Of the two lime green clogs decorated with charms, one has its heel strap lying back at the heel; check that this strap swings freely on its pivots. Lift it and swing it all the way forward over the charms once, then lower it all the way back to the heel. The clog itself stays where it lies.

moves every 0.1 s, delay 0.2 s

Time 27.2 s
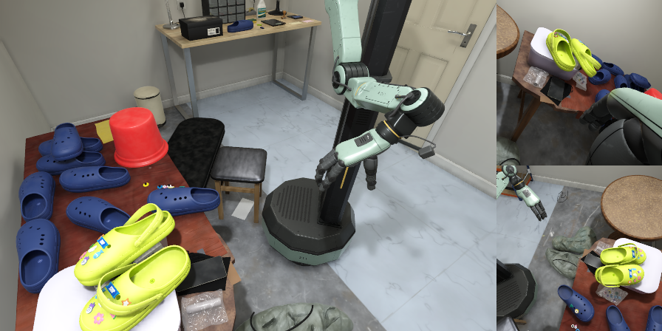C541 R568632384500600499400500502115t519487648i527625649m505626650r484626645e586592471

hold
Rt500498500i500503499m500501500
Rt500490496i500512494m500507496r500503498
Rt499481490i500522486m500514491r500512493
Rt500475483i500526480m500524483r500523485
Rt501478483m500523482r500524482
Rt502487488i500509490m500515487r500515487
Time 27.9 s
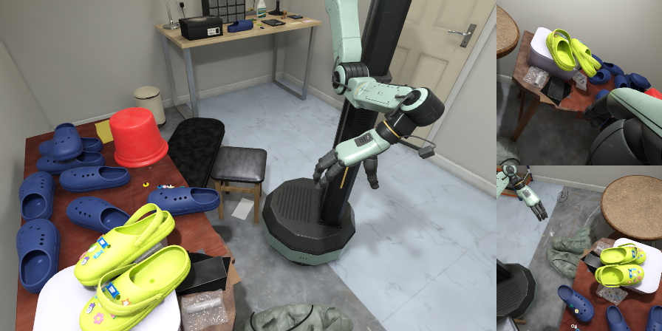C541 R568632384500600499400500502115t519469638i527644638m505639641r484638639e586592471

Rt498495494i500504495m500507493r500506493
Rt499498497m500503497r500505495
R500500500t499500499i500499500m500499500r500501499
R492500499499501500500t501504502i500495505m500495504r500496504
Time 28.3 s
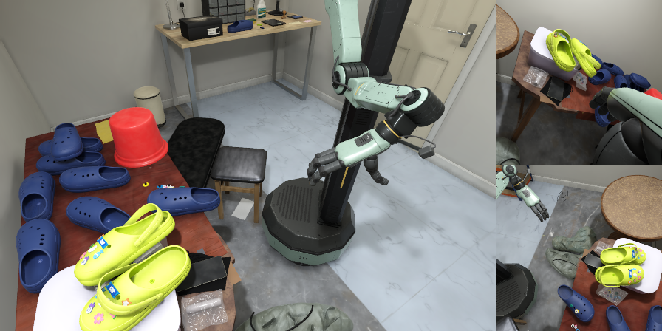C541 R568632384500600499400500502115t519457626i527655627m505655627r484654624e586592471

R480499496498502501500t501507507i500491508m500491508r500491509
R467499495496502502500t500510510i500489510m500490510r500489510
R457499494495503502500t500512510i500489509m500489510r500493506
R452499495495504502500t500506505i500496504m500495504r500495504
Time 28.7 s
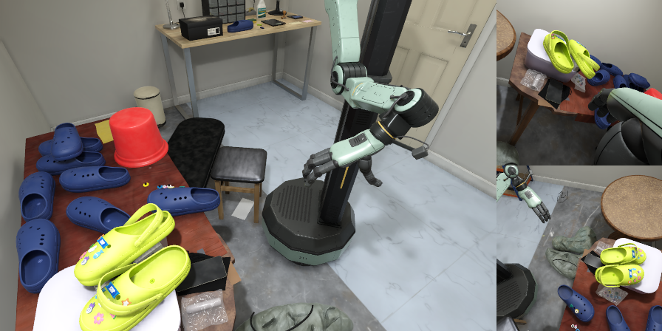C541 R560631382498600495400499504115t520463632i527646634m505647635r484647632e583592471

R450498496495504503500t500501501i500497503m500496503r500497502
R451497498495504504500t500499499
R451497500494503504500t500500499i500498501
R451497502494503504500t500502500
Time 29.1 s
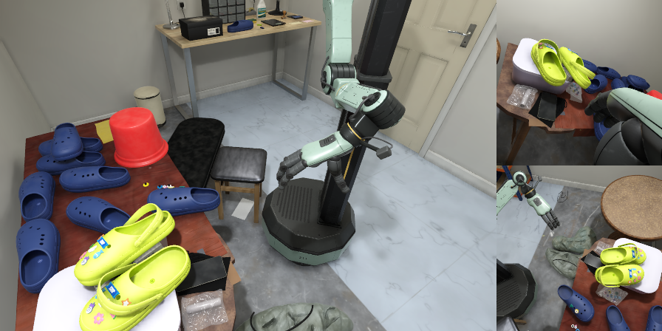C541 R538631380495599489401496510115t520469637i527641640m505641641r484641636e575592472

R451497504495504504500t500501501i500499500m500499500
R451496505495504504500t501503501i500498501m500498500
R451496507496504505500i500501500m500499500
R452495509496503505500t500503501i500499500
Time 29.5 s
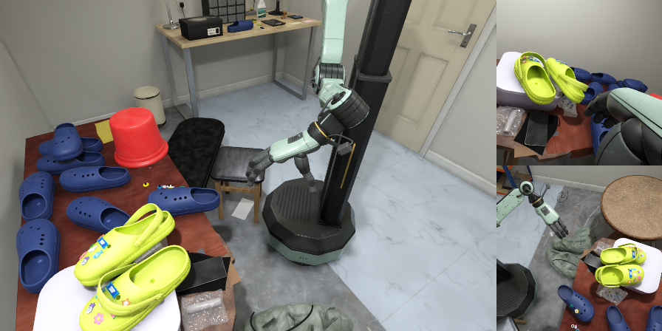C541 R513629381488597481402491516115t520472638i527638641m505639641r484641636e567594474

R453495510496503505500t500500501i500501500m500501500
R453495512496504505500
R453495514496504505500i500501500
R454495516496504505500
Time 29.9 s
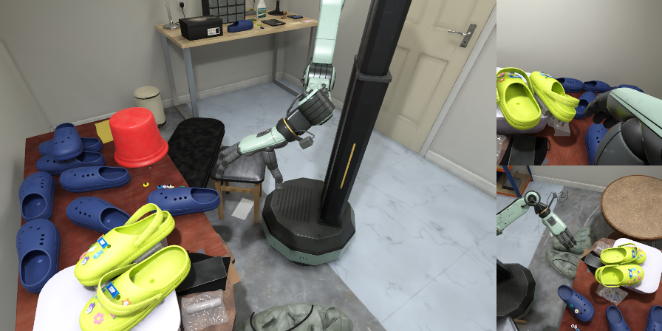C541 R494627385481596477403486521115t520473639i527639640m505640641r484641636e559594476

R455494517496503505500
R455494518497503505500
R456494520497504506500
R457493522497504506500
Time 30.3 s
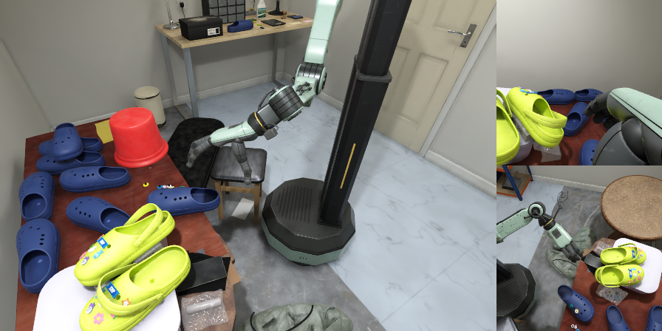C541 R471624393473592473406480528115t520472639i527640640m505640641r484641636e553595480

R458493523498503505500
R462493521498503505500
R470495518498503504500
R482497512499502503500
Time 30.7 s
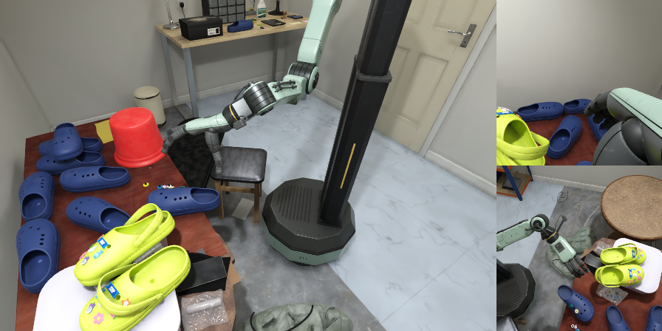C541 R453621402465589471409475533115t520472639i527640640m505640641r484641636e547596484

R493498505
hold
hold
hold
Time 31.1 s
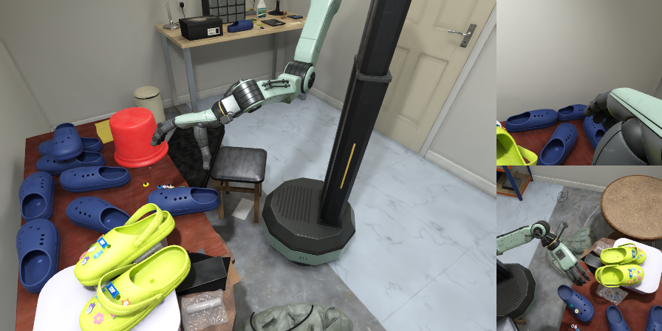C541 R450621404463588471410473534115t520472639i527640640m505640641r484641636e545596486

hold
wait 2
Re500504500
hold
Re499507499
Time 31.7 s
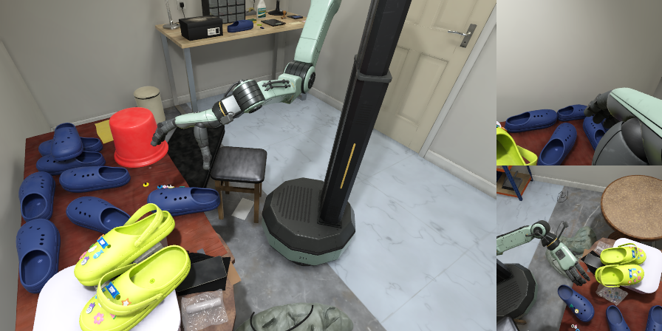C541 R450621404463588471410473534115t520472639i527640640m505640641r484641636e545596485

R499499500e499508499
Re499508499
Re499508499
R500499500e499509498
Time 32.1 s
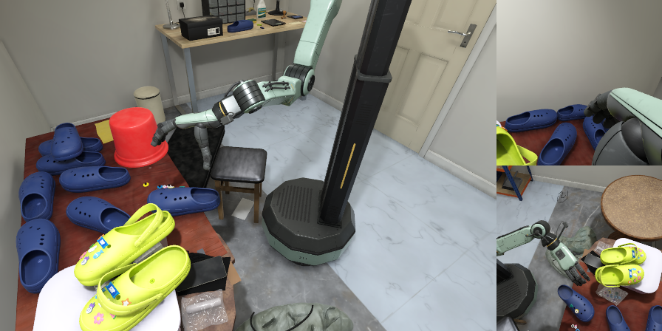C541 R450621404463588471410473534115t520472639i527640640m505640641r484641636e545600485

Re499510498
Re499511498
Re498512498
Re498512497
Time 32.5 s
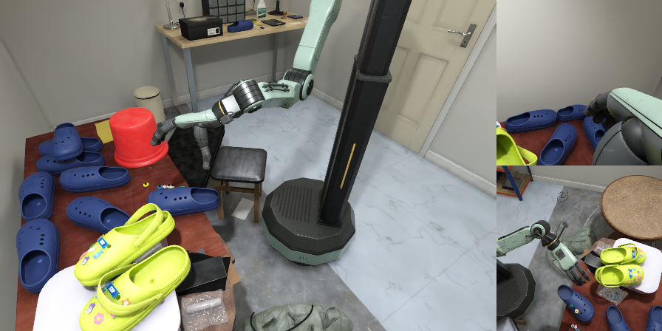C541 R450621404463588471410473534115t520472639i527640640m505640641r484641636e544604484

Re498512497
Re498513496
Re497514496
R500499500e497514496
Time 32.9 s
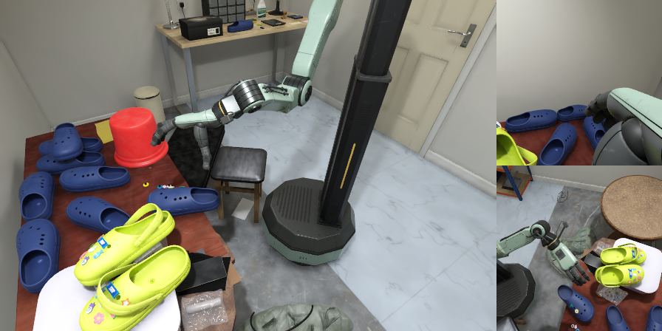C541 R450621404463588471410473534115t520472639i527640640m505640641r484641636e543609482

Re497514495
Re497515495
Re496515494
Re496515494
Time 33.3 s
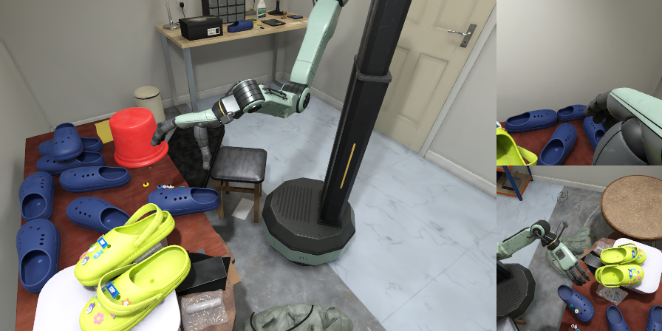C541 R450621404463588471410473534115t520472639i527640640m505640641r484641636e542616480

Re496515494
Re496514494
Re496513494
Re496513494
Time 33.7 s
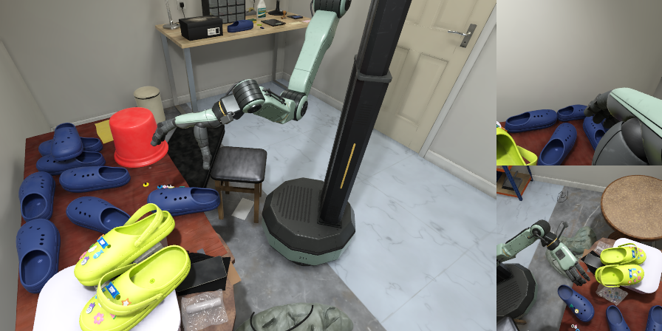C541 R450621404463588471410473534115t520472639i527640640m505640641r484641636e540622477

Re496513493
Re495513493
Re495513493
Re495512493
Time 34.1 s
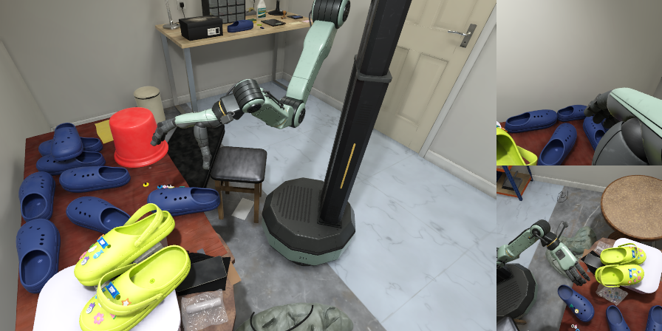C541 R450621404463588471410473534115t520472639i527640640m505640641r484641636e538628474

Re496512493
Re495511493
Re495511493
Re495511493
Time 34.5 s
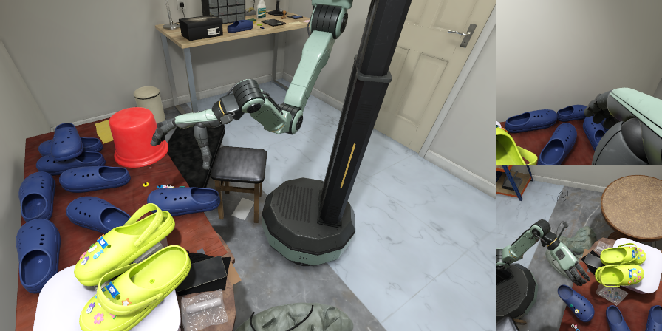C541 R450620404463588471410473534115t520472639i527640640m505640641r484641636e536633471

Re495511493
Re495510493
Re495510493
Re495510493
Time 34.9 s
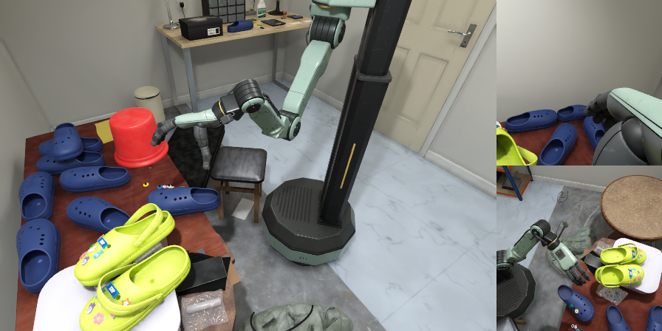C541 R450621404463588471410473534115t520472639i527640640m505640641r484641636e534638468

Re495509493
Re496509493
Re495509493
Re495509493
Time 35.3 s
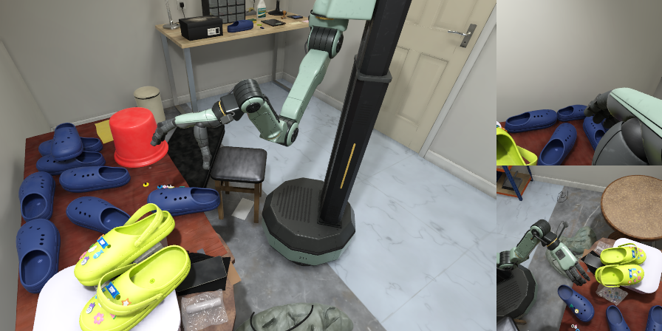C541 R450621404463588471410473534115t520472639i527640640m505640641r484641636e532642465

Re495508493
Re496508493
Re496508493
Re496508493
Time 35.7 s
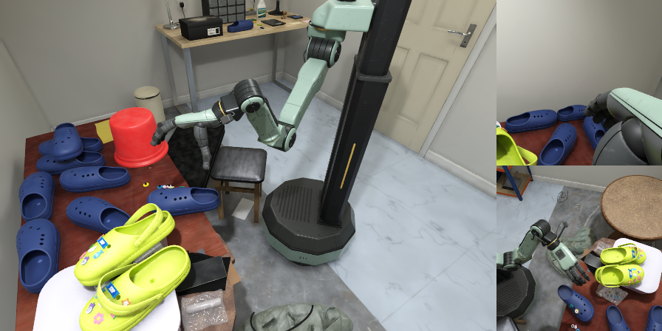C541 R450620404463588471410473534115t520472639i527640640m505640641r484641636e530645461

R500500500e496507494
Re497506495
Re497505496
Re497505496
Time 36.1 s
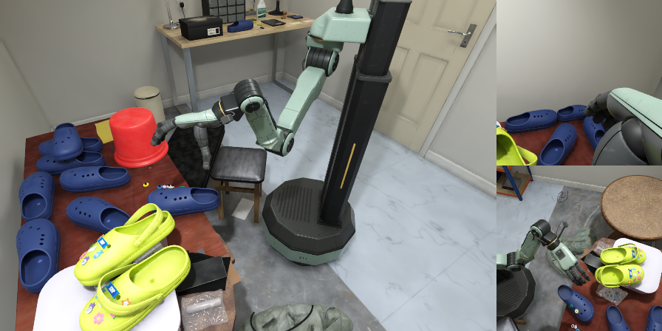C541 R450621404463588471410473534115t520472639i527640640m505640641r484641636e528648458

Re498504497
Re498504497
Re498504497
R500501500
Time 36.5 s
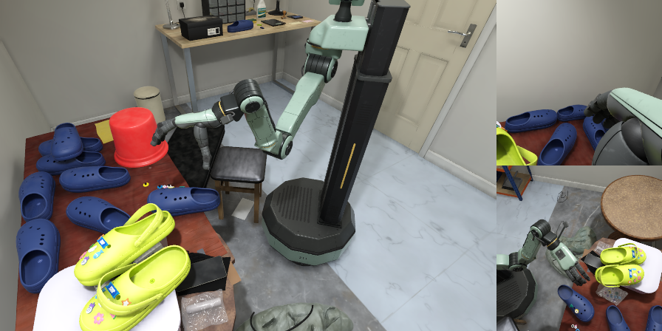C541 R450620404463588471410473534115t520472639i527640640m505640641r484641636e527649457

Re499503498
hold
Re499503499
hold
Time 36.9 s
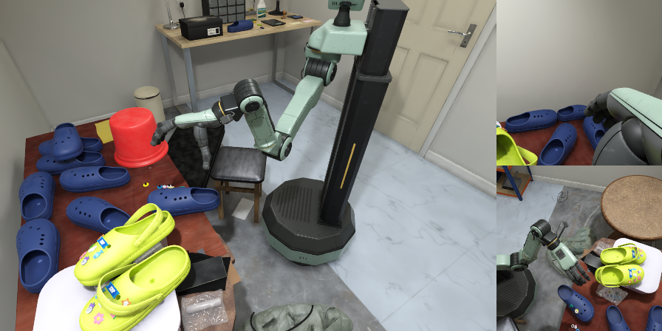C541 R450621404463588471410473534115t520472639i527640640m505640641r484641636e526651456

Re499503499
hold
hold
hold
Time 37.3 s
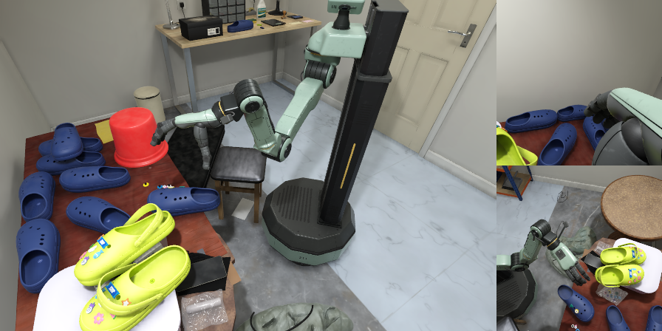C541 R450621404463588471410473534115t520472639i527640640m505640641r484641636e526651455

hold
R496504498496502502500
R491509496492504503500
R487513494489506504500
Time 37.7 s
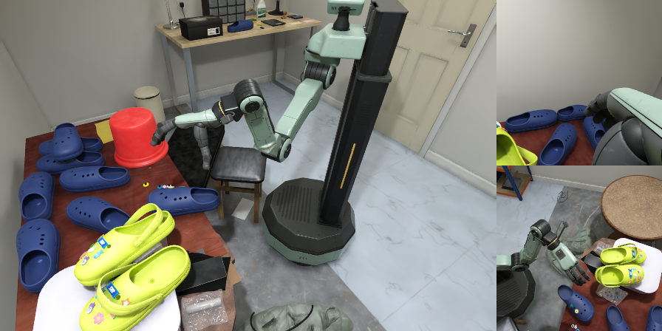C541 R449621404462588471410473534115t520472639i527640640m505640641r484641636e526652455

R485514493486507506500
R484515493485507506500
R485515493484506506500
R487515493484506506500
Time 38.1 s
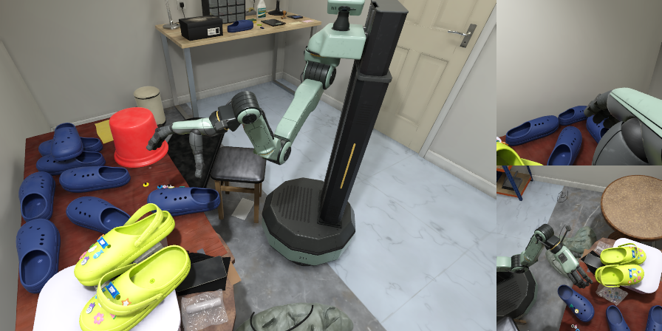C541 R443626401453579460416474547115t520472639i527640640m505640641r484641636e527659459

R488516494484505506500
R489516494484504505500
R490516494483504505500
R492516494483504505500
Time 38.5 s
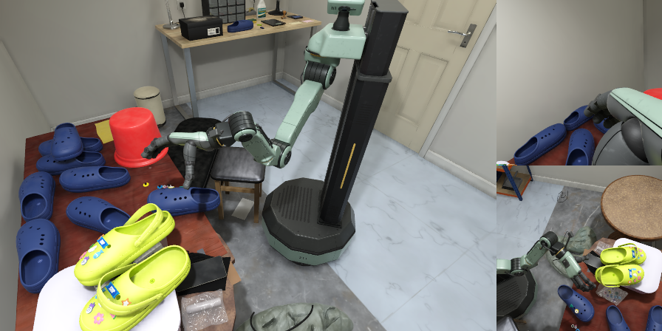C541 R436633397443561445423482561115t520472639i527640640m505640641r484641636e528667463

R493517495483503504500
R494517496483502504500
R495517497483501503500
R496517497483500503500
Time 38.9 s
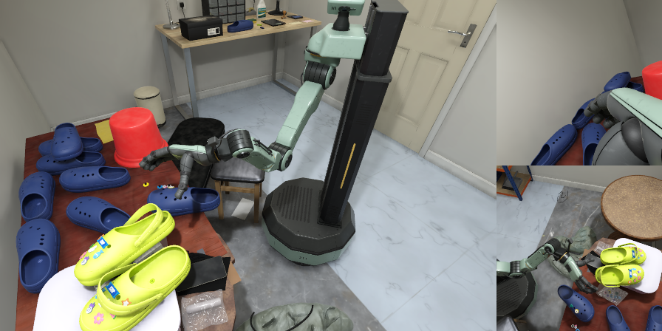C541 R432639394436541435427494568115t520472639i527640640m505640641r484641636e531674468

R497517497483500503500
R498516498485500502500
R499512498489500501500
R500506499494500500500
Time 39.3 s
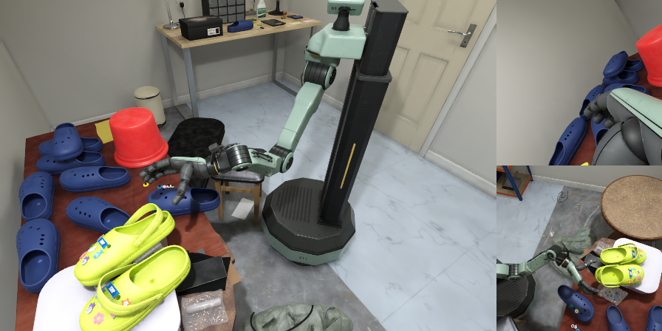C541 R431645392435523427427507568115t520472639i527640640m505640641r484641636e533681473

hold
hold
R494508490500500500500t500502501i500498501m500499501r500499501
R488516479t500504501i500497501m500499500r500495504
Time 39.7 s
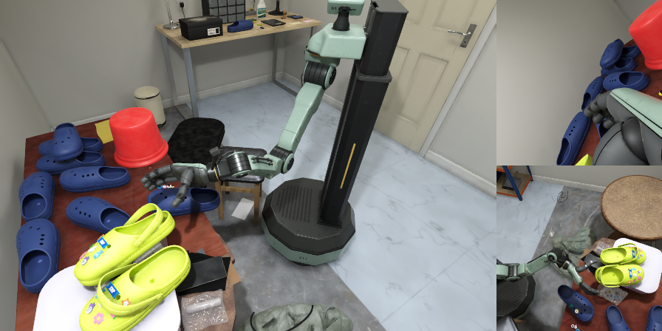C541 R431647392435517426427512567115t520472639i527640640m505640641r484641636e534682474

R486517476t500502501m500499501r500499501
R488513479t500504502i500495503m500496503r500497502
R491509485t500503502i500497502r500495503
R495506490t500503502i500497502m500495503
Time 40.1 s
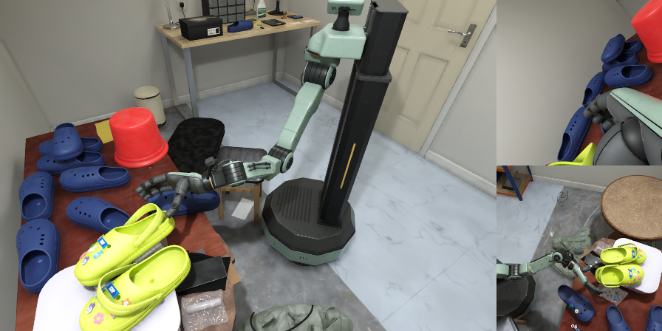C541 R426653383435517426427512567115t520475640i527637641m505639642r484638638e532677470

R497503495i500498502m500496502
R499500498t500502502i500498502
Rm500499501
Rt500501500r500497502
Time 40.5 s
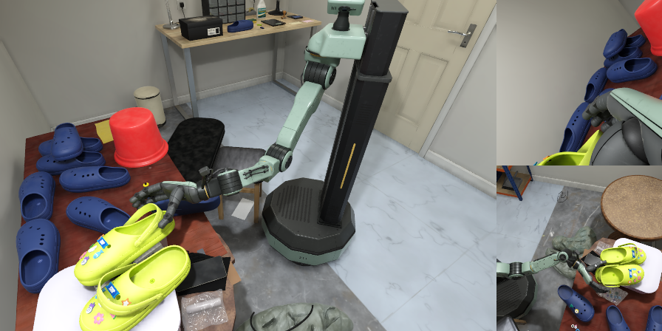C541 R424655380435517426427512567115t520478643i527633645m505633645r484633642e531675468

Rt500504501i500497501m500497501r500494504
Rt500503502i500496502m500497502r500498501
Rt500506504i500493504m500494504r500496502
Rt500508504i500492504m500493503r500494501
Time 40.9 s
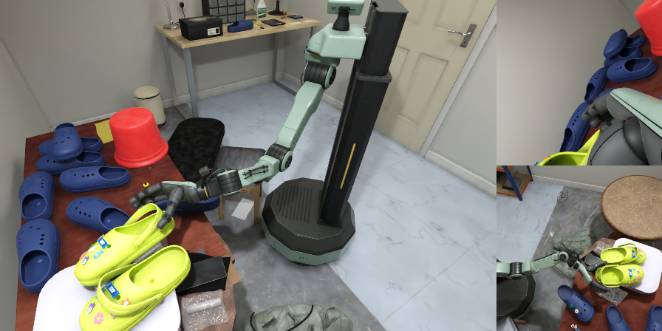C541 R424655380435517426427512567115t520482644i527630646m505631647r484629644e531675468

Rt500511503i500491503m500490502r500495501
Rt500506502i500495501m500495500r500496501
Rt500502501i500496500m500496500r500495500
Rt500497499i500501500m500500501r500494500
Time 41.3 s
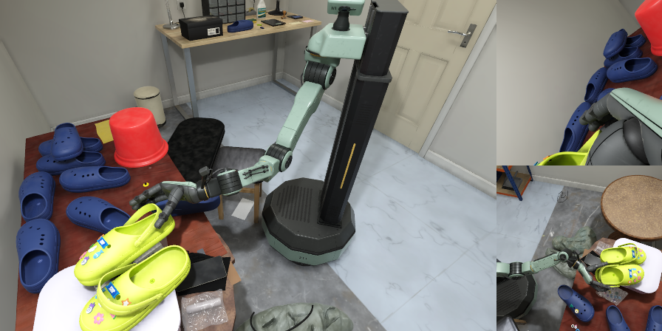C541 R424655380435517426427512567111t520491648i527620650m505621650r484624645e531675468

Rt500503501i500496500m500496500r500497500
Rt500504501
Rm500496499r500499500
Rt500504501i500498500m500497500r500499500
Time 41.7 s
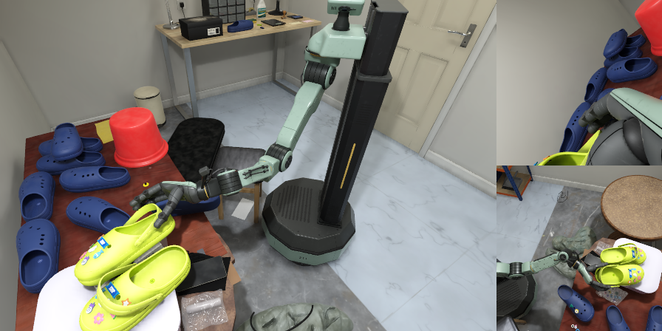C541 R424655380435517426427512567108t520490649i527616650m505619650r484620645e531675468

Rt500504501i500498500m500497500
Rt500503501
Rt500502500i501500500
R498498500502499498500
R497495500504498496500t500501500
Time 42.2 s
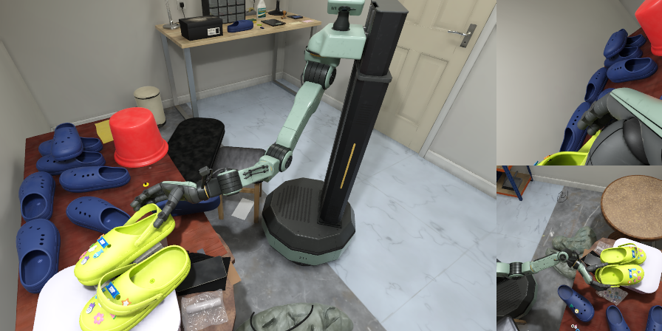C541 R424655380435517426426512567104t520491649i527614650m506616650r484620645e531675468

R495492499506497494500i500501500
R494491498508496493500
R493489496509495492500
R492490495510494491500
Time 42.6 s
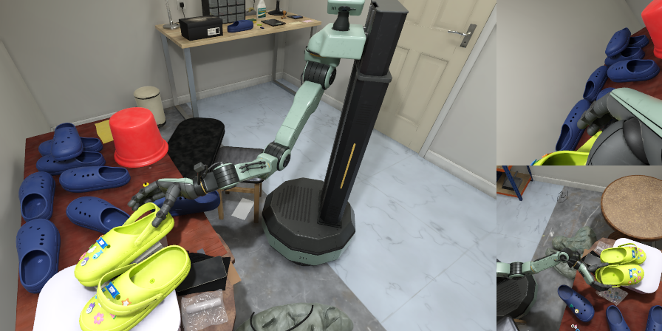C541 R422653379441529425425512564105t520491648i528615650m505615650r484620645e527670467

R491489495511494490500
R490489495511494490500m500501500
R490490493509495491500t500501500
R490490493507496494500
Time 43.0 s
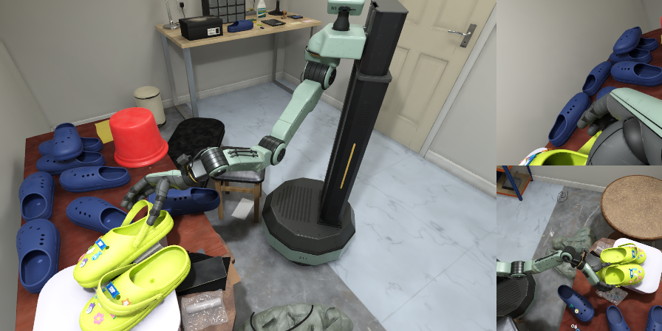C541 R419650377453548426421514560105t520491648i528615650m505615650r484620645e520658463

R489491493504497497500
R488491493501499500500
R490493493498500502500
R492495493497500503500
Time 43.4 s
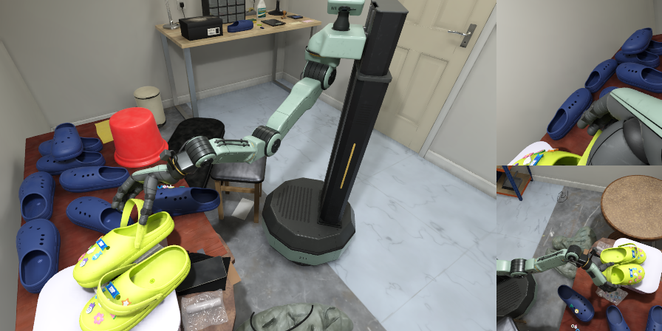C541 R413645373458555428419514557105t520491648i528615650m505616650r484620645e515646460

R495497496498501503500
hold
hold
hold
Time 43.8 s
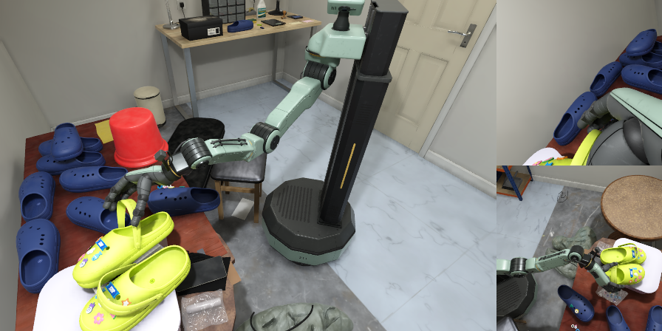C541 R412644372456552427419513558105t520491648i528615650m505616650r484620645e515644460

Rt500499500i500502499m500501500r500500501
Rt500497499i500506499m500506500r500504500
Rt500494498i500511498m500511499r500507499
Rt500493498i500511498m500511499r500508498
Rt500495498
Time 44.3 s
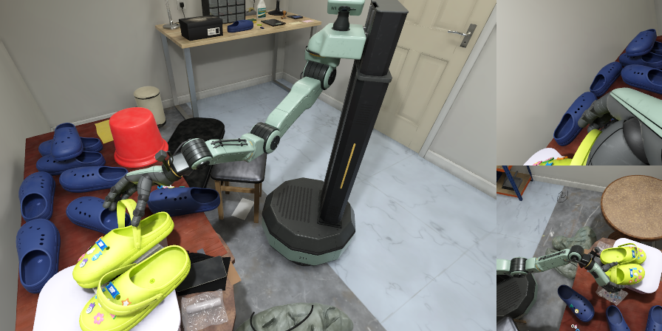C541 R412645372456552427419513558114t520489648i528622649m505621649r484624645e515644460

Rm500503499
hold
hold
R500501500497501501500t500497498i500503498m500504498r500504498
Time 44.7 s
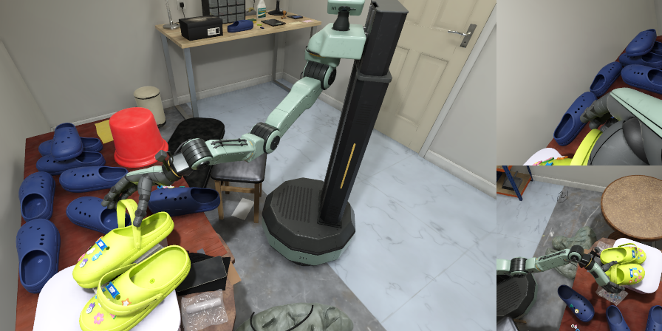C541 R412645372456552427419513558115t520484646i528628648m505628648r484629644e515644460

R502504500493502503500t500495497i500505497m500505497r500505497
R503507501490504504500
R503509501488505505500
R503509500487505506500
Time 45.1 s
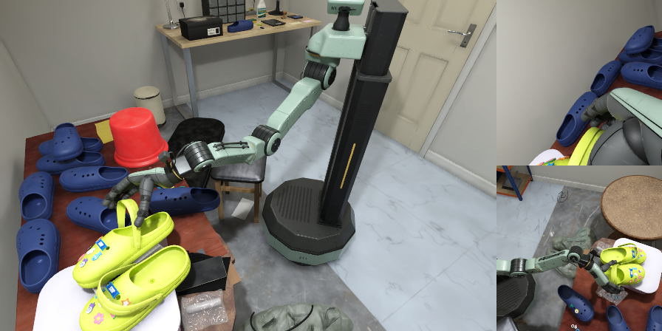C541 R412646372451542424421516559115t520479643i528633645m505633645r484634641e517650461

R503510500486505507500
R503510500486506507500
R503510500486506506500
R504509500487505506500
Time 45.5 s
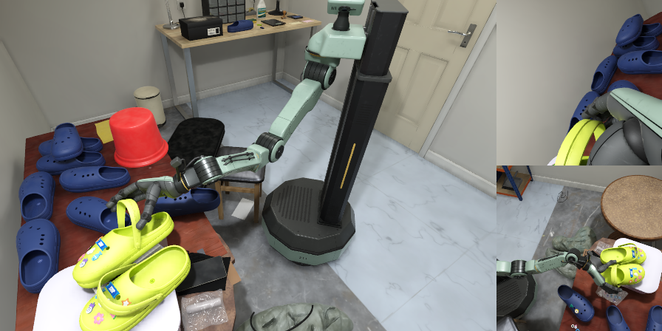C541 R413649372441520422424521562115t520479643i528633645m505633645r484634641e521659463

R503509500488504505500
R502507500491503504500
hold
hold
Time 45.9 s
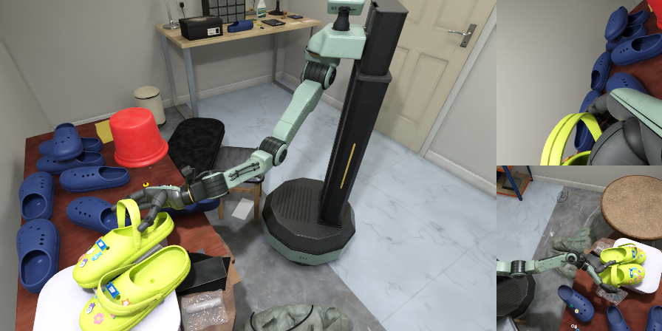C541 R414652371437505423426525562115t520479643i528633645m505633645r484634641e524663463

hold
Rt500503502i500496502m500497502r500497502
Rt500506504i500492504m500494504r500494504
Rt500509505i500490505m500491504r500491504
Rt500511505i499500500m500489503r500489503
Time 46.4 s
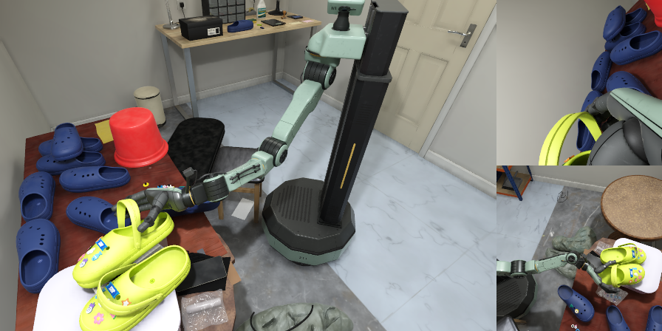C541 R414652371436504423426525562115t520480644i528631646m505632646r484633642e524663463

Rt500503500i500499500m500501499r500496501
Rt500509502i499493502m500502499
Rt500516503i499489503m500501499
Rt500520504m500497500
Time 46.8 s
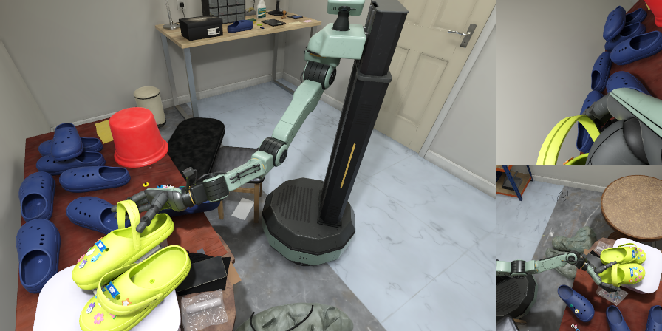C541 R414652372436504423426525562115t519482646i528628648m505625649r484623645e524663463

Ri500494501
Ri500493501
Rt500517503
hold
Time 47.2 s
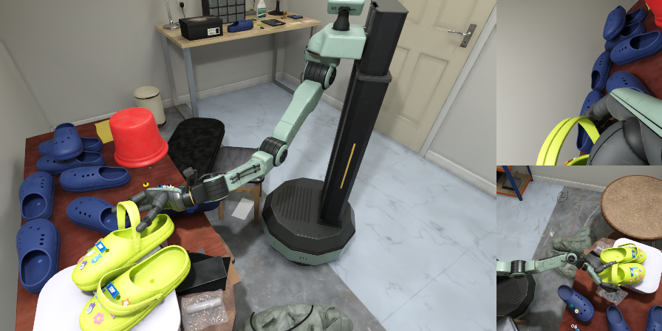C541 R414652371437504423426525562115t520485646i528628648m505624648r484624645e524663463

R500500500t500514503i499492502m500501500
R498499500502500498500t500510502i499493502
R496497500506498494500t500509501i499493501m500502500
R494495499509495491500t500510502m500501500
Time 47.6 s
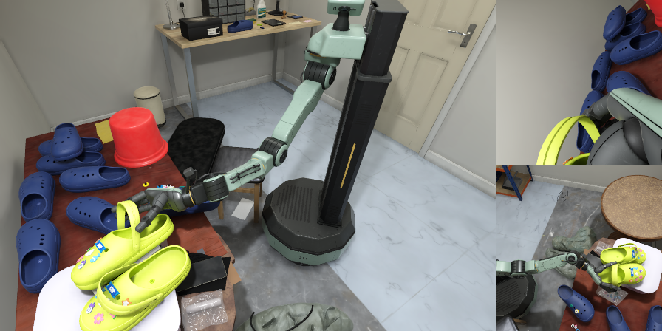C541 R414652371437505423426525562115t520485646i528628648m505624648r484624645e524663463

R493494498511494490500t500511502i499492502
R492494498512493489500t500514503i499490502m500499500
R493495497513493488500t500517503i499491502
R493496497513493488500t501517503i499491502
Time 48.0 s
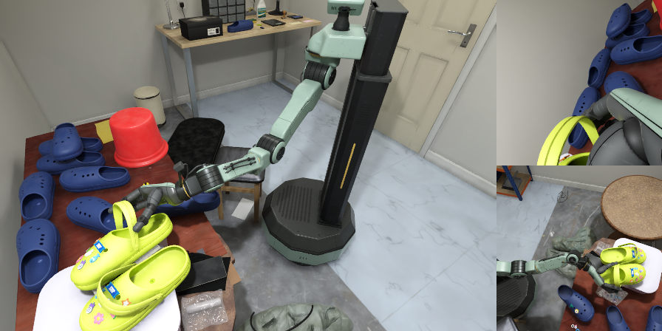C541 R411651370446527420425527560115t519484646i528627648m505625648r484624645e519655462

R492497497513493488500m500499500
R493497497511494489500i499491502
R495498497509496492500
R496499497507496494500
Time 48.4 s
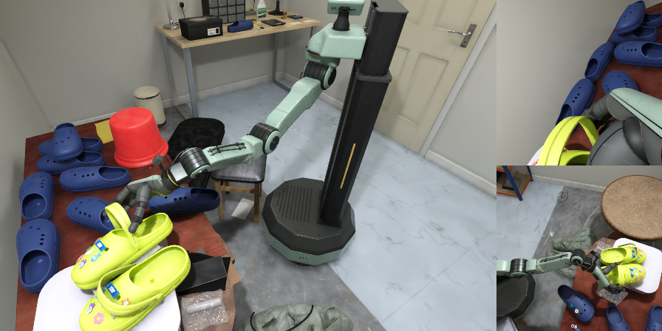C541 R409651369460549423424529558115t520485646i528627648m505624648r484624645e512637460

R498499498505497495500
hold
hold
Rt500512502i499492502m500501500
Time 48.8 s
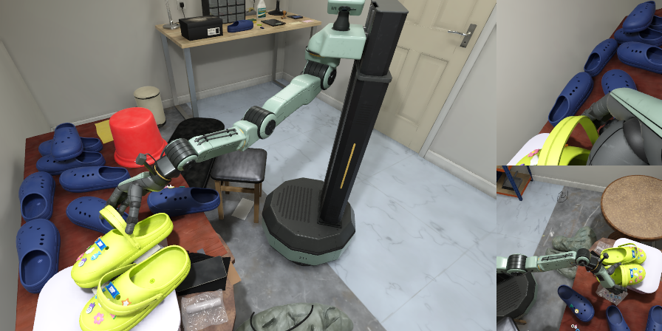C541 R408651368467557425423530557115t520486646i528628648m505624648r484624645e509624458

Rt500508502i499494502
Rt500504501i499497501
Rt500500499i500500501m500499500
Rt500500499i500501500m500501500r500501500
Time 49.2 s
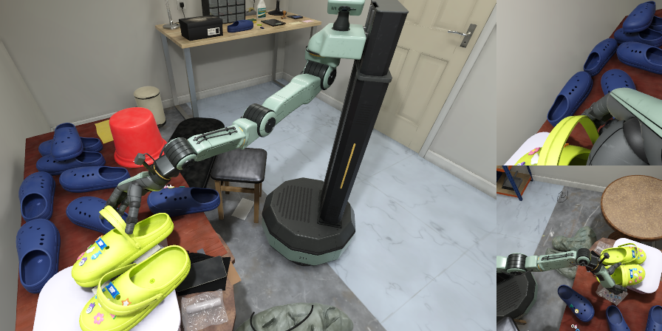C541 R408651368467557425423530557115t520485646i528628648m505625648r484624645e509624458

Rt500499500i500501499
Ri500502499r500502500
Rt500494499i500506497m500508498r500508497
R500501500498501503500t500489494i500510493m500510496r500510495
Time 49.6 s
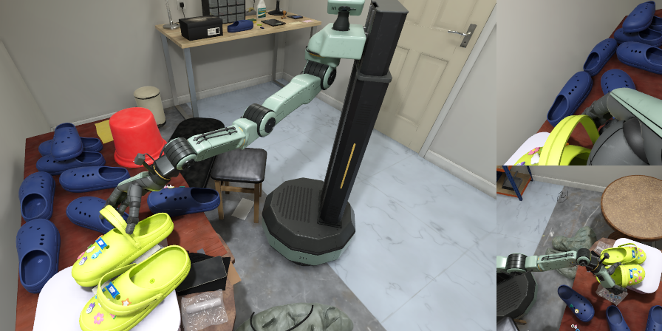C541 R408651368467557425423530557115t520483646i528629647m505626648r484626645e509624458

R501502500496502508500t500492495i499510493m500509496r500509495
R503504499494503512500t499497497i499505496r500505496
R504503499493503514500t499502500i499500500m500501499r500502499
R504503500492503516500i500497502
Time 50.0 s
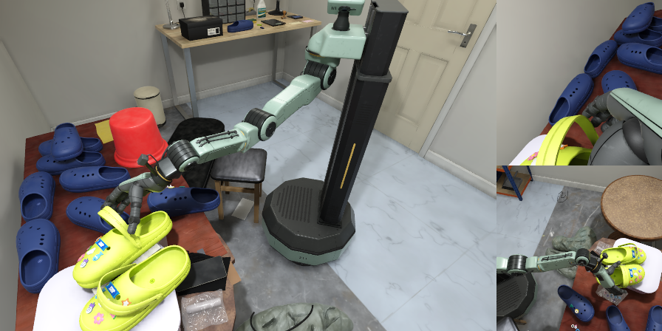C541 R408651368461552424422526557115t520474641i528639641m505635645r484635640e512636459

R503503500492504516500i500497502
R504504499492504516500t500501500i500497502r500499500
R504504499491504516500
R503504499492503515500
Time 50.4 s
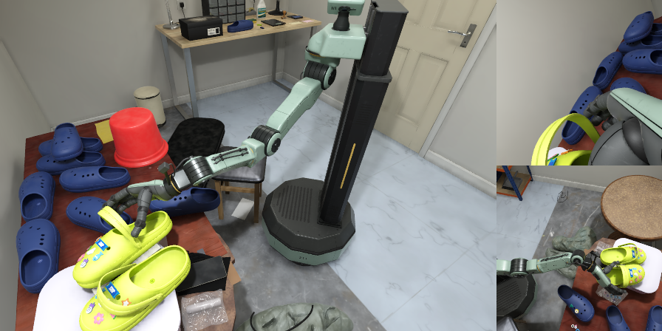C541 R409652368448533422421515559115t519477642i527637642m505635644r484637640e518651461

R503504499493503513500
R502502499495502509500
hold
R500500501499500501500
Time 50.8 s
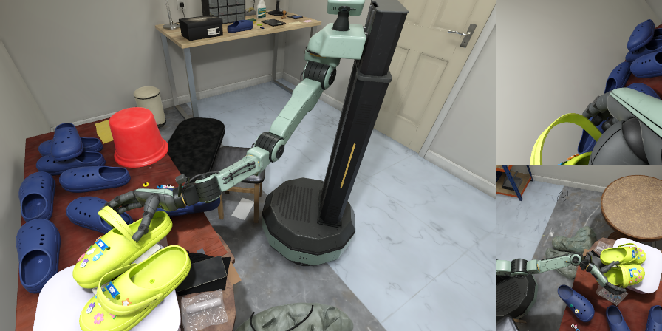C541 R410653367439512422421504562115t519477642i527635643m505635644r484636640e521656461

Rt500499500i500499501r500501500
R500500500t500503502i500495503m500496503r500497502
Rt500506504i500492505m500493505r500493504
Rt500510505i500490505m500490505r500490505
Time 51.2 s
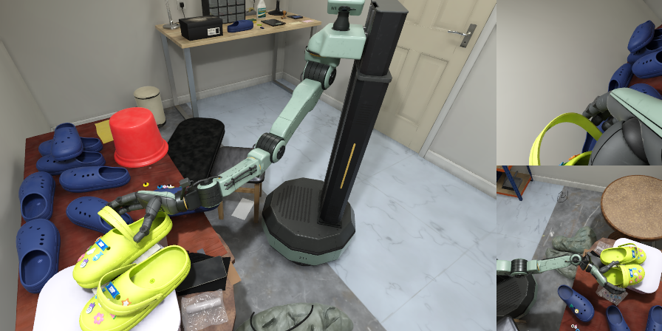C541 R410653367439511422421504562115t519477642i527634644m505635645r484636640e521657461

Rt500511505i500498500m500489503r500489504
Rt500503501m500489501r500489502
Rt500504501i500495502m500501500r500495501
Rt500512502i500489504m500498500
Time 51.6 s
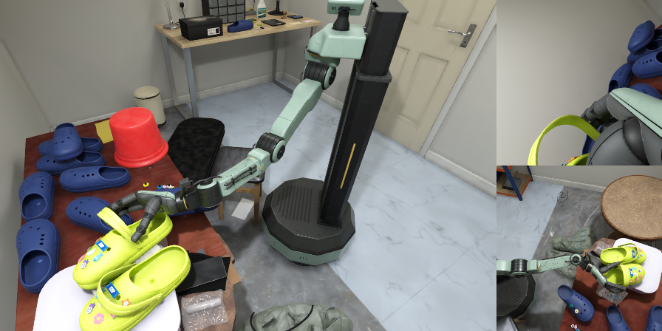C541 R410653367439511422421504562115t519483646i527629647m505625649r484623645e521656461

Rt500522504i500485505m500496501r500501500
Rt500523504i500484505m500494501
Rm500493501r500496501
Rt500519503i499482505m500492501r500495501
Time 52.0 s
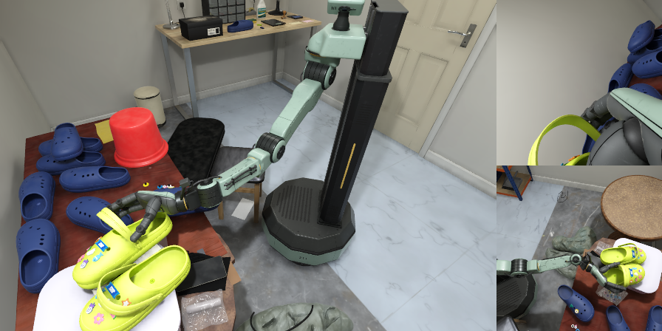C541 R410653367439511422421504562115t519487647i528630647m505626649r484623645e521656461

hold
hold
R498499501500500497500
R495498502500499493500
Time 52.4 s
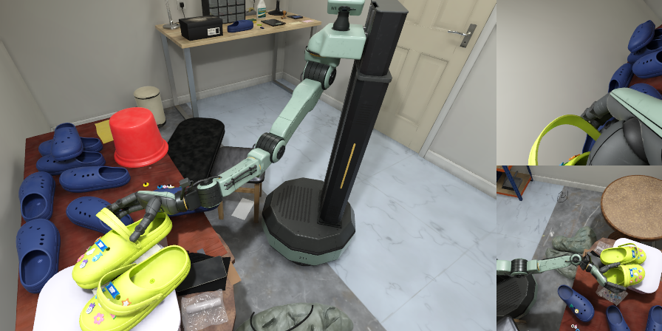C541 R410653367439511422421504562115t520486647i527629648m505626649r483621645e521656461

R495498501502498491500
R498498498505497490500
R500498495507497490500
R500498494508497490500t498519503r501496501
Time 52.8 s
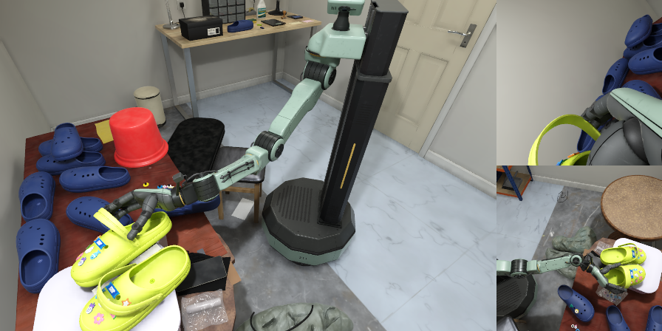C541 R408652367444523421421512560115t520487647i527629647m505626649r483622645e519653461

R499499495509497489500
R499499496508496489500
R500499496508496491500
R500500495509496493500
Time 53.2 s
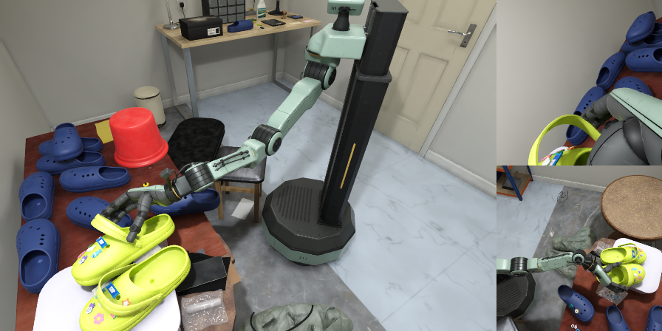C541 R408653365452539422420517558115t519486647i528629648m505626649r484622646e516643459

R500500494508497496500
R501500495507498498500
R502500496505498499500
hold
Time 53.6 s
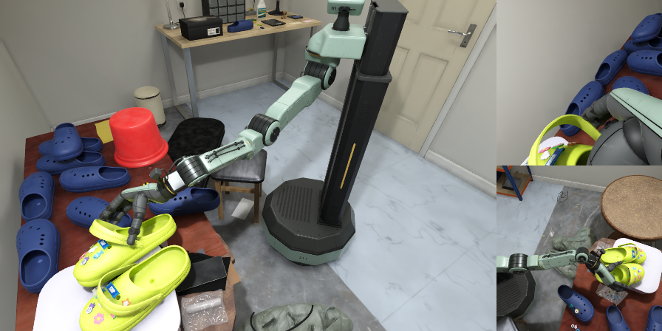C541 R409653362458552425418515556115t519486647i528629648m505626649r484622646e513630456

hold
Rt498517503i499484505
Rt499508502i499492503m500496501r500498500
Rt501500500i500499500m500501500r500501500
Rt501500500i500501499
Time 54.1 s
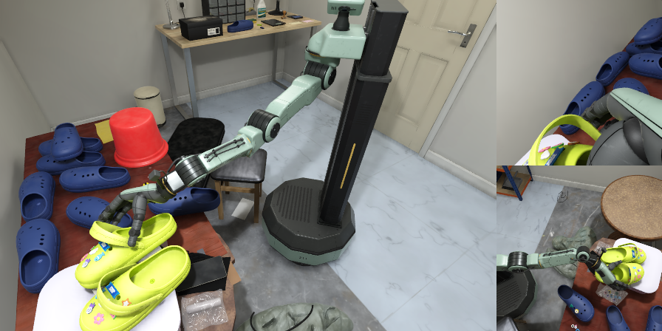C541 R409653362459553426418514555115t519486647i528630647m505626649r484622646e513628456

Rt500501500i500503498m500502499
Rt500501501i500506498r500501500
Ri500503498m500502498r500502500
Rt499496499i499504497m500505497r500506498
Rt499491496i499507495m500507496r500509497
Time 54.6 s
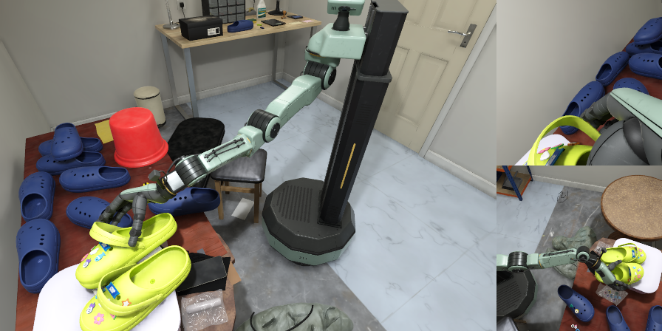C541 R409654362459553426418514556115t520483646i528631647m505628649r484623646e513628456

Rt499494496i499508494m500505498
Rt500499498i500511492m500501499r500504498
Rt500503500i500504497m500498501
Rt500502500i500499500m499500500r500502498
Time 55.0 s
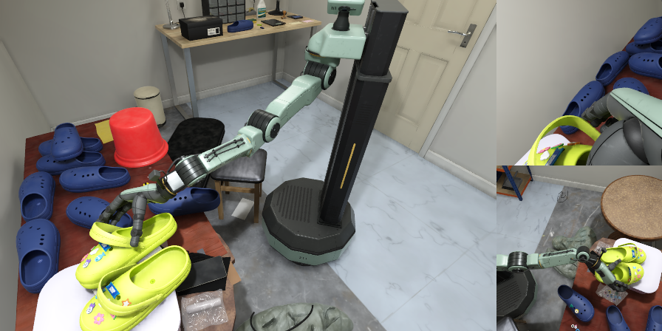C541 R409654362459553426418514555115t519477643i527636644m505634645r484632643e513628456

R500501501498500502500t500496498i500499500m500504498r500506496
R501502501495500505500i500499499m500505497
R502504500493499508500i500500499
R502504500491498510500i500499501
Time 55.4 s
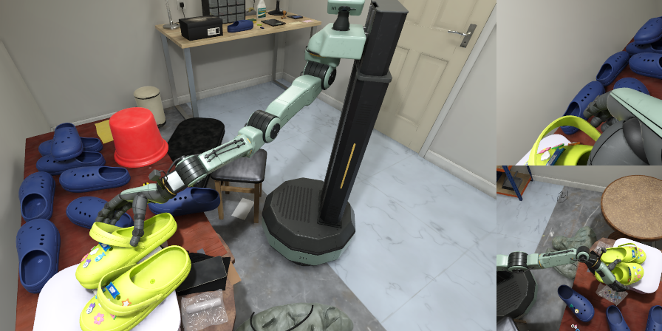C541 R409654362458550425418514555115t519478642i527638642m505635644r484636640e514635457

R502504501490498511500
R502504501489499511500
R502504500489499510500
R502504500491498509500
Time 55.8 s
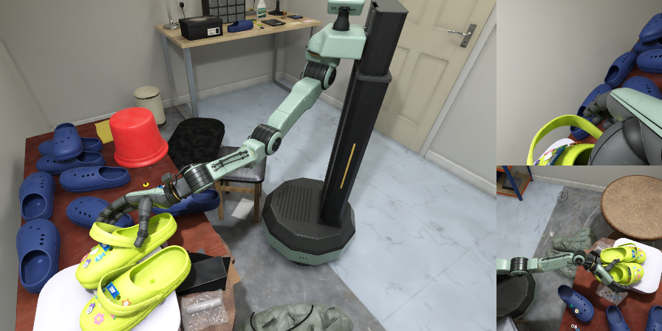C541 R410655362453531417415508552115t519475641i527637642m505638643r484638638e517650461

R501502500494499506500
R501501500497500503500
hold
hold
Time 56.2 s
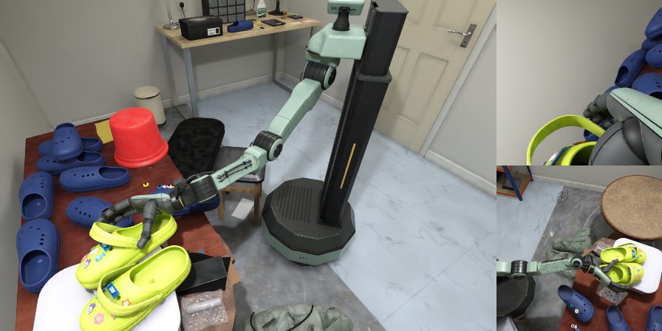C541 R410655362452519414413505550115t519475641i527637642m505638643r484638638e519655462

Rt500501500i500499500
R499500499501499499500t500503501i500498501m500499500r500498502
R498501498502498498500t500507502i500496501m500498500r500494504
Rt500503502i500497502m500497502r500497502
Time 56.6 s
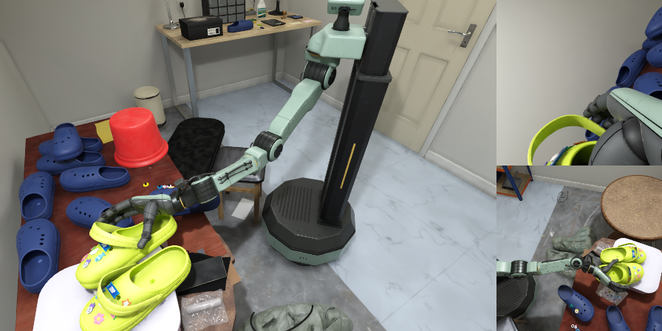C541 R410656361452520414413505549115t519476641i527636642m505637643r484638639e518655462

Rt500505503i500495503m500494504r500496502
Rt500498499i500493505m500491506r500494503
Rt500496497i500498502m500489505r500491504
Ri500502498m500489503r500489503
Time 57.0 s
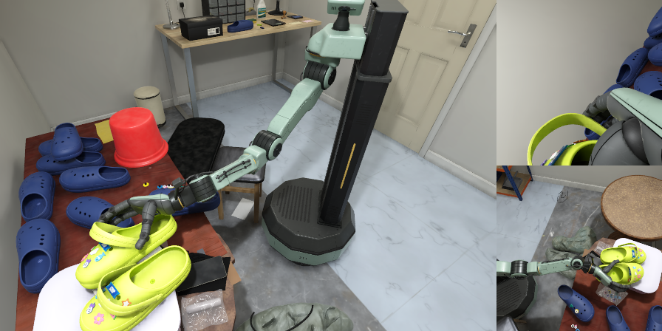C541 R410656361454521414413505548115t519480643i527633645m505631647r484632642e518654462

Rm500489501r500489502
Rt500505503i500493503m500501500r500498501
Rt500515506i500487506m500501500
Rt500523507i500482507m500498501
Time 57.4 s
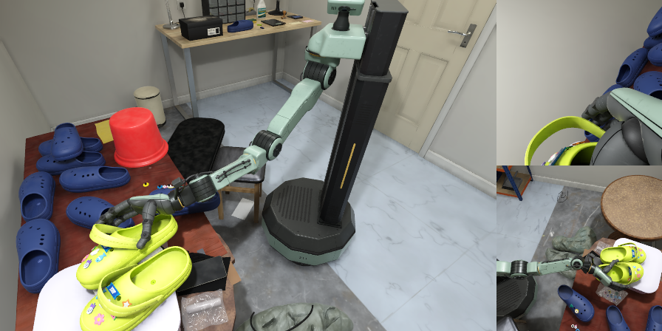C541 R410656361454521414413505548115t520475641i527633644m505623649r484620646e518654462

Rm500493501
Rt499517503i499479506m500487502r500498500
hold
Rt498515503
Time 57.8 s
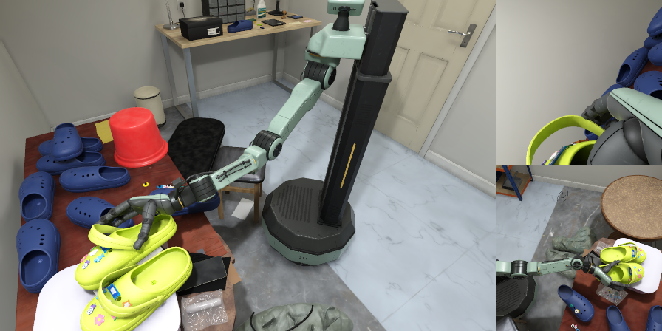C541 R410656361454521414413505548115t521484645i527631647m505627649r484622646e518654462

Rt498516503m501487502r500497500
R500499500500499499500
R498500500502498495500
R496500500504497491500
R497500499507495489500
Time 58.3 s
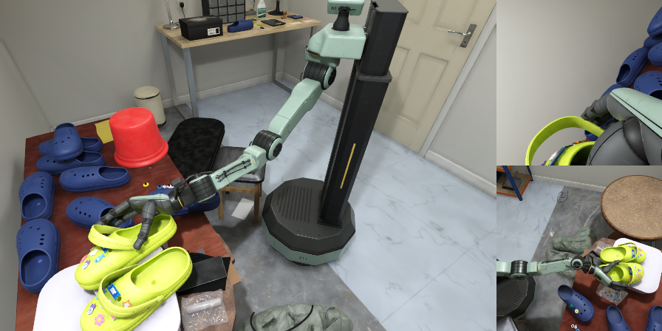C541 R410656361455522414412507548115t520482645i528630647m505626650r484620646e517653462

R498502497510494489500t497517503r501497500
R498502496511493489500
R499502496510493490500
R500501497509495492500t497516503i499483505r500500501
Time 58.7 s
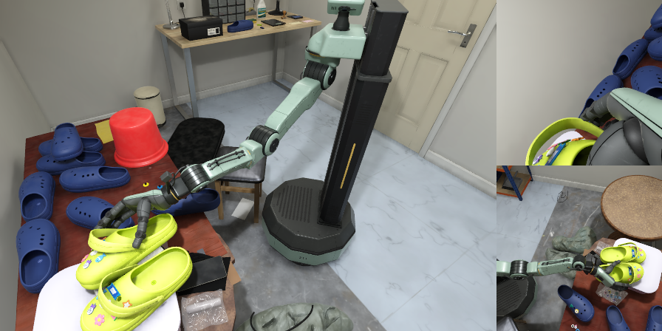C541 R409657360466538414411516542115t520483645i528628648m505625650r484619645e512643461

R500501498507496494500
R501501499504498497500r500498501
hold
hold
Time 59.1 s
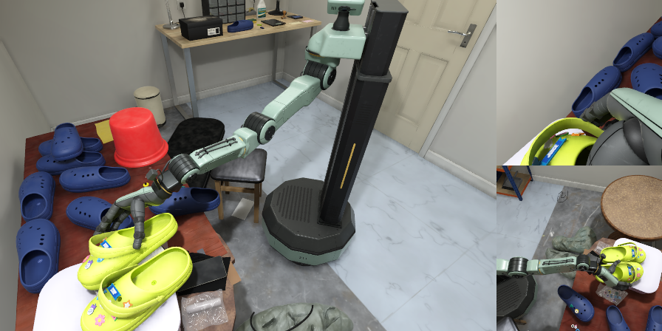C541 R409658359477551417410520538115t519482645i529628648m506624650r484620646e509631460

R501500501498501502500
R501499503494503505500
R502498504491505508500t499516503i497484504m500491501
R503497505489506510500
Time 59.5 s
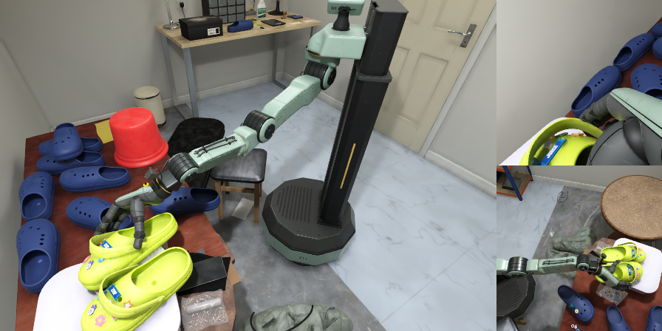C541 R409658359473547416410519539115t519482645i528627649m506624651r484619646e511638461

R504496506487506512500
R504496506486507512500
R505500505487507511500t499521504i500490502m500495499
R504500503489505510500i501499500
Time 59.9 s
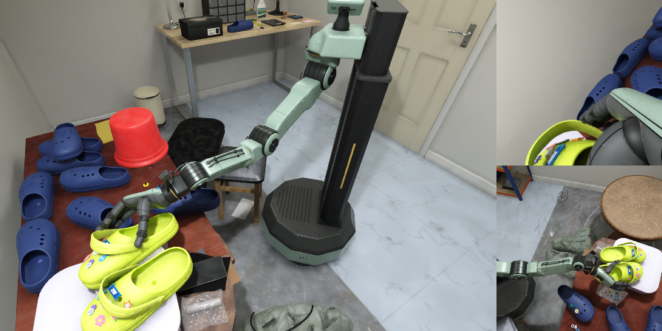C541 R410656362461530413411513544107t520489646i526614652m505618651r484618646e516654463

R503499503492503508500t500515503m500494500
R502497502496502504500t499513502m501491500r500499500
Rt499519504i500497498m501483500r500498500
Rt498518504
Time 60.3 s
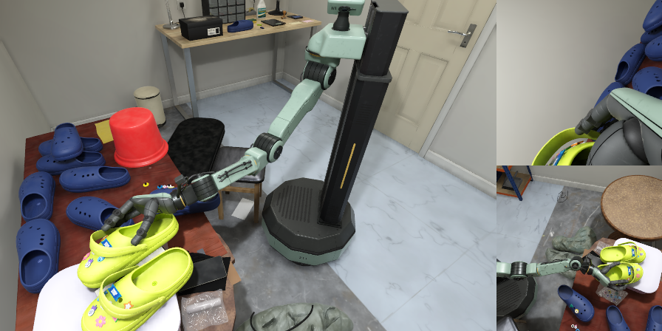C541 R411655363453513413413508549099t521495649i526604654m505623650r484619646e519659464

R500499500
R500500500499500500500r500497500
R499502501498500498500
R499503501498500498500t498502500m500498500r500499500
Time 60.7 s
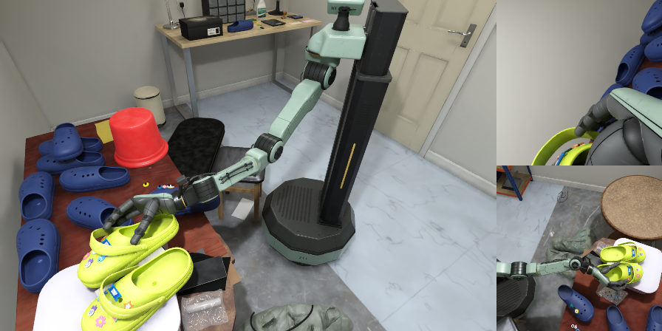C541 R411654363452512413413509549087t521502651i526601652m505616650r484617646e519659464

R499502501499500499500t498491498m500507500r500502500
Rt498490498r500503500
Rt498491498i500501500m500506499r500503500
Rt500495499i500503501m500503500r500503500
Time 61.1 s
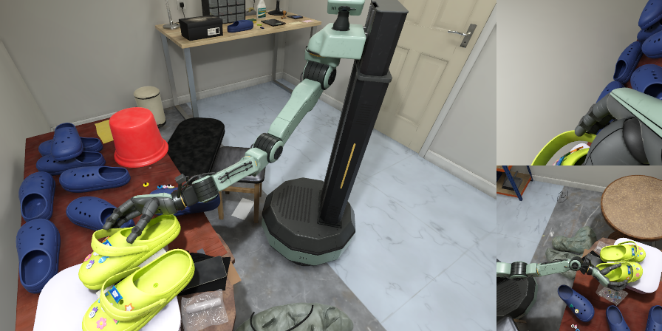C541 R410655363452511413413512549089t522501651i526601652m505618650r484617646e519659464

Rt500492498i500516500m500505500r500506500
R500500500t499487495i501522497m500508498r500509498
Rt499480491i501523494m500510496r500512496
Rt499480490i500517493m500511494r500510495
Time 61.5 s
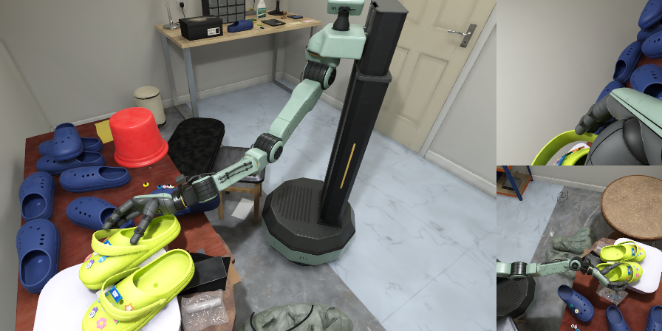C541 R410655363452511413413511549106t521493649i527612653m505624650r484623646e519659464

Rt499488493i500516493m500509495r500509495
Rt500497498i500513493m500505497r500506496
Rt502502501i500510495
Rt501503502i501509495
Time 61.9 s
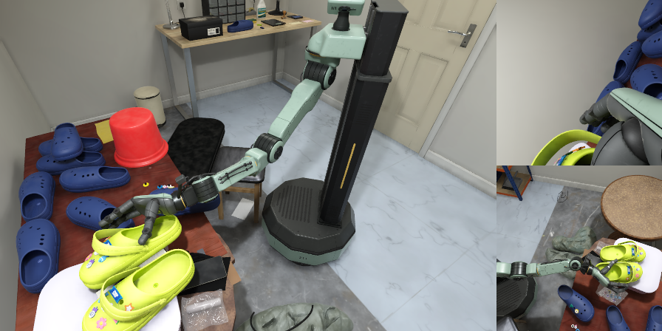C541 R411655363452511413413511549115t519472639i527629648m505637643r484635640e519659464

Rt500502501i500502498
hold
hold
R503499497503500498500t499498499i500501499m500501499r500502499
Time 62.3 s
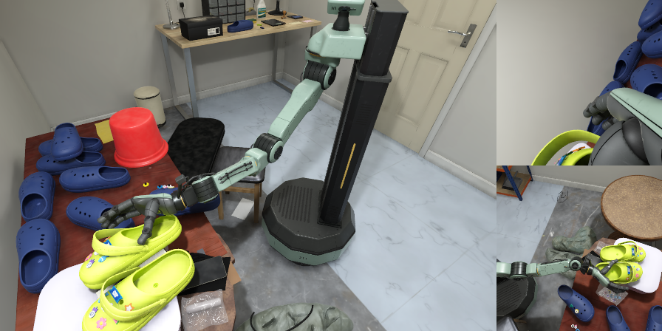C541 R411655363452511413413511549115t520476641i527638642m505638643r484638639e519659464

R506499494506501495500
R506500493509502492500m500501499
R504503494512502490500t500501500i500499500m500499500r500499500
R503503495513502489500
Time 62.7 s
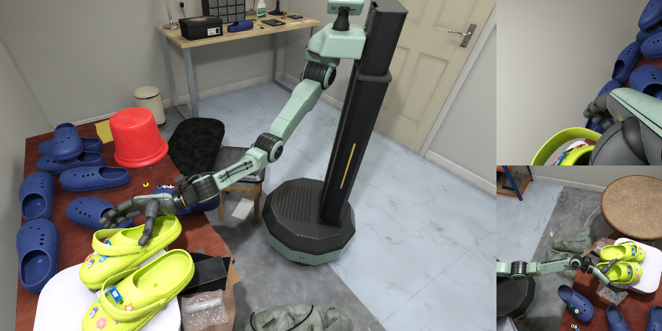C541 R412656362452519414415513550115t519474641i527638642m505638642r484639638e519655462

R502504496514502489500t500503501i500498501m500498501r500497501
R501503497513502490500m501500500
R501503498510502491500t500499500i500501500m500501500r500500501
R501502500506501494500t500501500i500499500m500501500r500500501
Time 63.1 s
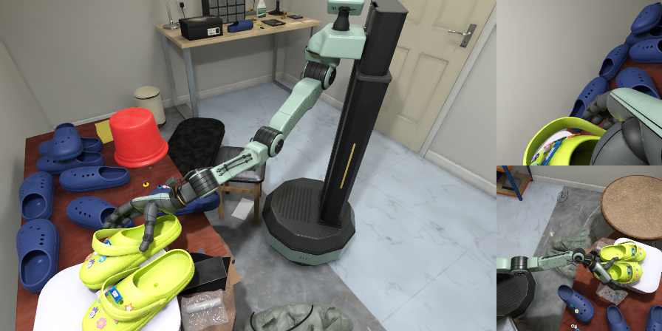C541 R413659360455545423419516556115t519476641i527636642m505637643r484637639e517640456

R500500501503500498500t500506502i500496501m500498501
Rt500499500i500499501m500499501
Rt501500500i500501500m500499500
R500499500t500504502i500498501m500498501
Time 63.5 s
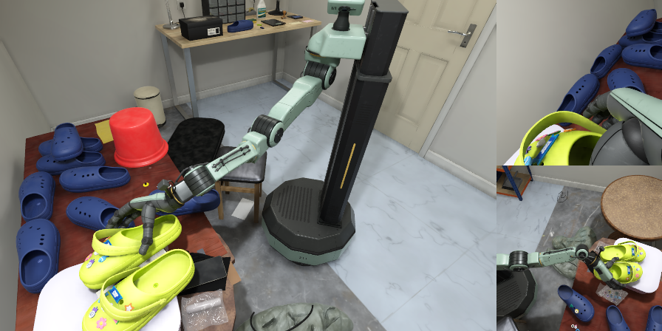C541 R414660360457551426420517558115t519479642i527634643m505637643r484637639e516632454

Rt500499500i500501500m500499501
Rt500500501i500498502m500498502r500496502
Rt500502502i500497502m500496503r500494503
Ri500495503m500495503r500495503
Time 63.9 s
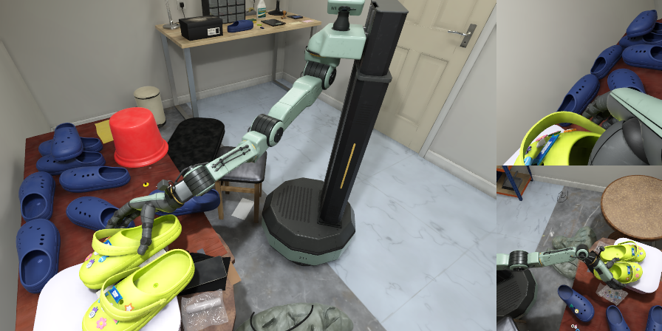C541 R414660360457551426420517558115t519479643i527635643m505635644r484637640e516632454

Rt500505502m500498501
Rt500511502i500493502m500497500r500495503
Rt500510502
Rt500513503i500491503m500497501
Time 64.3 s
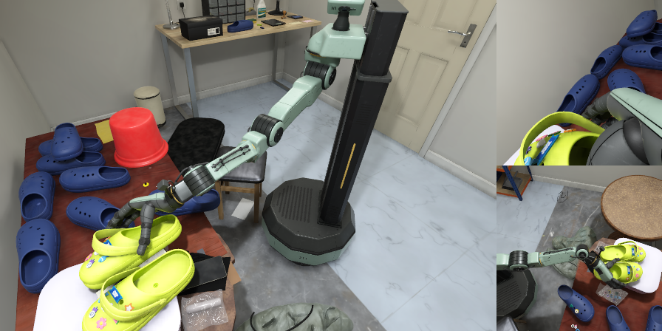C541 R414660360457551426420517558115t519482645i527632646m505631647r484631643e516632454

R501499501t500518504i500487504m500496501
R501499502
Rt501518504i499484505m500495501r500499500
hold
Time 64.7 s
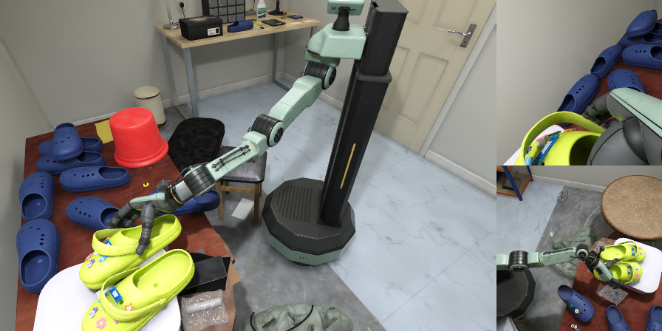C541 R414660360457551426420517558115t519487646i527631646m505629647r484627645e517634455

Ri499483505
hold
hold
R499499501496501500500
R499499503493501501500
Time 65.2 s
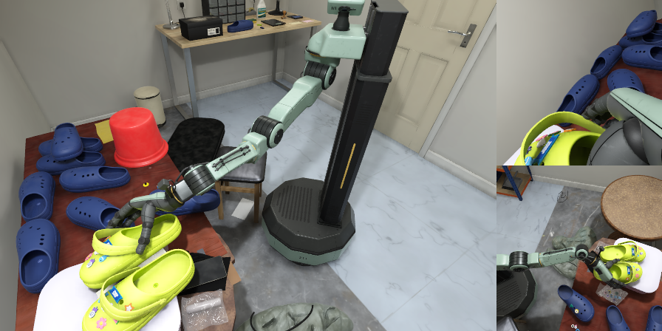C541 R414659360457551425420517558115t519487646i527631646m505628647r484626645e517634455

R500499503492500503500
R502498501492500506500
R503498500492500507500
R503499499492500507500
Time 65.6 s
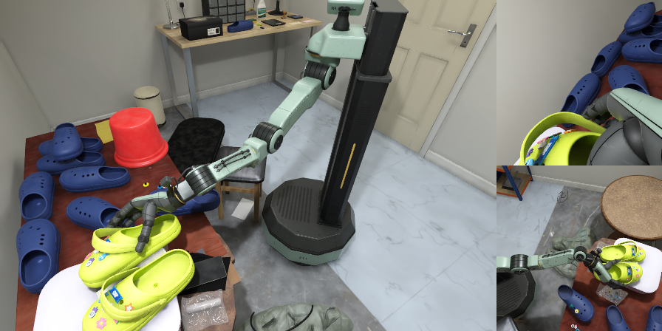C541 R414659361454541421420520557115t519487647i527632646m505629647r484626645e518644457

R502499500493501507500
R503499500495502507500
R504500499497502506500
R503500499498501505500
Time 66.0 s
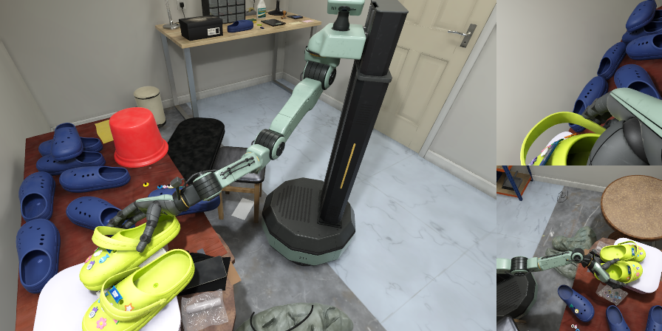C541 R415658360449527418419516556115t519487647i527632646m505629647r484626645e521652459

R502500500
R501500500500500501500
hold
hold
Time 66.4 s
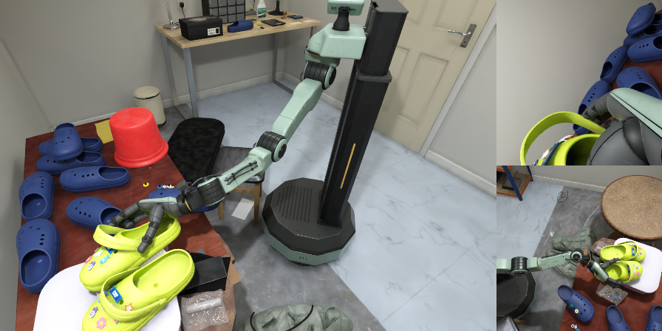C541 R415658360447525419419513557115t520487647i527632646m505629647r484626645e522653459

Rt500512502i499486504m500496501
Rt500504501i500495502m500499501
Rt500499500i500501500m500501500
Rm500500499r500501500
Rt500499500i500500499m500501499r500502500
Ri500500499r500502499
Rt500499500i500502498m500503498r500504498
Rt500495498i500506495m500507495r500506496
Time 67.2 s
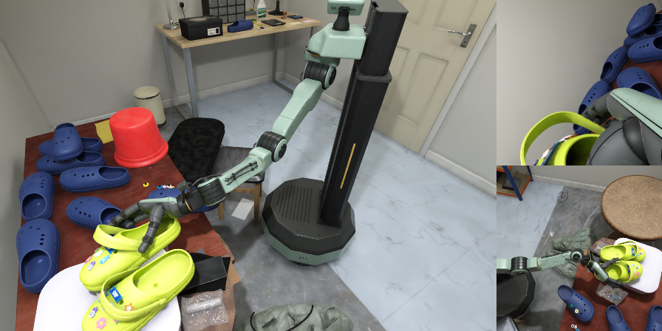C541 R415658360448525419419513556115t520484646i527634644m505631646r484628645e522653459

Rt500492496i500507494m500508494r500506496
Ri500504497m500506496
R500499500t500496497m500504498r500503498
R498498500504500497500i500499501
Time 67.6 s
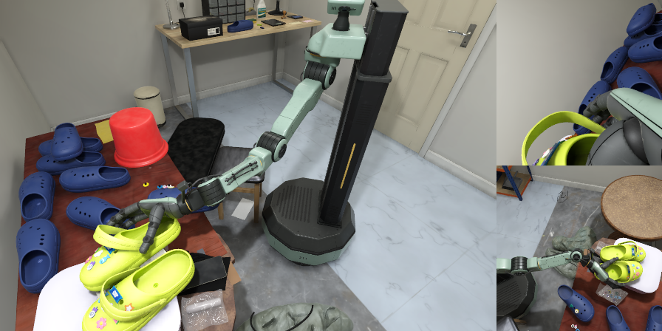C541 R415658360447525419419513556115t520479644i527640639m505638641r484633641e522653459

R497497500508499493500i500498501m500500501r500502499
R496496499511498490500i500497502m500499502
R496497499513497489500i500497502m500497502
R496496499512497490500i500497502m500497502
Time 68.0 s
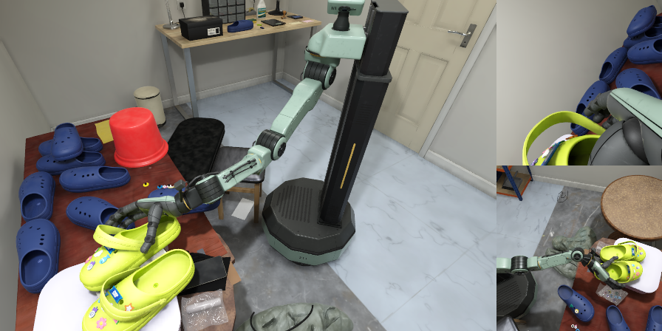C541 R415658360450534420419514557115t520476642i527639640m505640641r484636640e519646457

R497497500510498492500i500497502m500497502
R498497500506499495500
R500499501t500501500i500499501m500498501
hold
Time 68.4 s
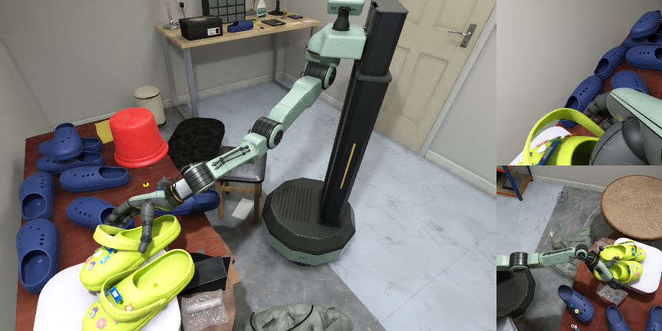C541 R413657360459553426419516556115t520476642i527635643m505637644r484636639e516630454

R500500500
hold
hold
Ri500498501m500499501r500499501
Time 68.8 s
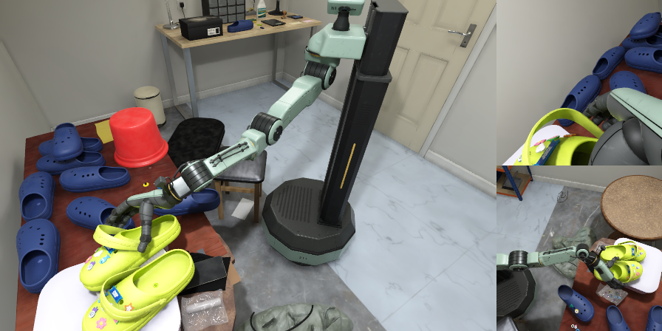C541 R413657360459554426419516556115t520477642i527635643m505635644r484636639e516630454

R499500500t500504502i500495503m500495503r500496503
R500500501t500507505i500495503
R500499502500499500500t500508505i500495503m500495503r500495503
Rt500503502i500495503m500495503r500495503
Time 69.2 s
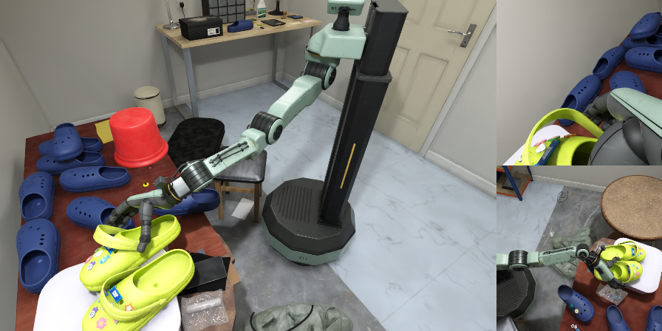C541 R413657360459554426419516556115t520480644i527631646m505632646r484633642e516630454

Rt500502500i500499500m500498501r500494503
R501500500t500511503i500494502r500495502
Rt499520505i499490502m500498499
Rt500526506i499486504m500495500
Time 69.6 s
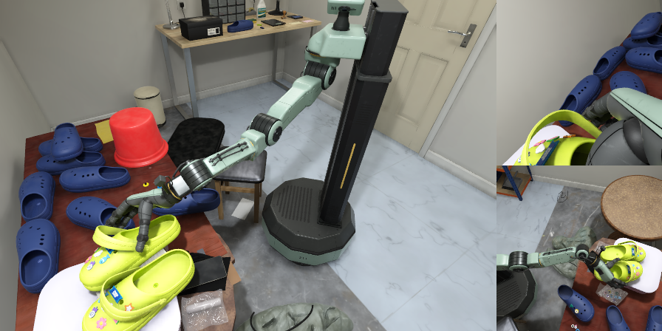C541 R413657360460554426419516556115t520484646i527630647m505628648r484627645e515632455

hold
Ri500485504
Rt499522504
hold
hold
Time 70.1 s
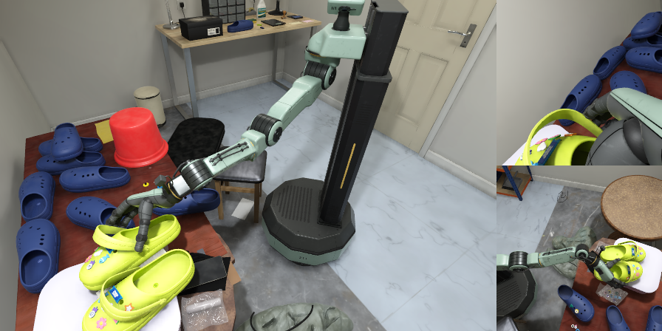C541 R414657360460554426419517556115t520487647i527630646m505628648r484626645e516632455

R499500502497501501500
R499499503493502502500
R501499504491503505500
R504499503490504508500
R505499502490504510500
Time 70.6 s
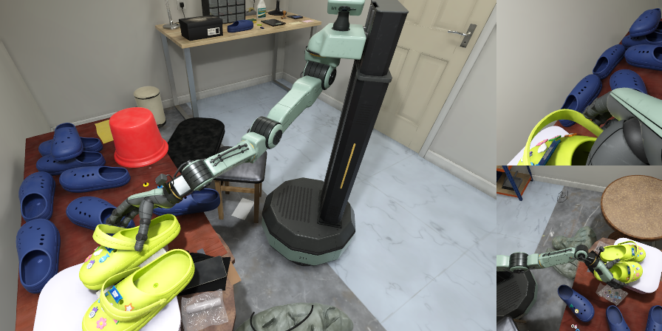C541 R413657361457548423419519556115t518487647i528630646m505628648r484626645e517641457

R505499502490504510500t503521504m500494501
R505500502491504510500
R505500501492504509500
R504500500494503508500
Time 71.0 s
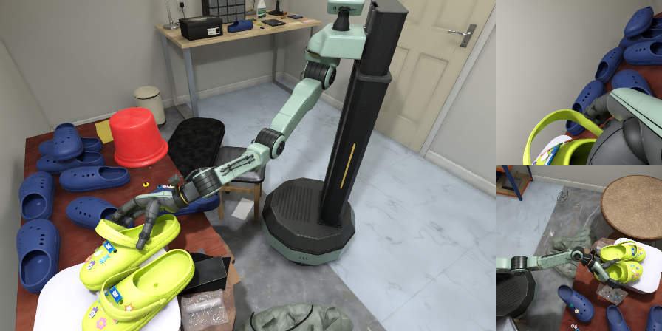C541 R415656362447530420420516559115t518487647i528630646m505628648r484626645e521653459

R504500500496502506500
R502500500498501503500
hold
Ri498484504
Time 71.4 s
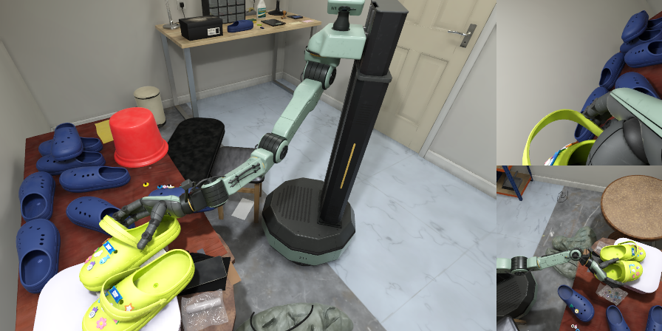C541 R416655362442518421421512560115t520487647i528630646m505628647r484626645e524656459

hold
Rt501515503i499488504m500495501
Rt500505501i500496501m500498500
Rt500500499i501500500m500501500
Rt500500499i501501500r500501500
R501500501t500500499i500501499m500501499r500502500
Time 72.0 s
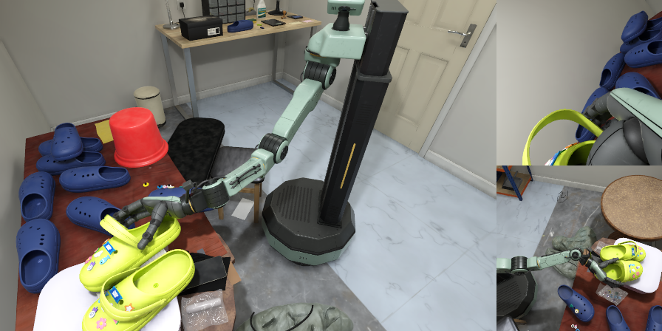C541 R416655362442518421421512561115t520486647i527631646m505629647r484626645e524655459

Rt500499500i500501499m500501499r500502499
Rt499496499i500502498m500504498r500504498
R500500500i500503498m500503498
Rt500498499r500502499
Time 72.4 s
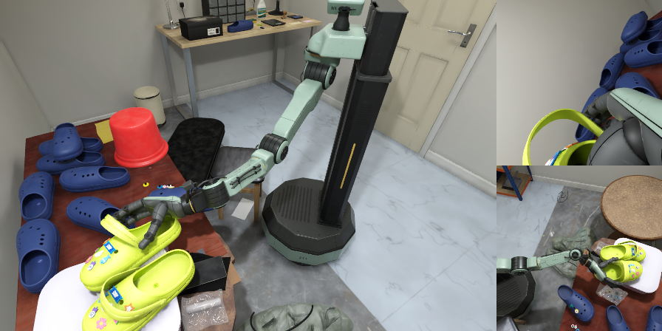C541 R416656362442518421421512561115t520483645i528634644m505632646r484629644e524656459

Rt500498499r500501499
R500499500501500500500t500497498m500501500r500505497
R499498500504500497500t500495497m500502499r500506496
R498497499507499494500r500505497
R497496499510498491500m500502499
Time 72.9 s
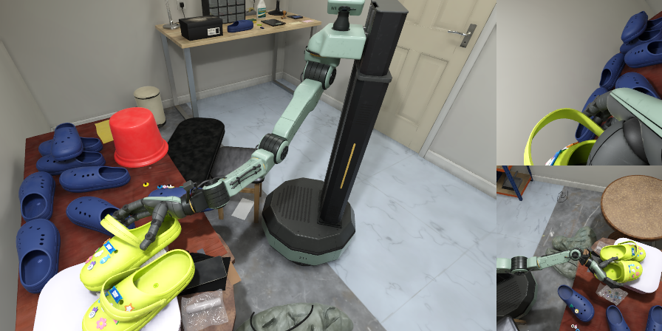C541 R416656362442521421422512561115t520480643i528636643m505634645r484634641e523655458

R496496499512497490500m500501500
R496496499513497490500
R497496498512497490500
R498495498511497490500
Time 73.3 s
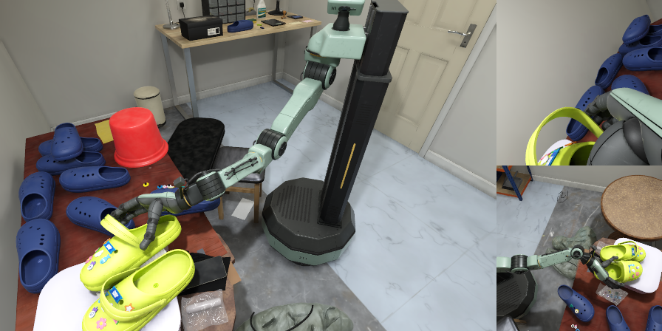C541 R415655362449542425421512560115t520477642i528636643m505635644r484636640e520644456

R498496499510498491500
R498497500506499495500
hold
hold
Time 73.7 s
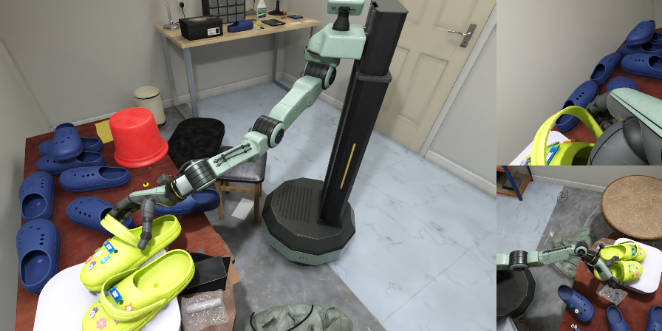C541 R414654361457557430421514559115t520477642i528636643m505635644r484636640e516628453

hold
Rt500503502i500497502m500497502r500497502
R500500501t500506504i500494504m500494504r500493504
Rt500510506i500491506m500495503
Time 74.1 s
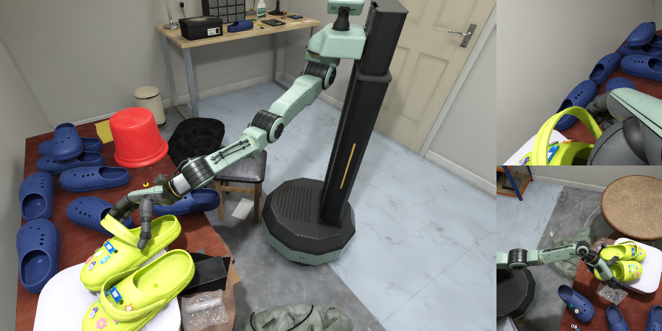C541 R414654361457557430421514559115t520478643i528634644m505634645r484635641e516627453

R500500502499499500500t500505503i499500500m500495503r500495503
Rt500502501m500495503r500496503
Rt500512503i499491503m500498500r500495502
Rt499519504i500486505m500497499
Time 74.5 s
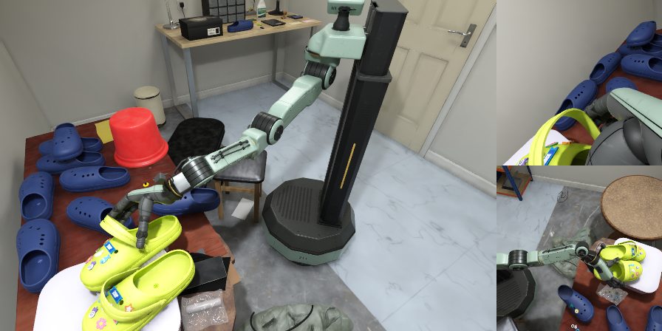C541 R414654362458556429420514559115t520482646i527633645m505628649r484629644e516631454

Rt499525505i500482506m500495499
Rm500494501
Ri499483505
R500500500
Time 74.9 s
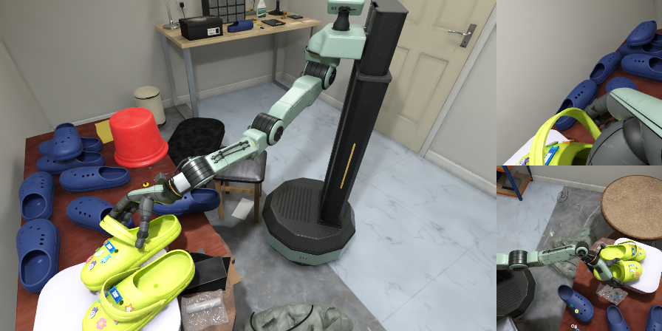C541 R414654362458556429420514559115t519486647i528631646m505627648r484625645e516631454

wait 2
R500500502497501501500
R500500504493503502500
R501500505490505505500
R503500504489506509500
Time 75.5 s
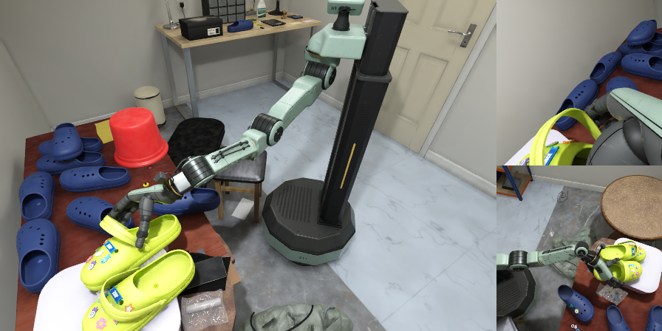C541 R414654362457554427421516559115t518486647i528631646m505627648r484625645e517636455

R505501502488506511500t502523505
R505502501488507512500
R506502501488507512500
R507502500489506511500
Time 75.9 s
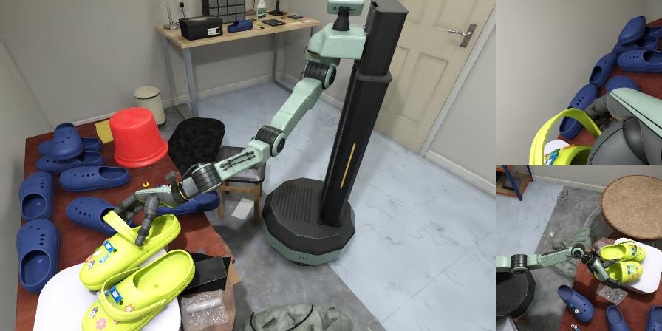C541 R415653364444535425424516563115t518485647i528630646m505627648r484625645e522649457

R506502500492504510500
R506502499495503509500t503523505
hold
hold
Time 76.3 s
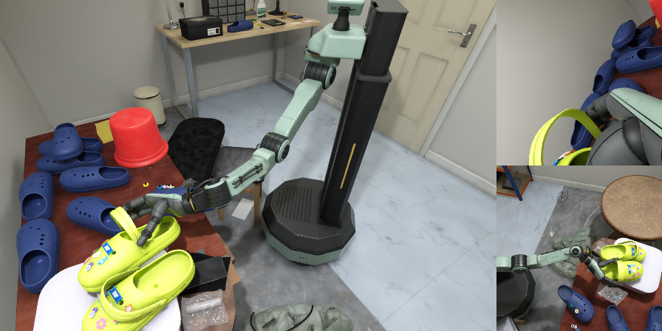C541 R417653364434514426427512568115t520485647i528630646m505627648r484625645e525654457

hold
Rt500517504i499488504m500496501
Rt500506501i500496501m500499500
Rt500499500i500501500m500501500
Rr500501500
Rt500500499i500500499m500501499r500502500
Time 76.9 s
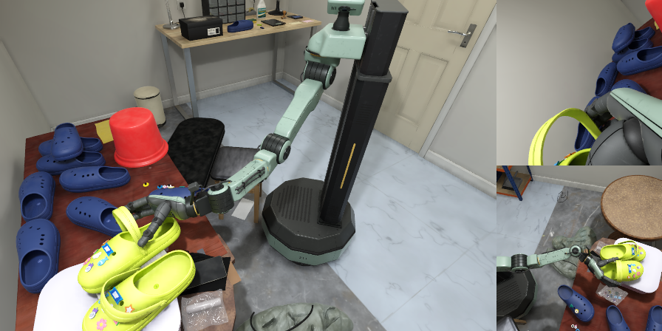C541 R417653364433513426427511568115t520483646i528634645m504627648r484625645e526654457

Rt500500499i500499500m500501499
Rt500498498i500502498m500503498r500504498
Rt500495497i500504497m500504497r500504498
Rt500497498i500504497m500503498
Rt500497498i500501499r500504498
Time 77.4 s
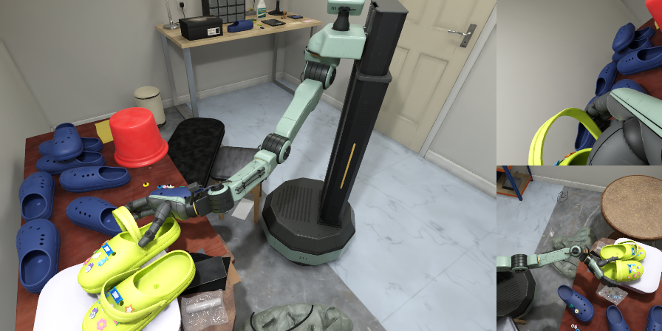C541 R417653364434513426427511568115t520482645i528634644m504629647r484628645e526654457

R500499501t499498499i499499501m501502500r500505497
R498494501504498497500i499498502m501503500
R495487501509496494500t499501501i499499501m501501501r500501499
R494481502512494492500t500501501i500498501m500501500
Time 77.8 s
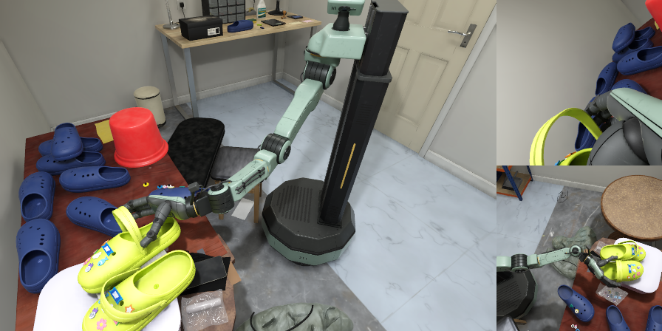C541 R417653364434514426427511568115t520479643i528636643m505632645r484633642e525654457

R494480502514493490500t500505501i500496501m500498500r500495503
R494482501513494491500t500502501i500497502m500498501r500499501
R495484500511495493500t500504502i500495503m500496503r500497502
R498492500507496495500
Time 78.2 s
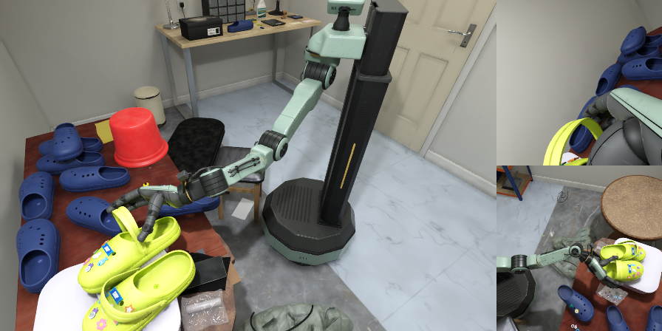C541 R415645364445538426422508562115t520482644i527632645m505632646r484631643e520647456

Rt500501500i500498500m500499500r500498501
Rt500503501i500498501m500499500
Rt500500501i500498501m500498501r500498501
Rt500504502i500495503m500494502r500494502
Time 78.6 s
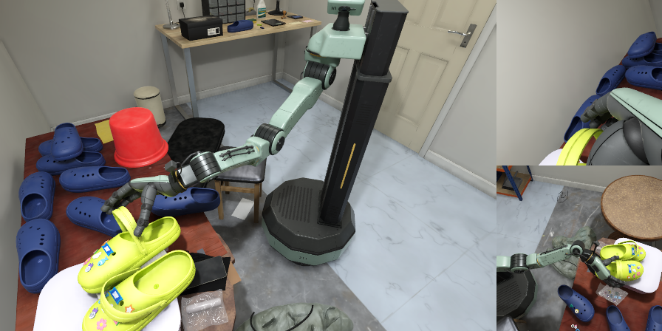C541 R415644364449545426420508560115t519484645i527629647m505630647r484630644e519643456

Rt500506503i500492503m500491502r500491502
Rt500505502i500496502m500495501r500495501
Ri500497501m500497501r500496500
Rt500502501i500497500m500497500r500497500
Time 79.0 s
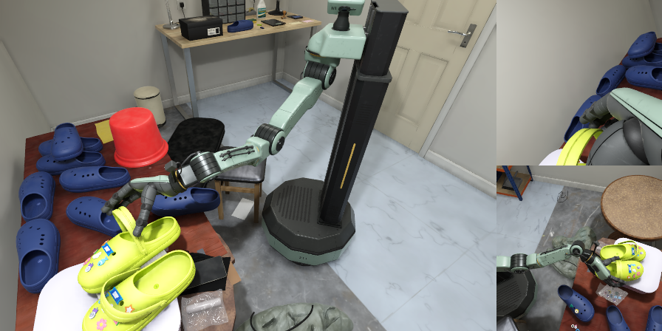C541 R414644364449544426420508560115t519488648i527623650m505623650r484623646e519643456

hold
Rt500499500i500501500m499500500r500499500
Rt500503501i500501500
Rm500500501r500499500
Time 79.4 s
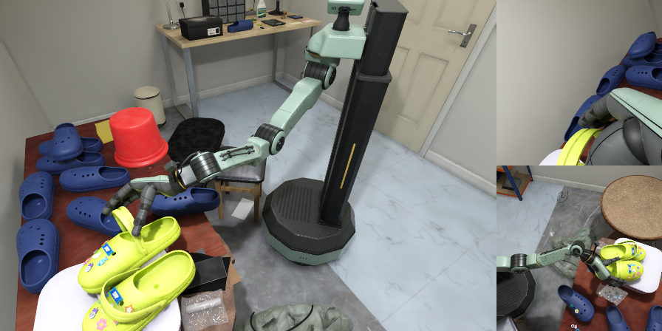C541 R414644364449544426420508560112t519489648i527619650m505621650r484620645e519643456

Rt500504501i500497500m500498500
Rt500504501i500497500m500496500
hold
Rt499504501i500498500
Rm500497500
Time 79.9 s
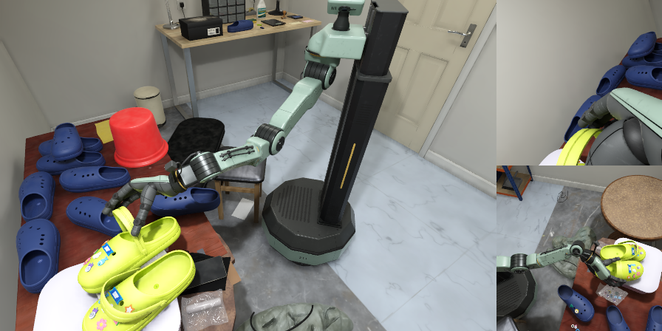C541 R414644364449544426420508560109t520491649i527616650m505621650r484621645e519643456

hold
R501500502499501502500
R504500504497502503500
R507502506494503506500
R510504507491505509500
R512506509490506510500t499504501m500497500r500498500
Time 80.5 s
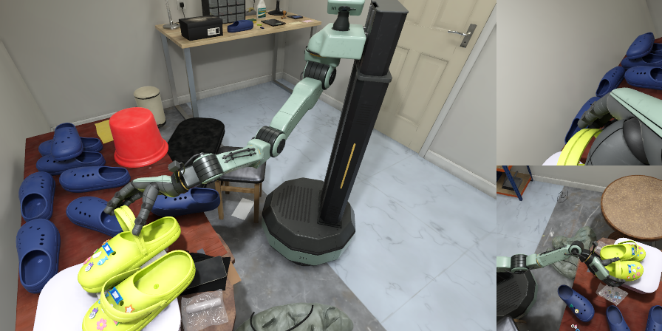C541 R416644366445538426422507562108t520491649i527616650m505620650r484621645e521649457

R512508509490505510500
R512509508492504507500
R512509507494503504500
R510508506497502502500
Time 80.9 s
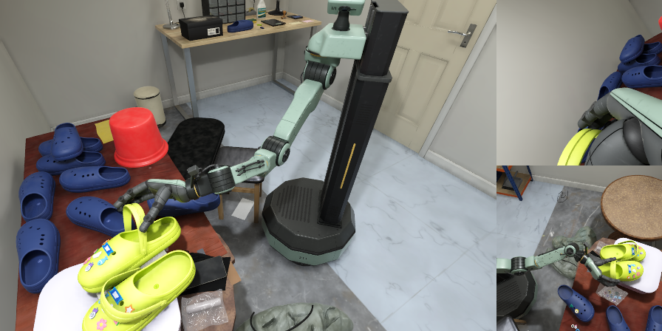C541 R421645370436520426425505566108t520491649i527616650m506620650r484620645e527662460

R507507504
R503505502
hold
hold
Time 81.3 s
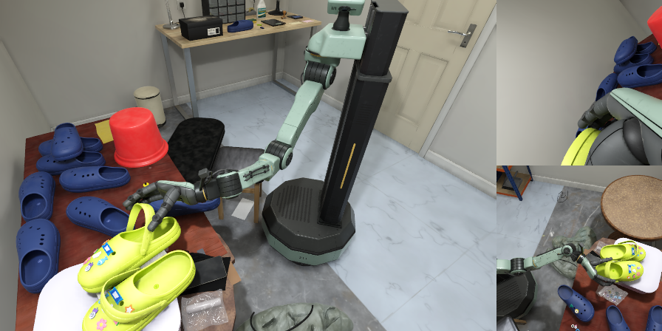C541 R424648372434517427426505568108t520491649i527616650m506620650r483620645e530667462

Rr501497501
R500501500
R503504501499501499500
R506507503
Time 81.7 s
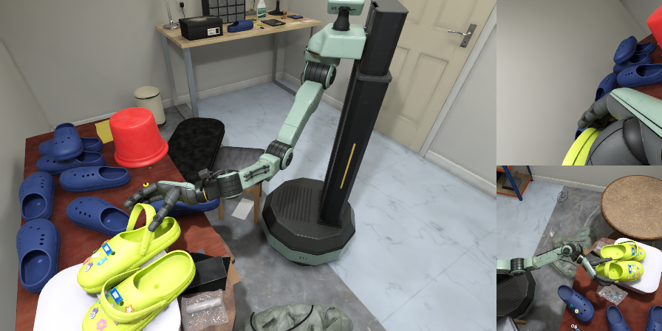C541 R424648372434517427427506568107t520491649i527616650m506619650r484620645e530667462

R508510503r500499500
R508511503
R508511502499501499500
R506509501t500504501
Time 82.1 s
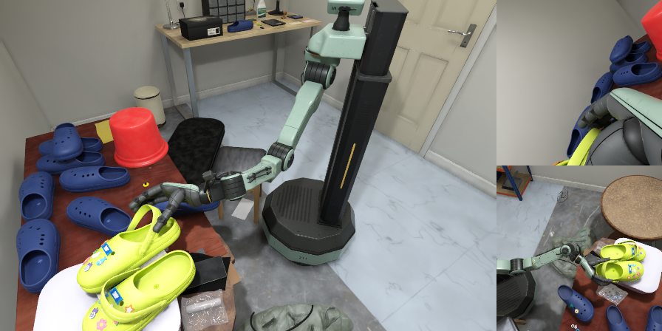C541 R427652374434517427427507568107t520491649i527616650m505618650r484620645e532671464

R504507500i500499500m500498500
R503507501t500504501
R502505501
R501503500
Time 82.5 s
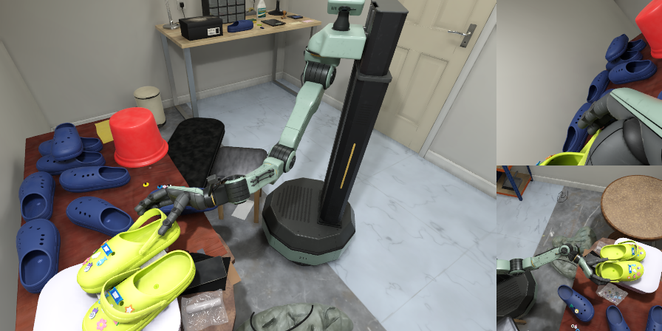C541 R430656374433517428428508569105t520492649i527615650m506617650r484621645e534673464

hold
hold
R500500500500500499500t500503500
hold
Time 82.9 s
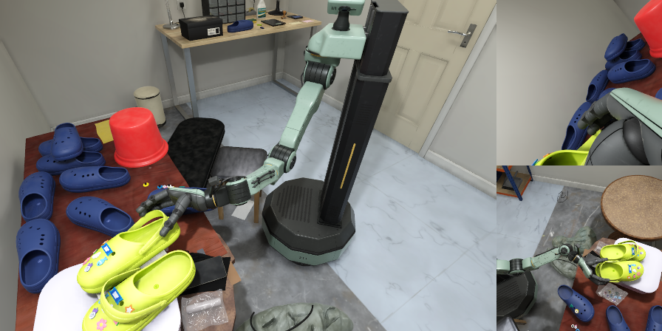C541 R430656374433517428428508569104t520492649i527615650m506617650r484621645e534673464

hold
Rt499501500i500501500r500499500
Rt499497499i500506498m499504499r500503499
Rt499490496i500514495m499512497r500508498
Rt500488495i500518494m500516496r500509498
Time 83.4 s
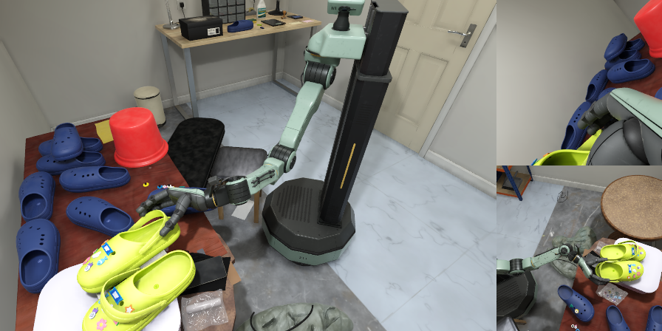C541 R430656374433518428428508569105t520493649i527616650m506617650r484621645e534673464

Rt500486494i500514495m500516495r500512496
Rt500492496m500509497
Rm500503499
hold
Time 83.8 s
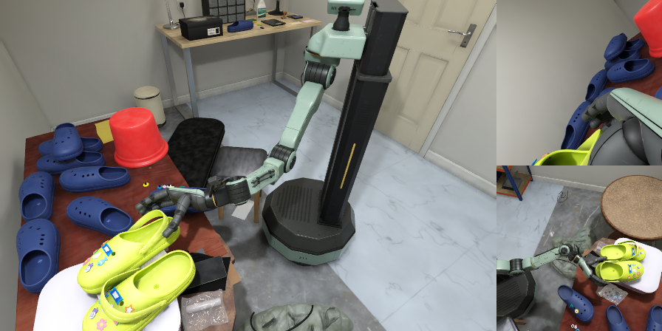C541 R430656374433518428428508569115t520479643i527634644m505634645r484633642e534673464

R500499501t500498499i500502499m500501499r500502498
R501496504t500496497i500505496m500504496r500505496
R502492507i500504497
R504483512t499497498m500503498
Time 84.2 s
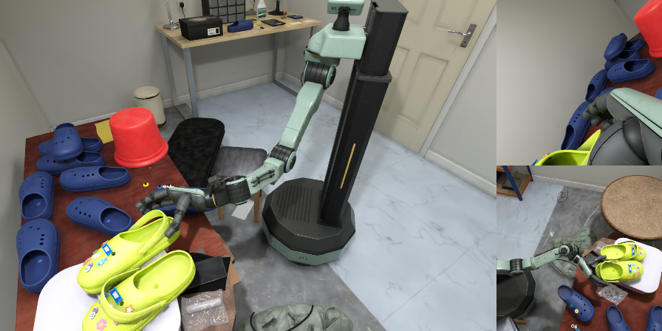C541 R430656374433518428428508569115t520476641i527637642m505637643r484637639e534673465

R506474517t500499499
R513467514
R521463507
R527463500
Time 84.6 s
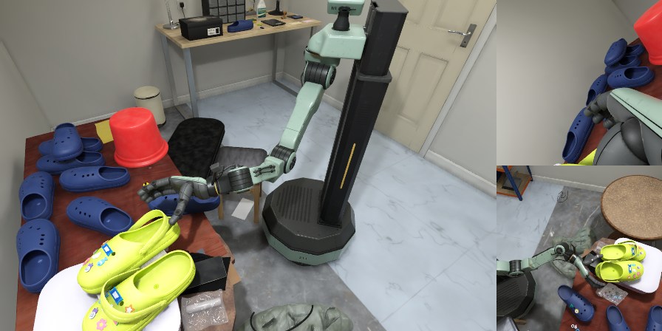C541 R435643381433518428428508569115t519473639i527639640m505640641r484641636e535676466

R530465496
R530471492
R526479491
R514489494
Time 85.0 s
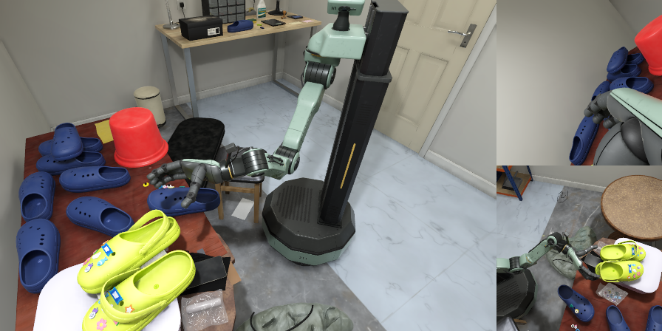C541 R446631379433518428428508569115t520473639i527639640m505640641r484641636e539673461

R504496498
hold
R500500500
R501500499t500501501i500498501m500498501r500498501
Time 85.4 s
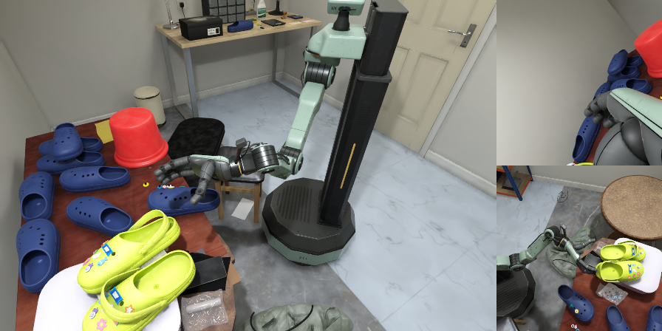C541 R449628378433518428428508569115t520473639i527639640m505640641r484641636e541671460

R503502496503498502500t500505504i500494504m500495504r500495504
R504504492507495504500t500508506i500491506m500492506r500492506
R506506489511492506500t500511507i500489507m500490507r500490507
R508506486513490507500i500489506m500489505r500489506
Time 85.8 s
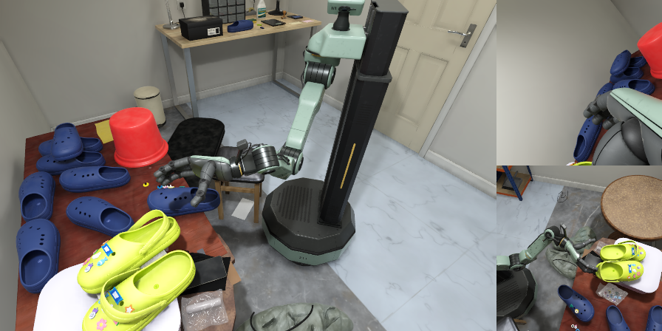C541 R451629375436520426424500565115t519478643i527633645m505634646r484635641e541672460

R509506485513490508500t500508503i500489504m500488503r500488503
R509506485513490508500t500508503i500488502m500488501r500488501
R509507485513489507500t500510502i500489500m500489500r500489500
R509507485513489507500t500510501i500493499m500490500r500490500
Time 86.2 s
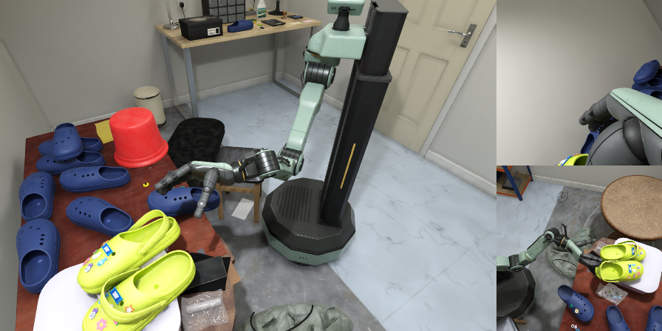C541 R455632368445529422416479551110t519489648i527617651m505619650r484620645e542675462

R509507485514490508500t500510500i500494499m500490500r500490500
R509507485514490508500t500508500i500492500m500489500r500489500
R509507485513490507500t500506499i500490500m500489500r500489500
R509507485513490507500t500504498i500489500m500489500r500489500
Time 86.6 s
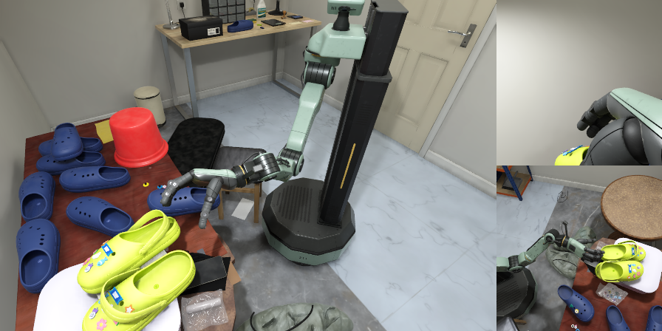C541 R459635362452539421414462534088t519501650i527609650m505608650r484608645e543677463

R509506484513489507500t500506500i500489500m500489500r500489500
R509506484513489507500t500509500i500489500m500489500r500489500
R509506485513490508500t500510500i500489500m500489500r500489500
R509506485514490508500t500511500i500489500m500489500r500489500
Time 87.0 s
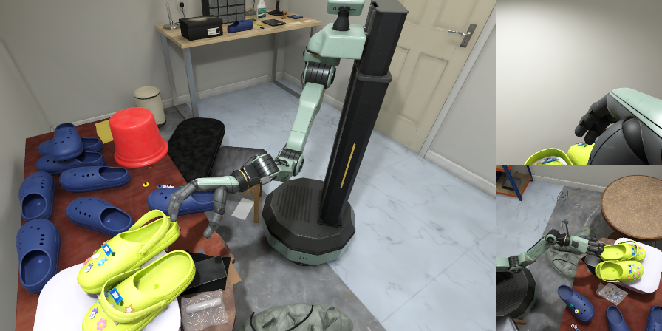C541 R463639355459550424415448511068t519507649i527595650m505594650r484595645e542676463

R509506484514489507500t500511500i500489500m500489500r500489500
R509506484513489507500t500511500i500489500m500489500r500489500
R509506484513490507500t500511500i500489500m500489500r500489500
R509506484513490507500t500511500i500494500m500495500r500495500
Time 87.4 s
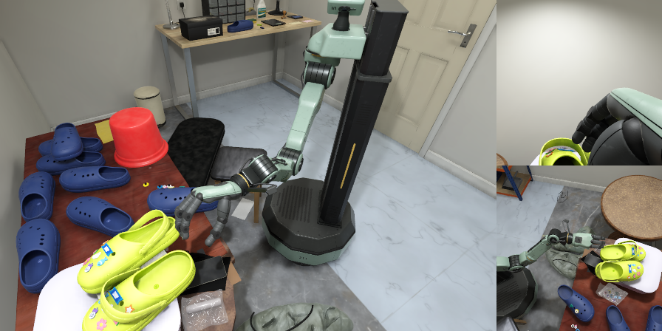C541 R468643347465563431424438483038t519522649i527580650m505578650r484579645e541674461

R510506484513490507500t500512500i500495500m500496500r500496500
R510507484514490507500t500512500
R510507483514489507500t500502499i500497499
R509506484513490507500t500505498i500495498m500498499
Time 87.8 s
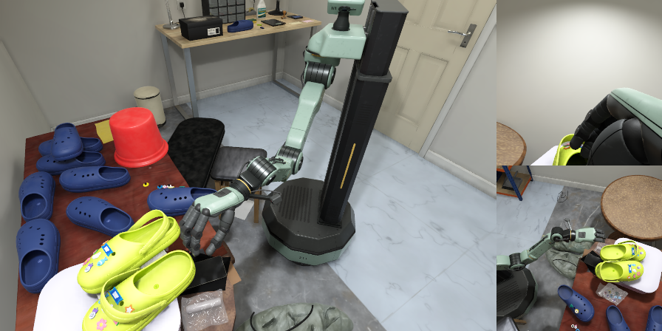C541 R472646341466572439433436462020t519534649i527574650m505573650r484574645e540669458

R508505487511492506500t500502500i501500500m499500500
R507504490508493504500t500502500i500501500m500499500
R504502494504496502500t500505499i500499500m500499500
Rt501510498i500494499m500497499
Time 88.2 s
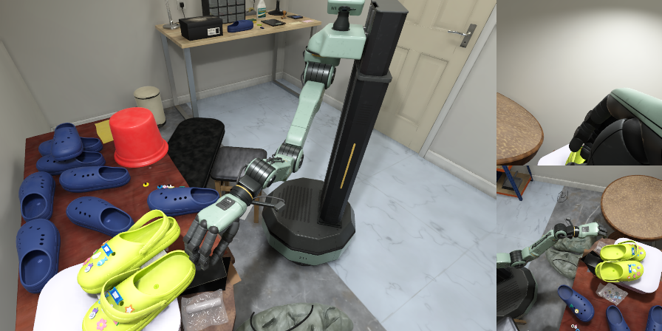C541 R476649335467579448446439442015t520538648i527572649m505572650r484573645e539664455

Rt500501501i500501501m500501500
Rt500500501i500501500m500501500
R499501499500499500500t499495502i500504501m500502501
R496512492501497502500
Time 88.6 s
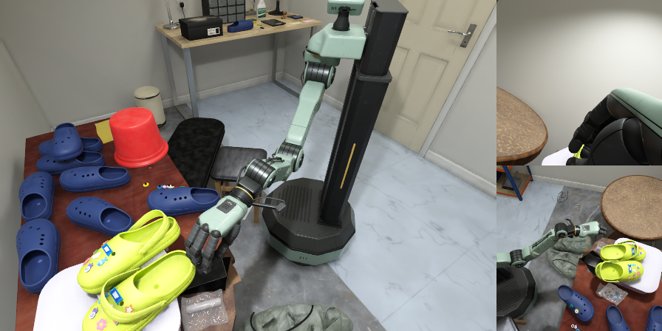C541 R476649335467579448446439442011t520542648i527571649m505572650r484573645e539663454

R492524485502496503500
R489532480501495503500i500501500
R486533479500494504500
R485532482500494504500
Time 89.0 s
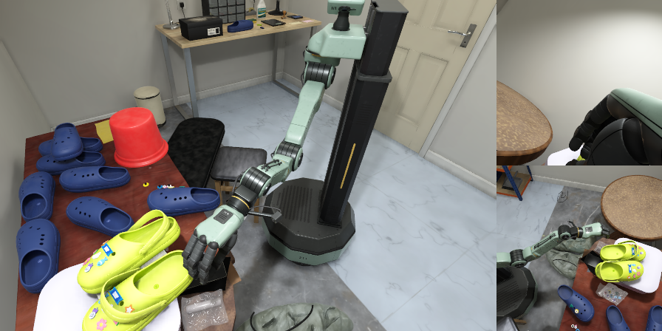C541 R473658329467579448452439437014t519539649i527572650m505573650r484573645e537660453

R485529487500496503500
R487527491500497502500
R490520495
R491513499
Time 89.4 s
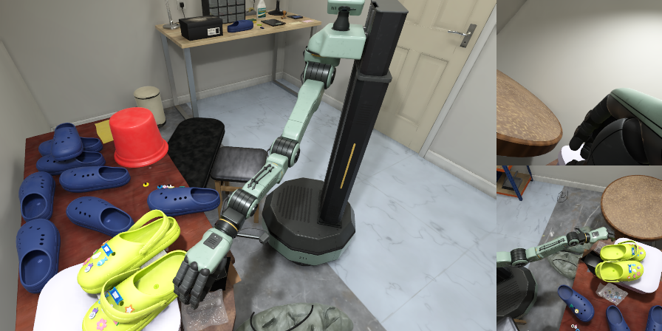C541 R466671322467578446459437434014t519539649i527573650m505573650r484573645e533653452

R492506504
R493501506
R495500506
R495500505
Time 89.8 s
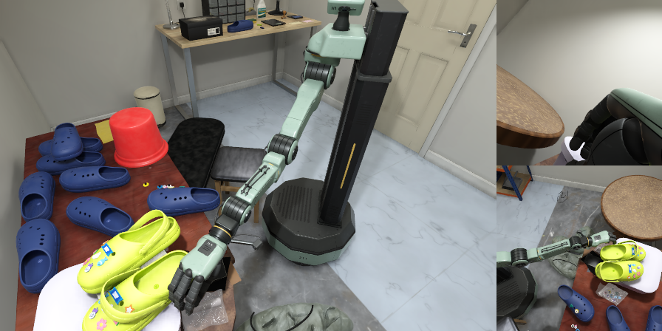C541 R463675323467578446460437434014t519539649i527573650m505573650r484573645e531652452

R495500504
R495500504
R497500503
hold
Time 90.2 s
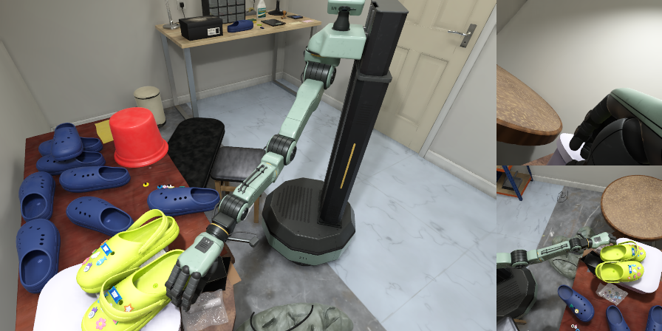C541 R461675325467577446460437434014t519539649i527573650m505573650r484573645e530653453

hold
R498500502
R497500504
R496500506
R496500506
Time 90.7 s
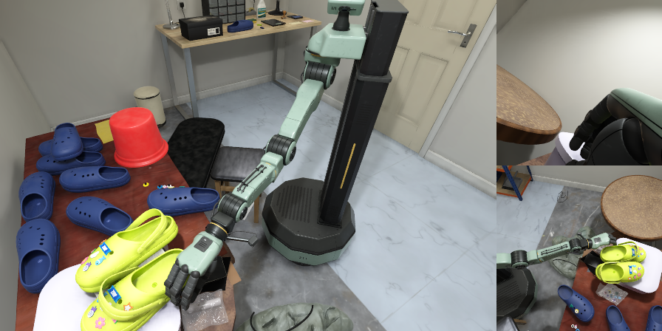C541 R460675326467577446460437434014t519539649i527573650m505573650r484573645e530654454

R496500506
R496500505r499500501
R497500504
hold
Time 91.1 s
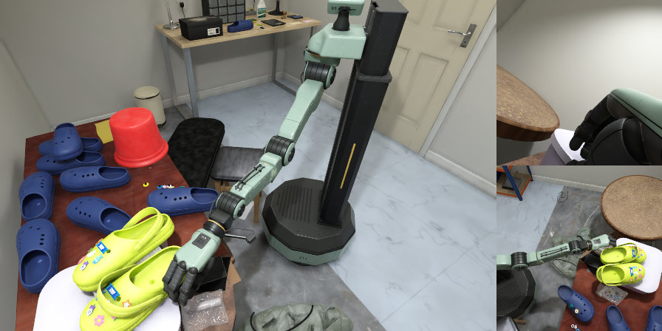C541 R459675328467577446460437434014t519539649i527573650m505573650r484573645e529656455

R499500501
Rr500499499
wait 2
R504499498
R509496497
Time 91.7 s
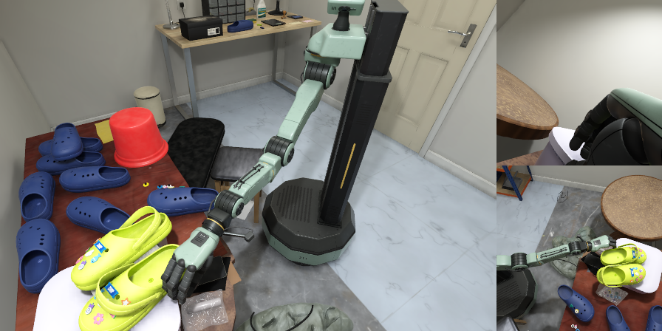C541 R458675329467578446460437434014t519539649i527573650m505573650r483573645e529657456

R514486499r501500500
R518475503t500499500i500501500m500501500r501501500
R520468509t500496500i500504500m500505500r500505500
R520465514t500499500i500501501m500501500r500501500
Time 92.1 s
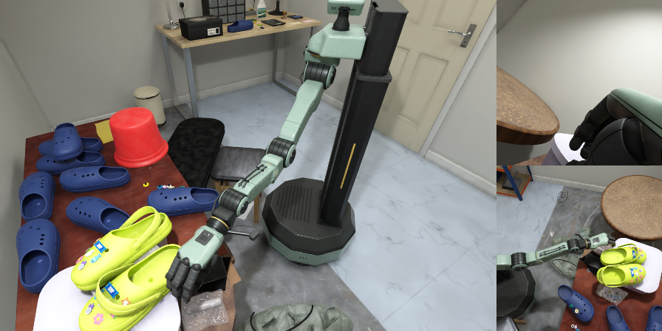C541 R465668329467577446460437434015t519539649i527573650m505573650r484573645e532660456

R521464519t500498500i500502500m500502500r500503500
R522464523i500501500r500501500
R522464527t500497500i500503500m500503500r500503500
R522464530i500503500
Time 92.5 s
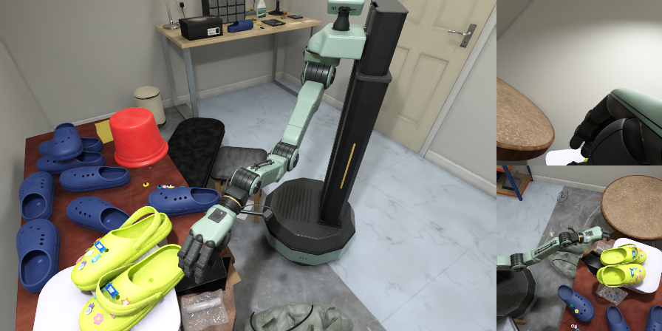C541 R473654337467577446460436434020t519537649i527575650m505575650r484577645e536667458

R523464531
R523465531
R520470527t501498500i500502500m500502500r500502500
R516477521t501495500i500505500m500505500r500505500
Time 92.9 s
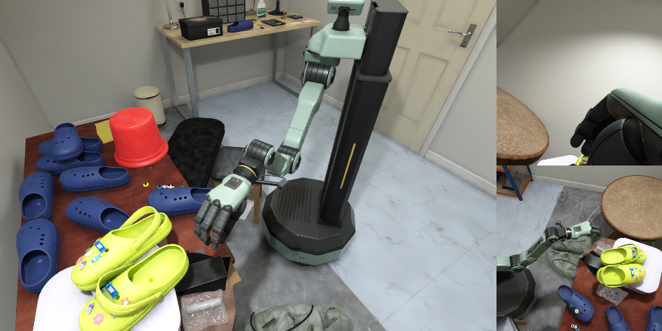C541 R484636352467577445460436434025t519534649i527578650m505578650r484578645e539671460

R510486513t500492500i500508500m500509500r500509500
R504494505t500489500i500510500m500511500r500511500
Rt500489500i500511500m500511500r500511500
Rt500488500i500511500m500511500r500511500
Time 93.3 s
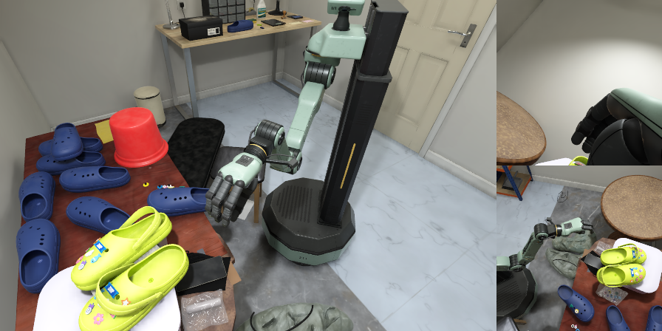C541 R488631357467577446460436434040t519527649i527586650m505586650r484587645e540672460

Rt500488500i500511500m500511500r500511500
Rt500488500i500511500m500511500r500511500
Rt500489500i500511500m500511500r500511500
Rt500489500i500511500m500511500r500511500
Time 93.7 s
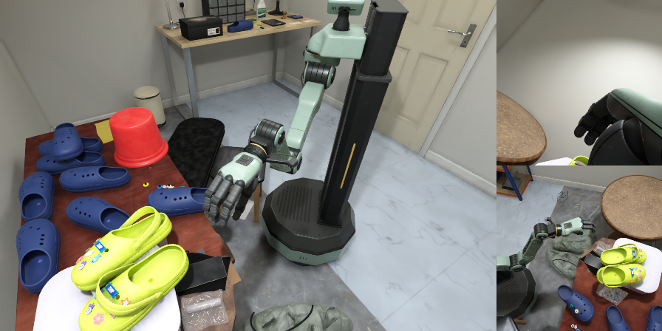C541 R488631356467577446460437434069t519512649i527600650m505600650r484601645e539671460

Rt500489500i500511500m500511500r500511500
Rt500488500i500511500m500511500r500511500
Rt500489499i500510500m500511499r500511500
Rt500489498m500511499r500509500
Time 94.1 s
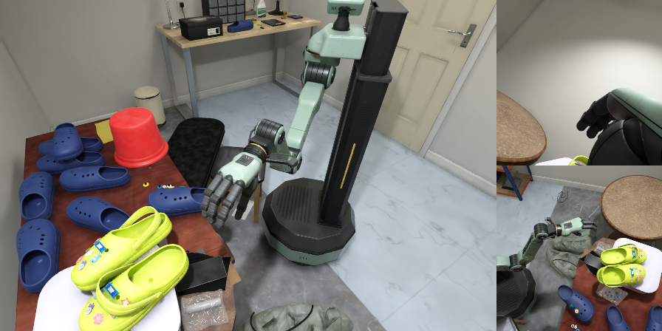C541 R488631356467578446460437434101t519496649i527616650m505616650r484617646e539671460

Rt500490497i500510497m500511498r500511498
Rt500487495i500511495m500511496r500511496
Rt500488494i500514493m500511495r500511495
Rt500488493i500513493m500511493r500512493
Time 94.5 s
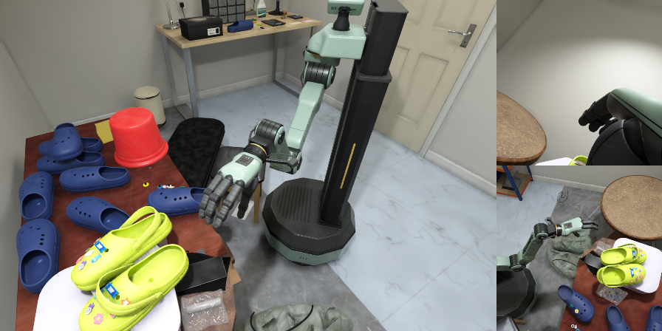C541 R488631356467578446460437434115t519483645i527628647m505630647r484630643e539671460

Rt501489493i500512492m500512492r500511492
Rt497489494i500511492m500511492r500510492
Rt498489492i500511491m500511492r500510492
Rt500490491i500511490m500510491r500511491
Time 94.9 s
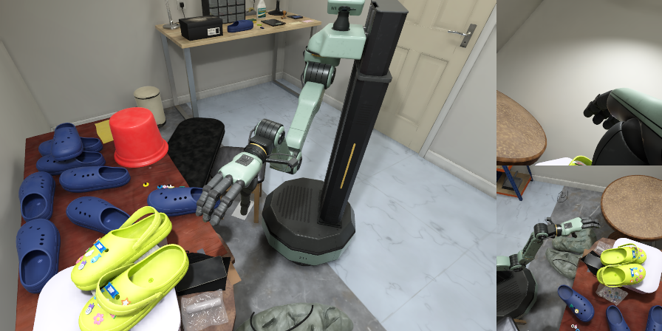C541 R488631356467578446460437434115t519470638i527641638m505642639r484642635e539671460

Rt502491490i500510490m501510491r500511490
Rt502494494m501507493
Rt501496496
Rt500498498
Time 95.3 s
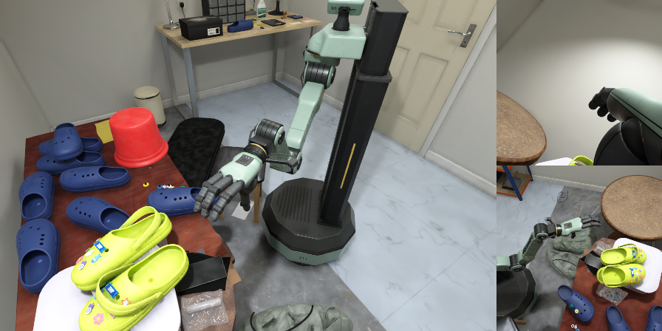C541 R488631356467577446460437434115t519458627i528654627m505654628r483655624e539671460

hold
hold
hold
hold
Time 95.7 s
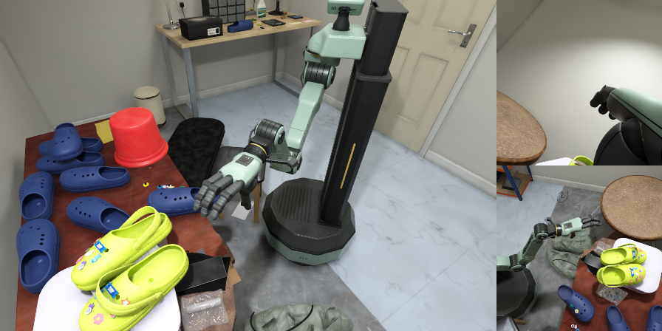C541 R488631356467578446460437434115t519456626i528655626m506656627r483656623e539671460

hold
hold
hold
hold
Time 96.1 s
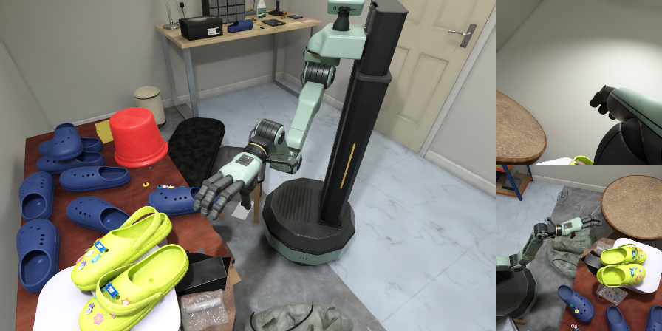C541 R488631356467578446460437434115t519456626i528655626m506656627r483656623e539671460

done
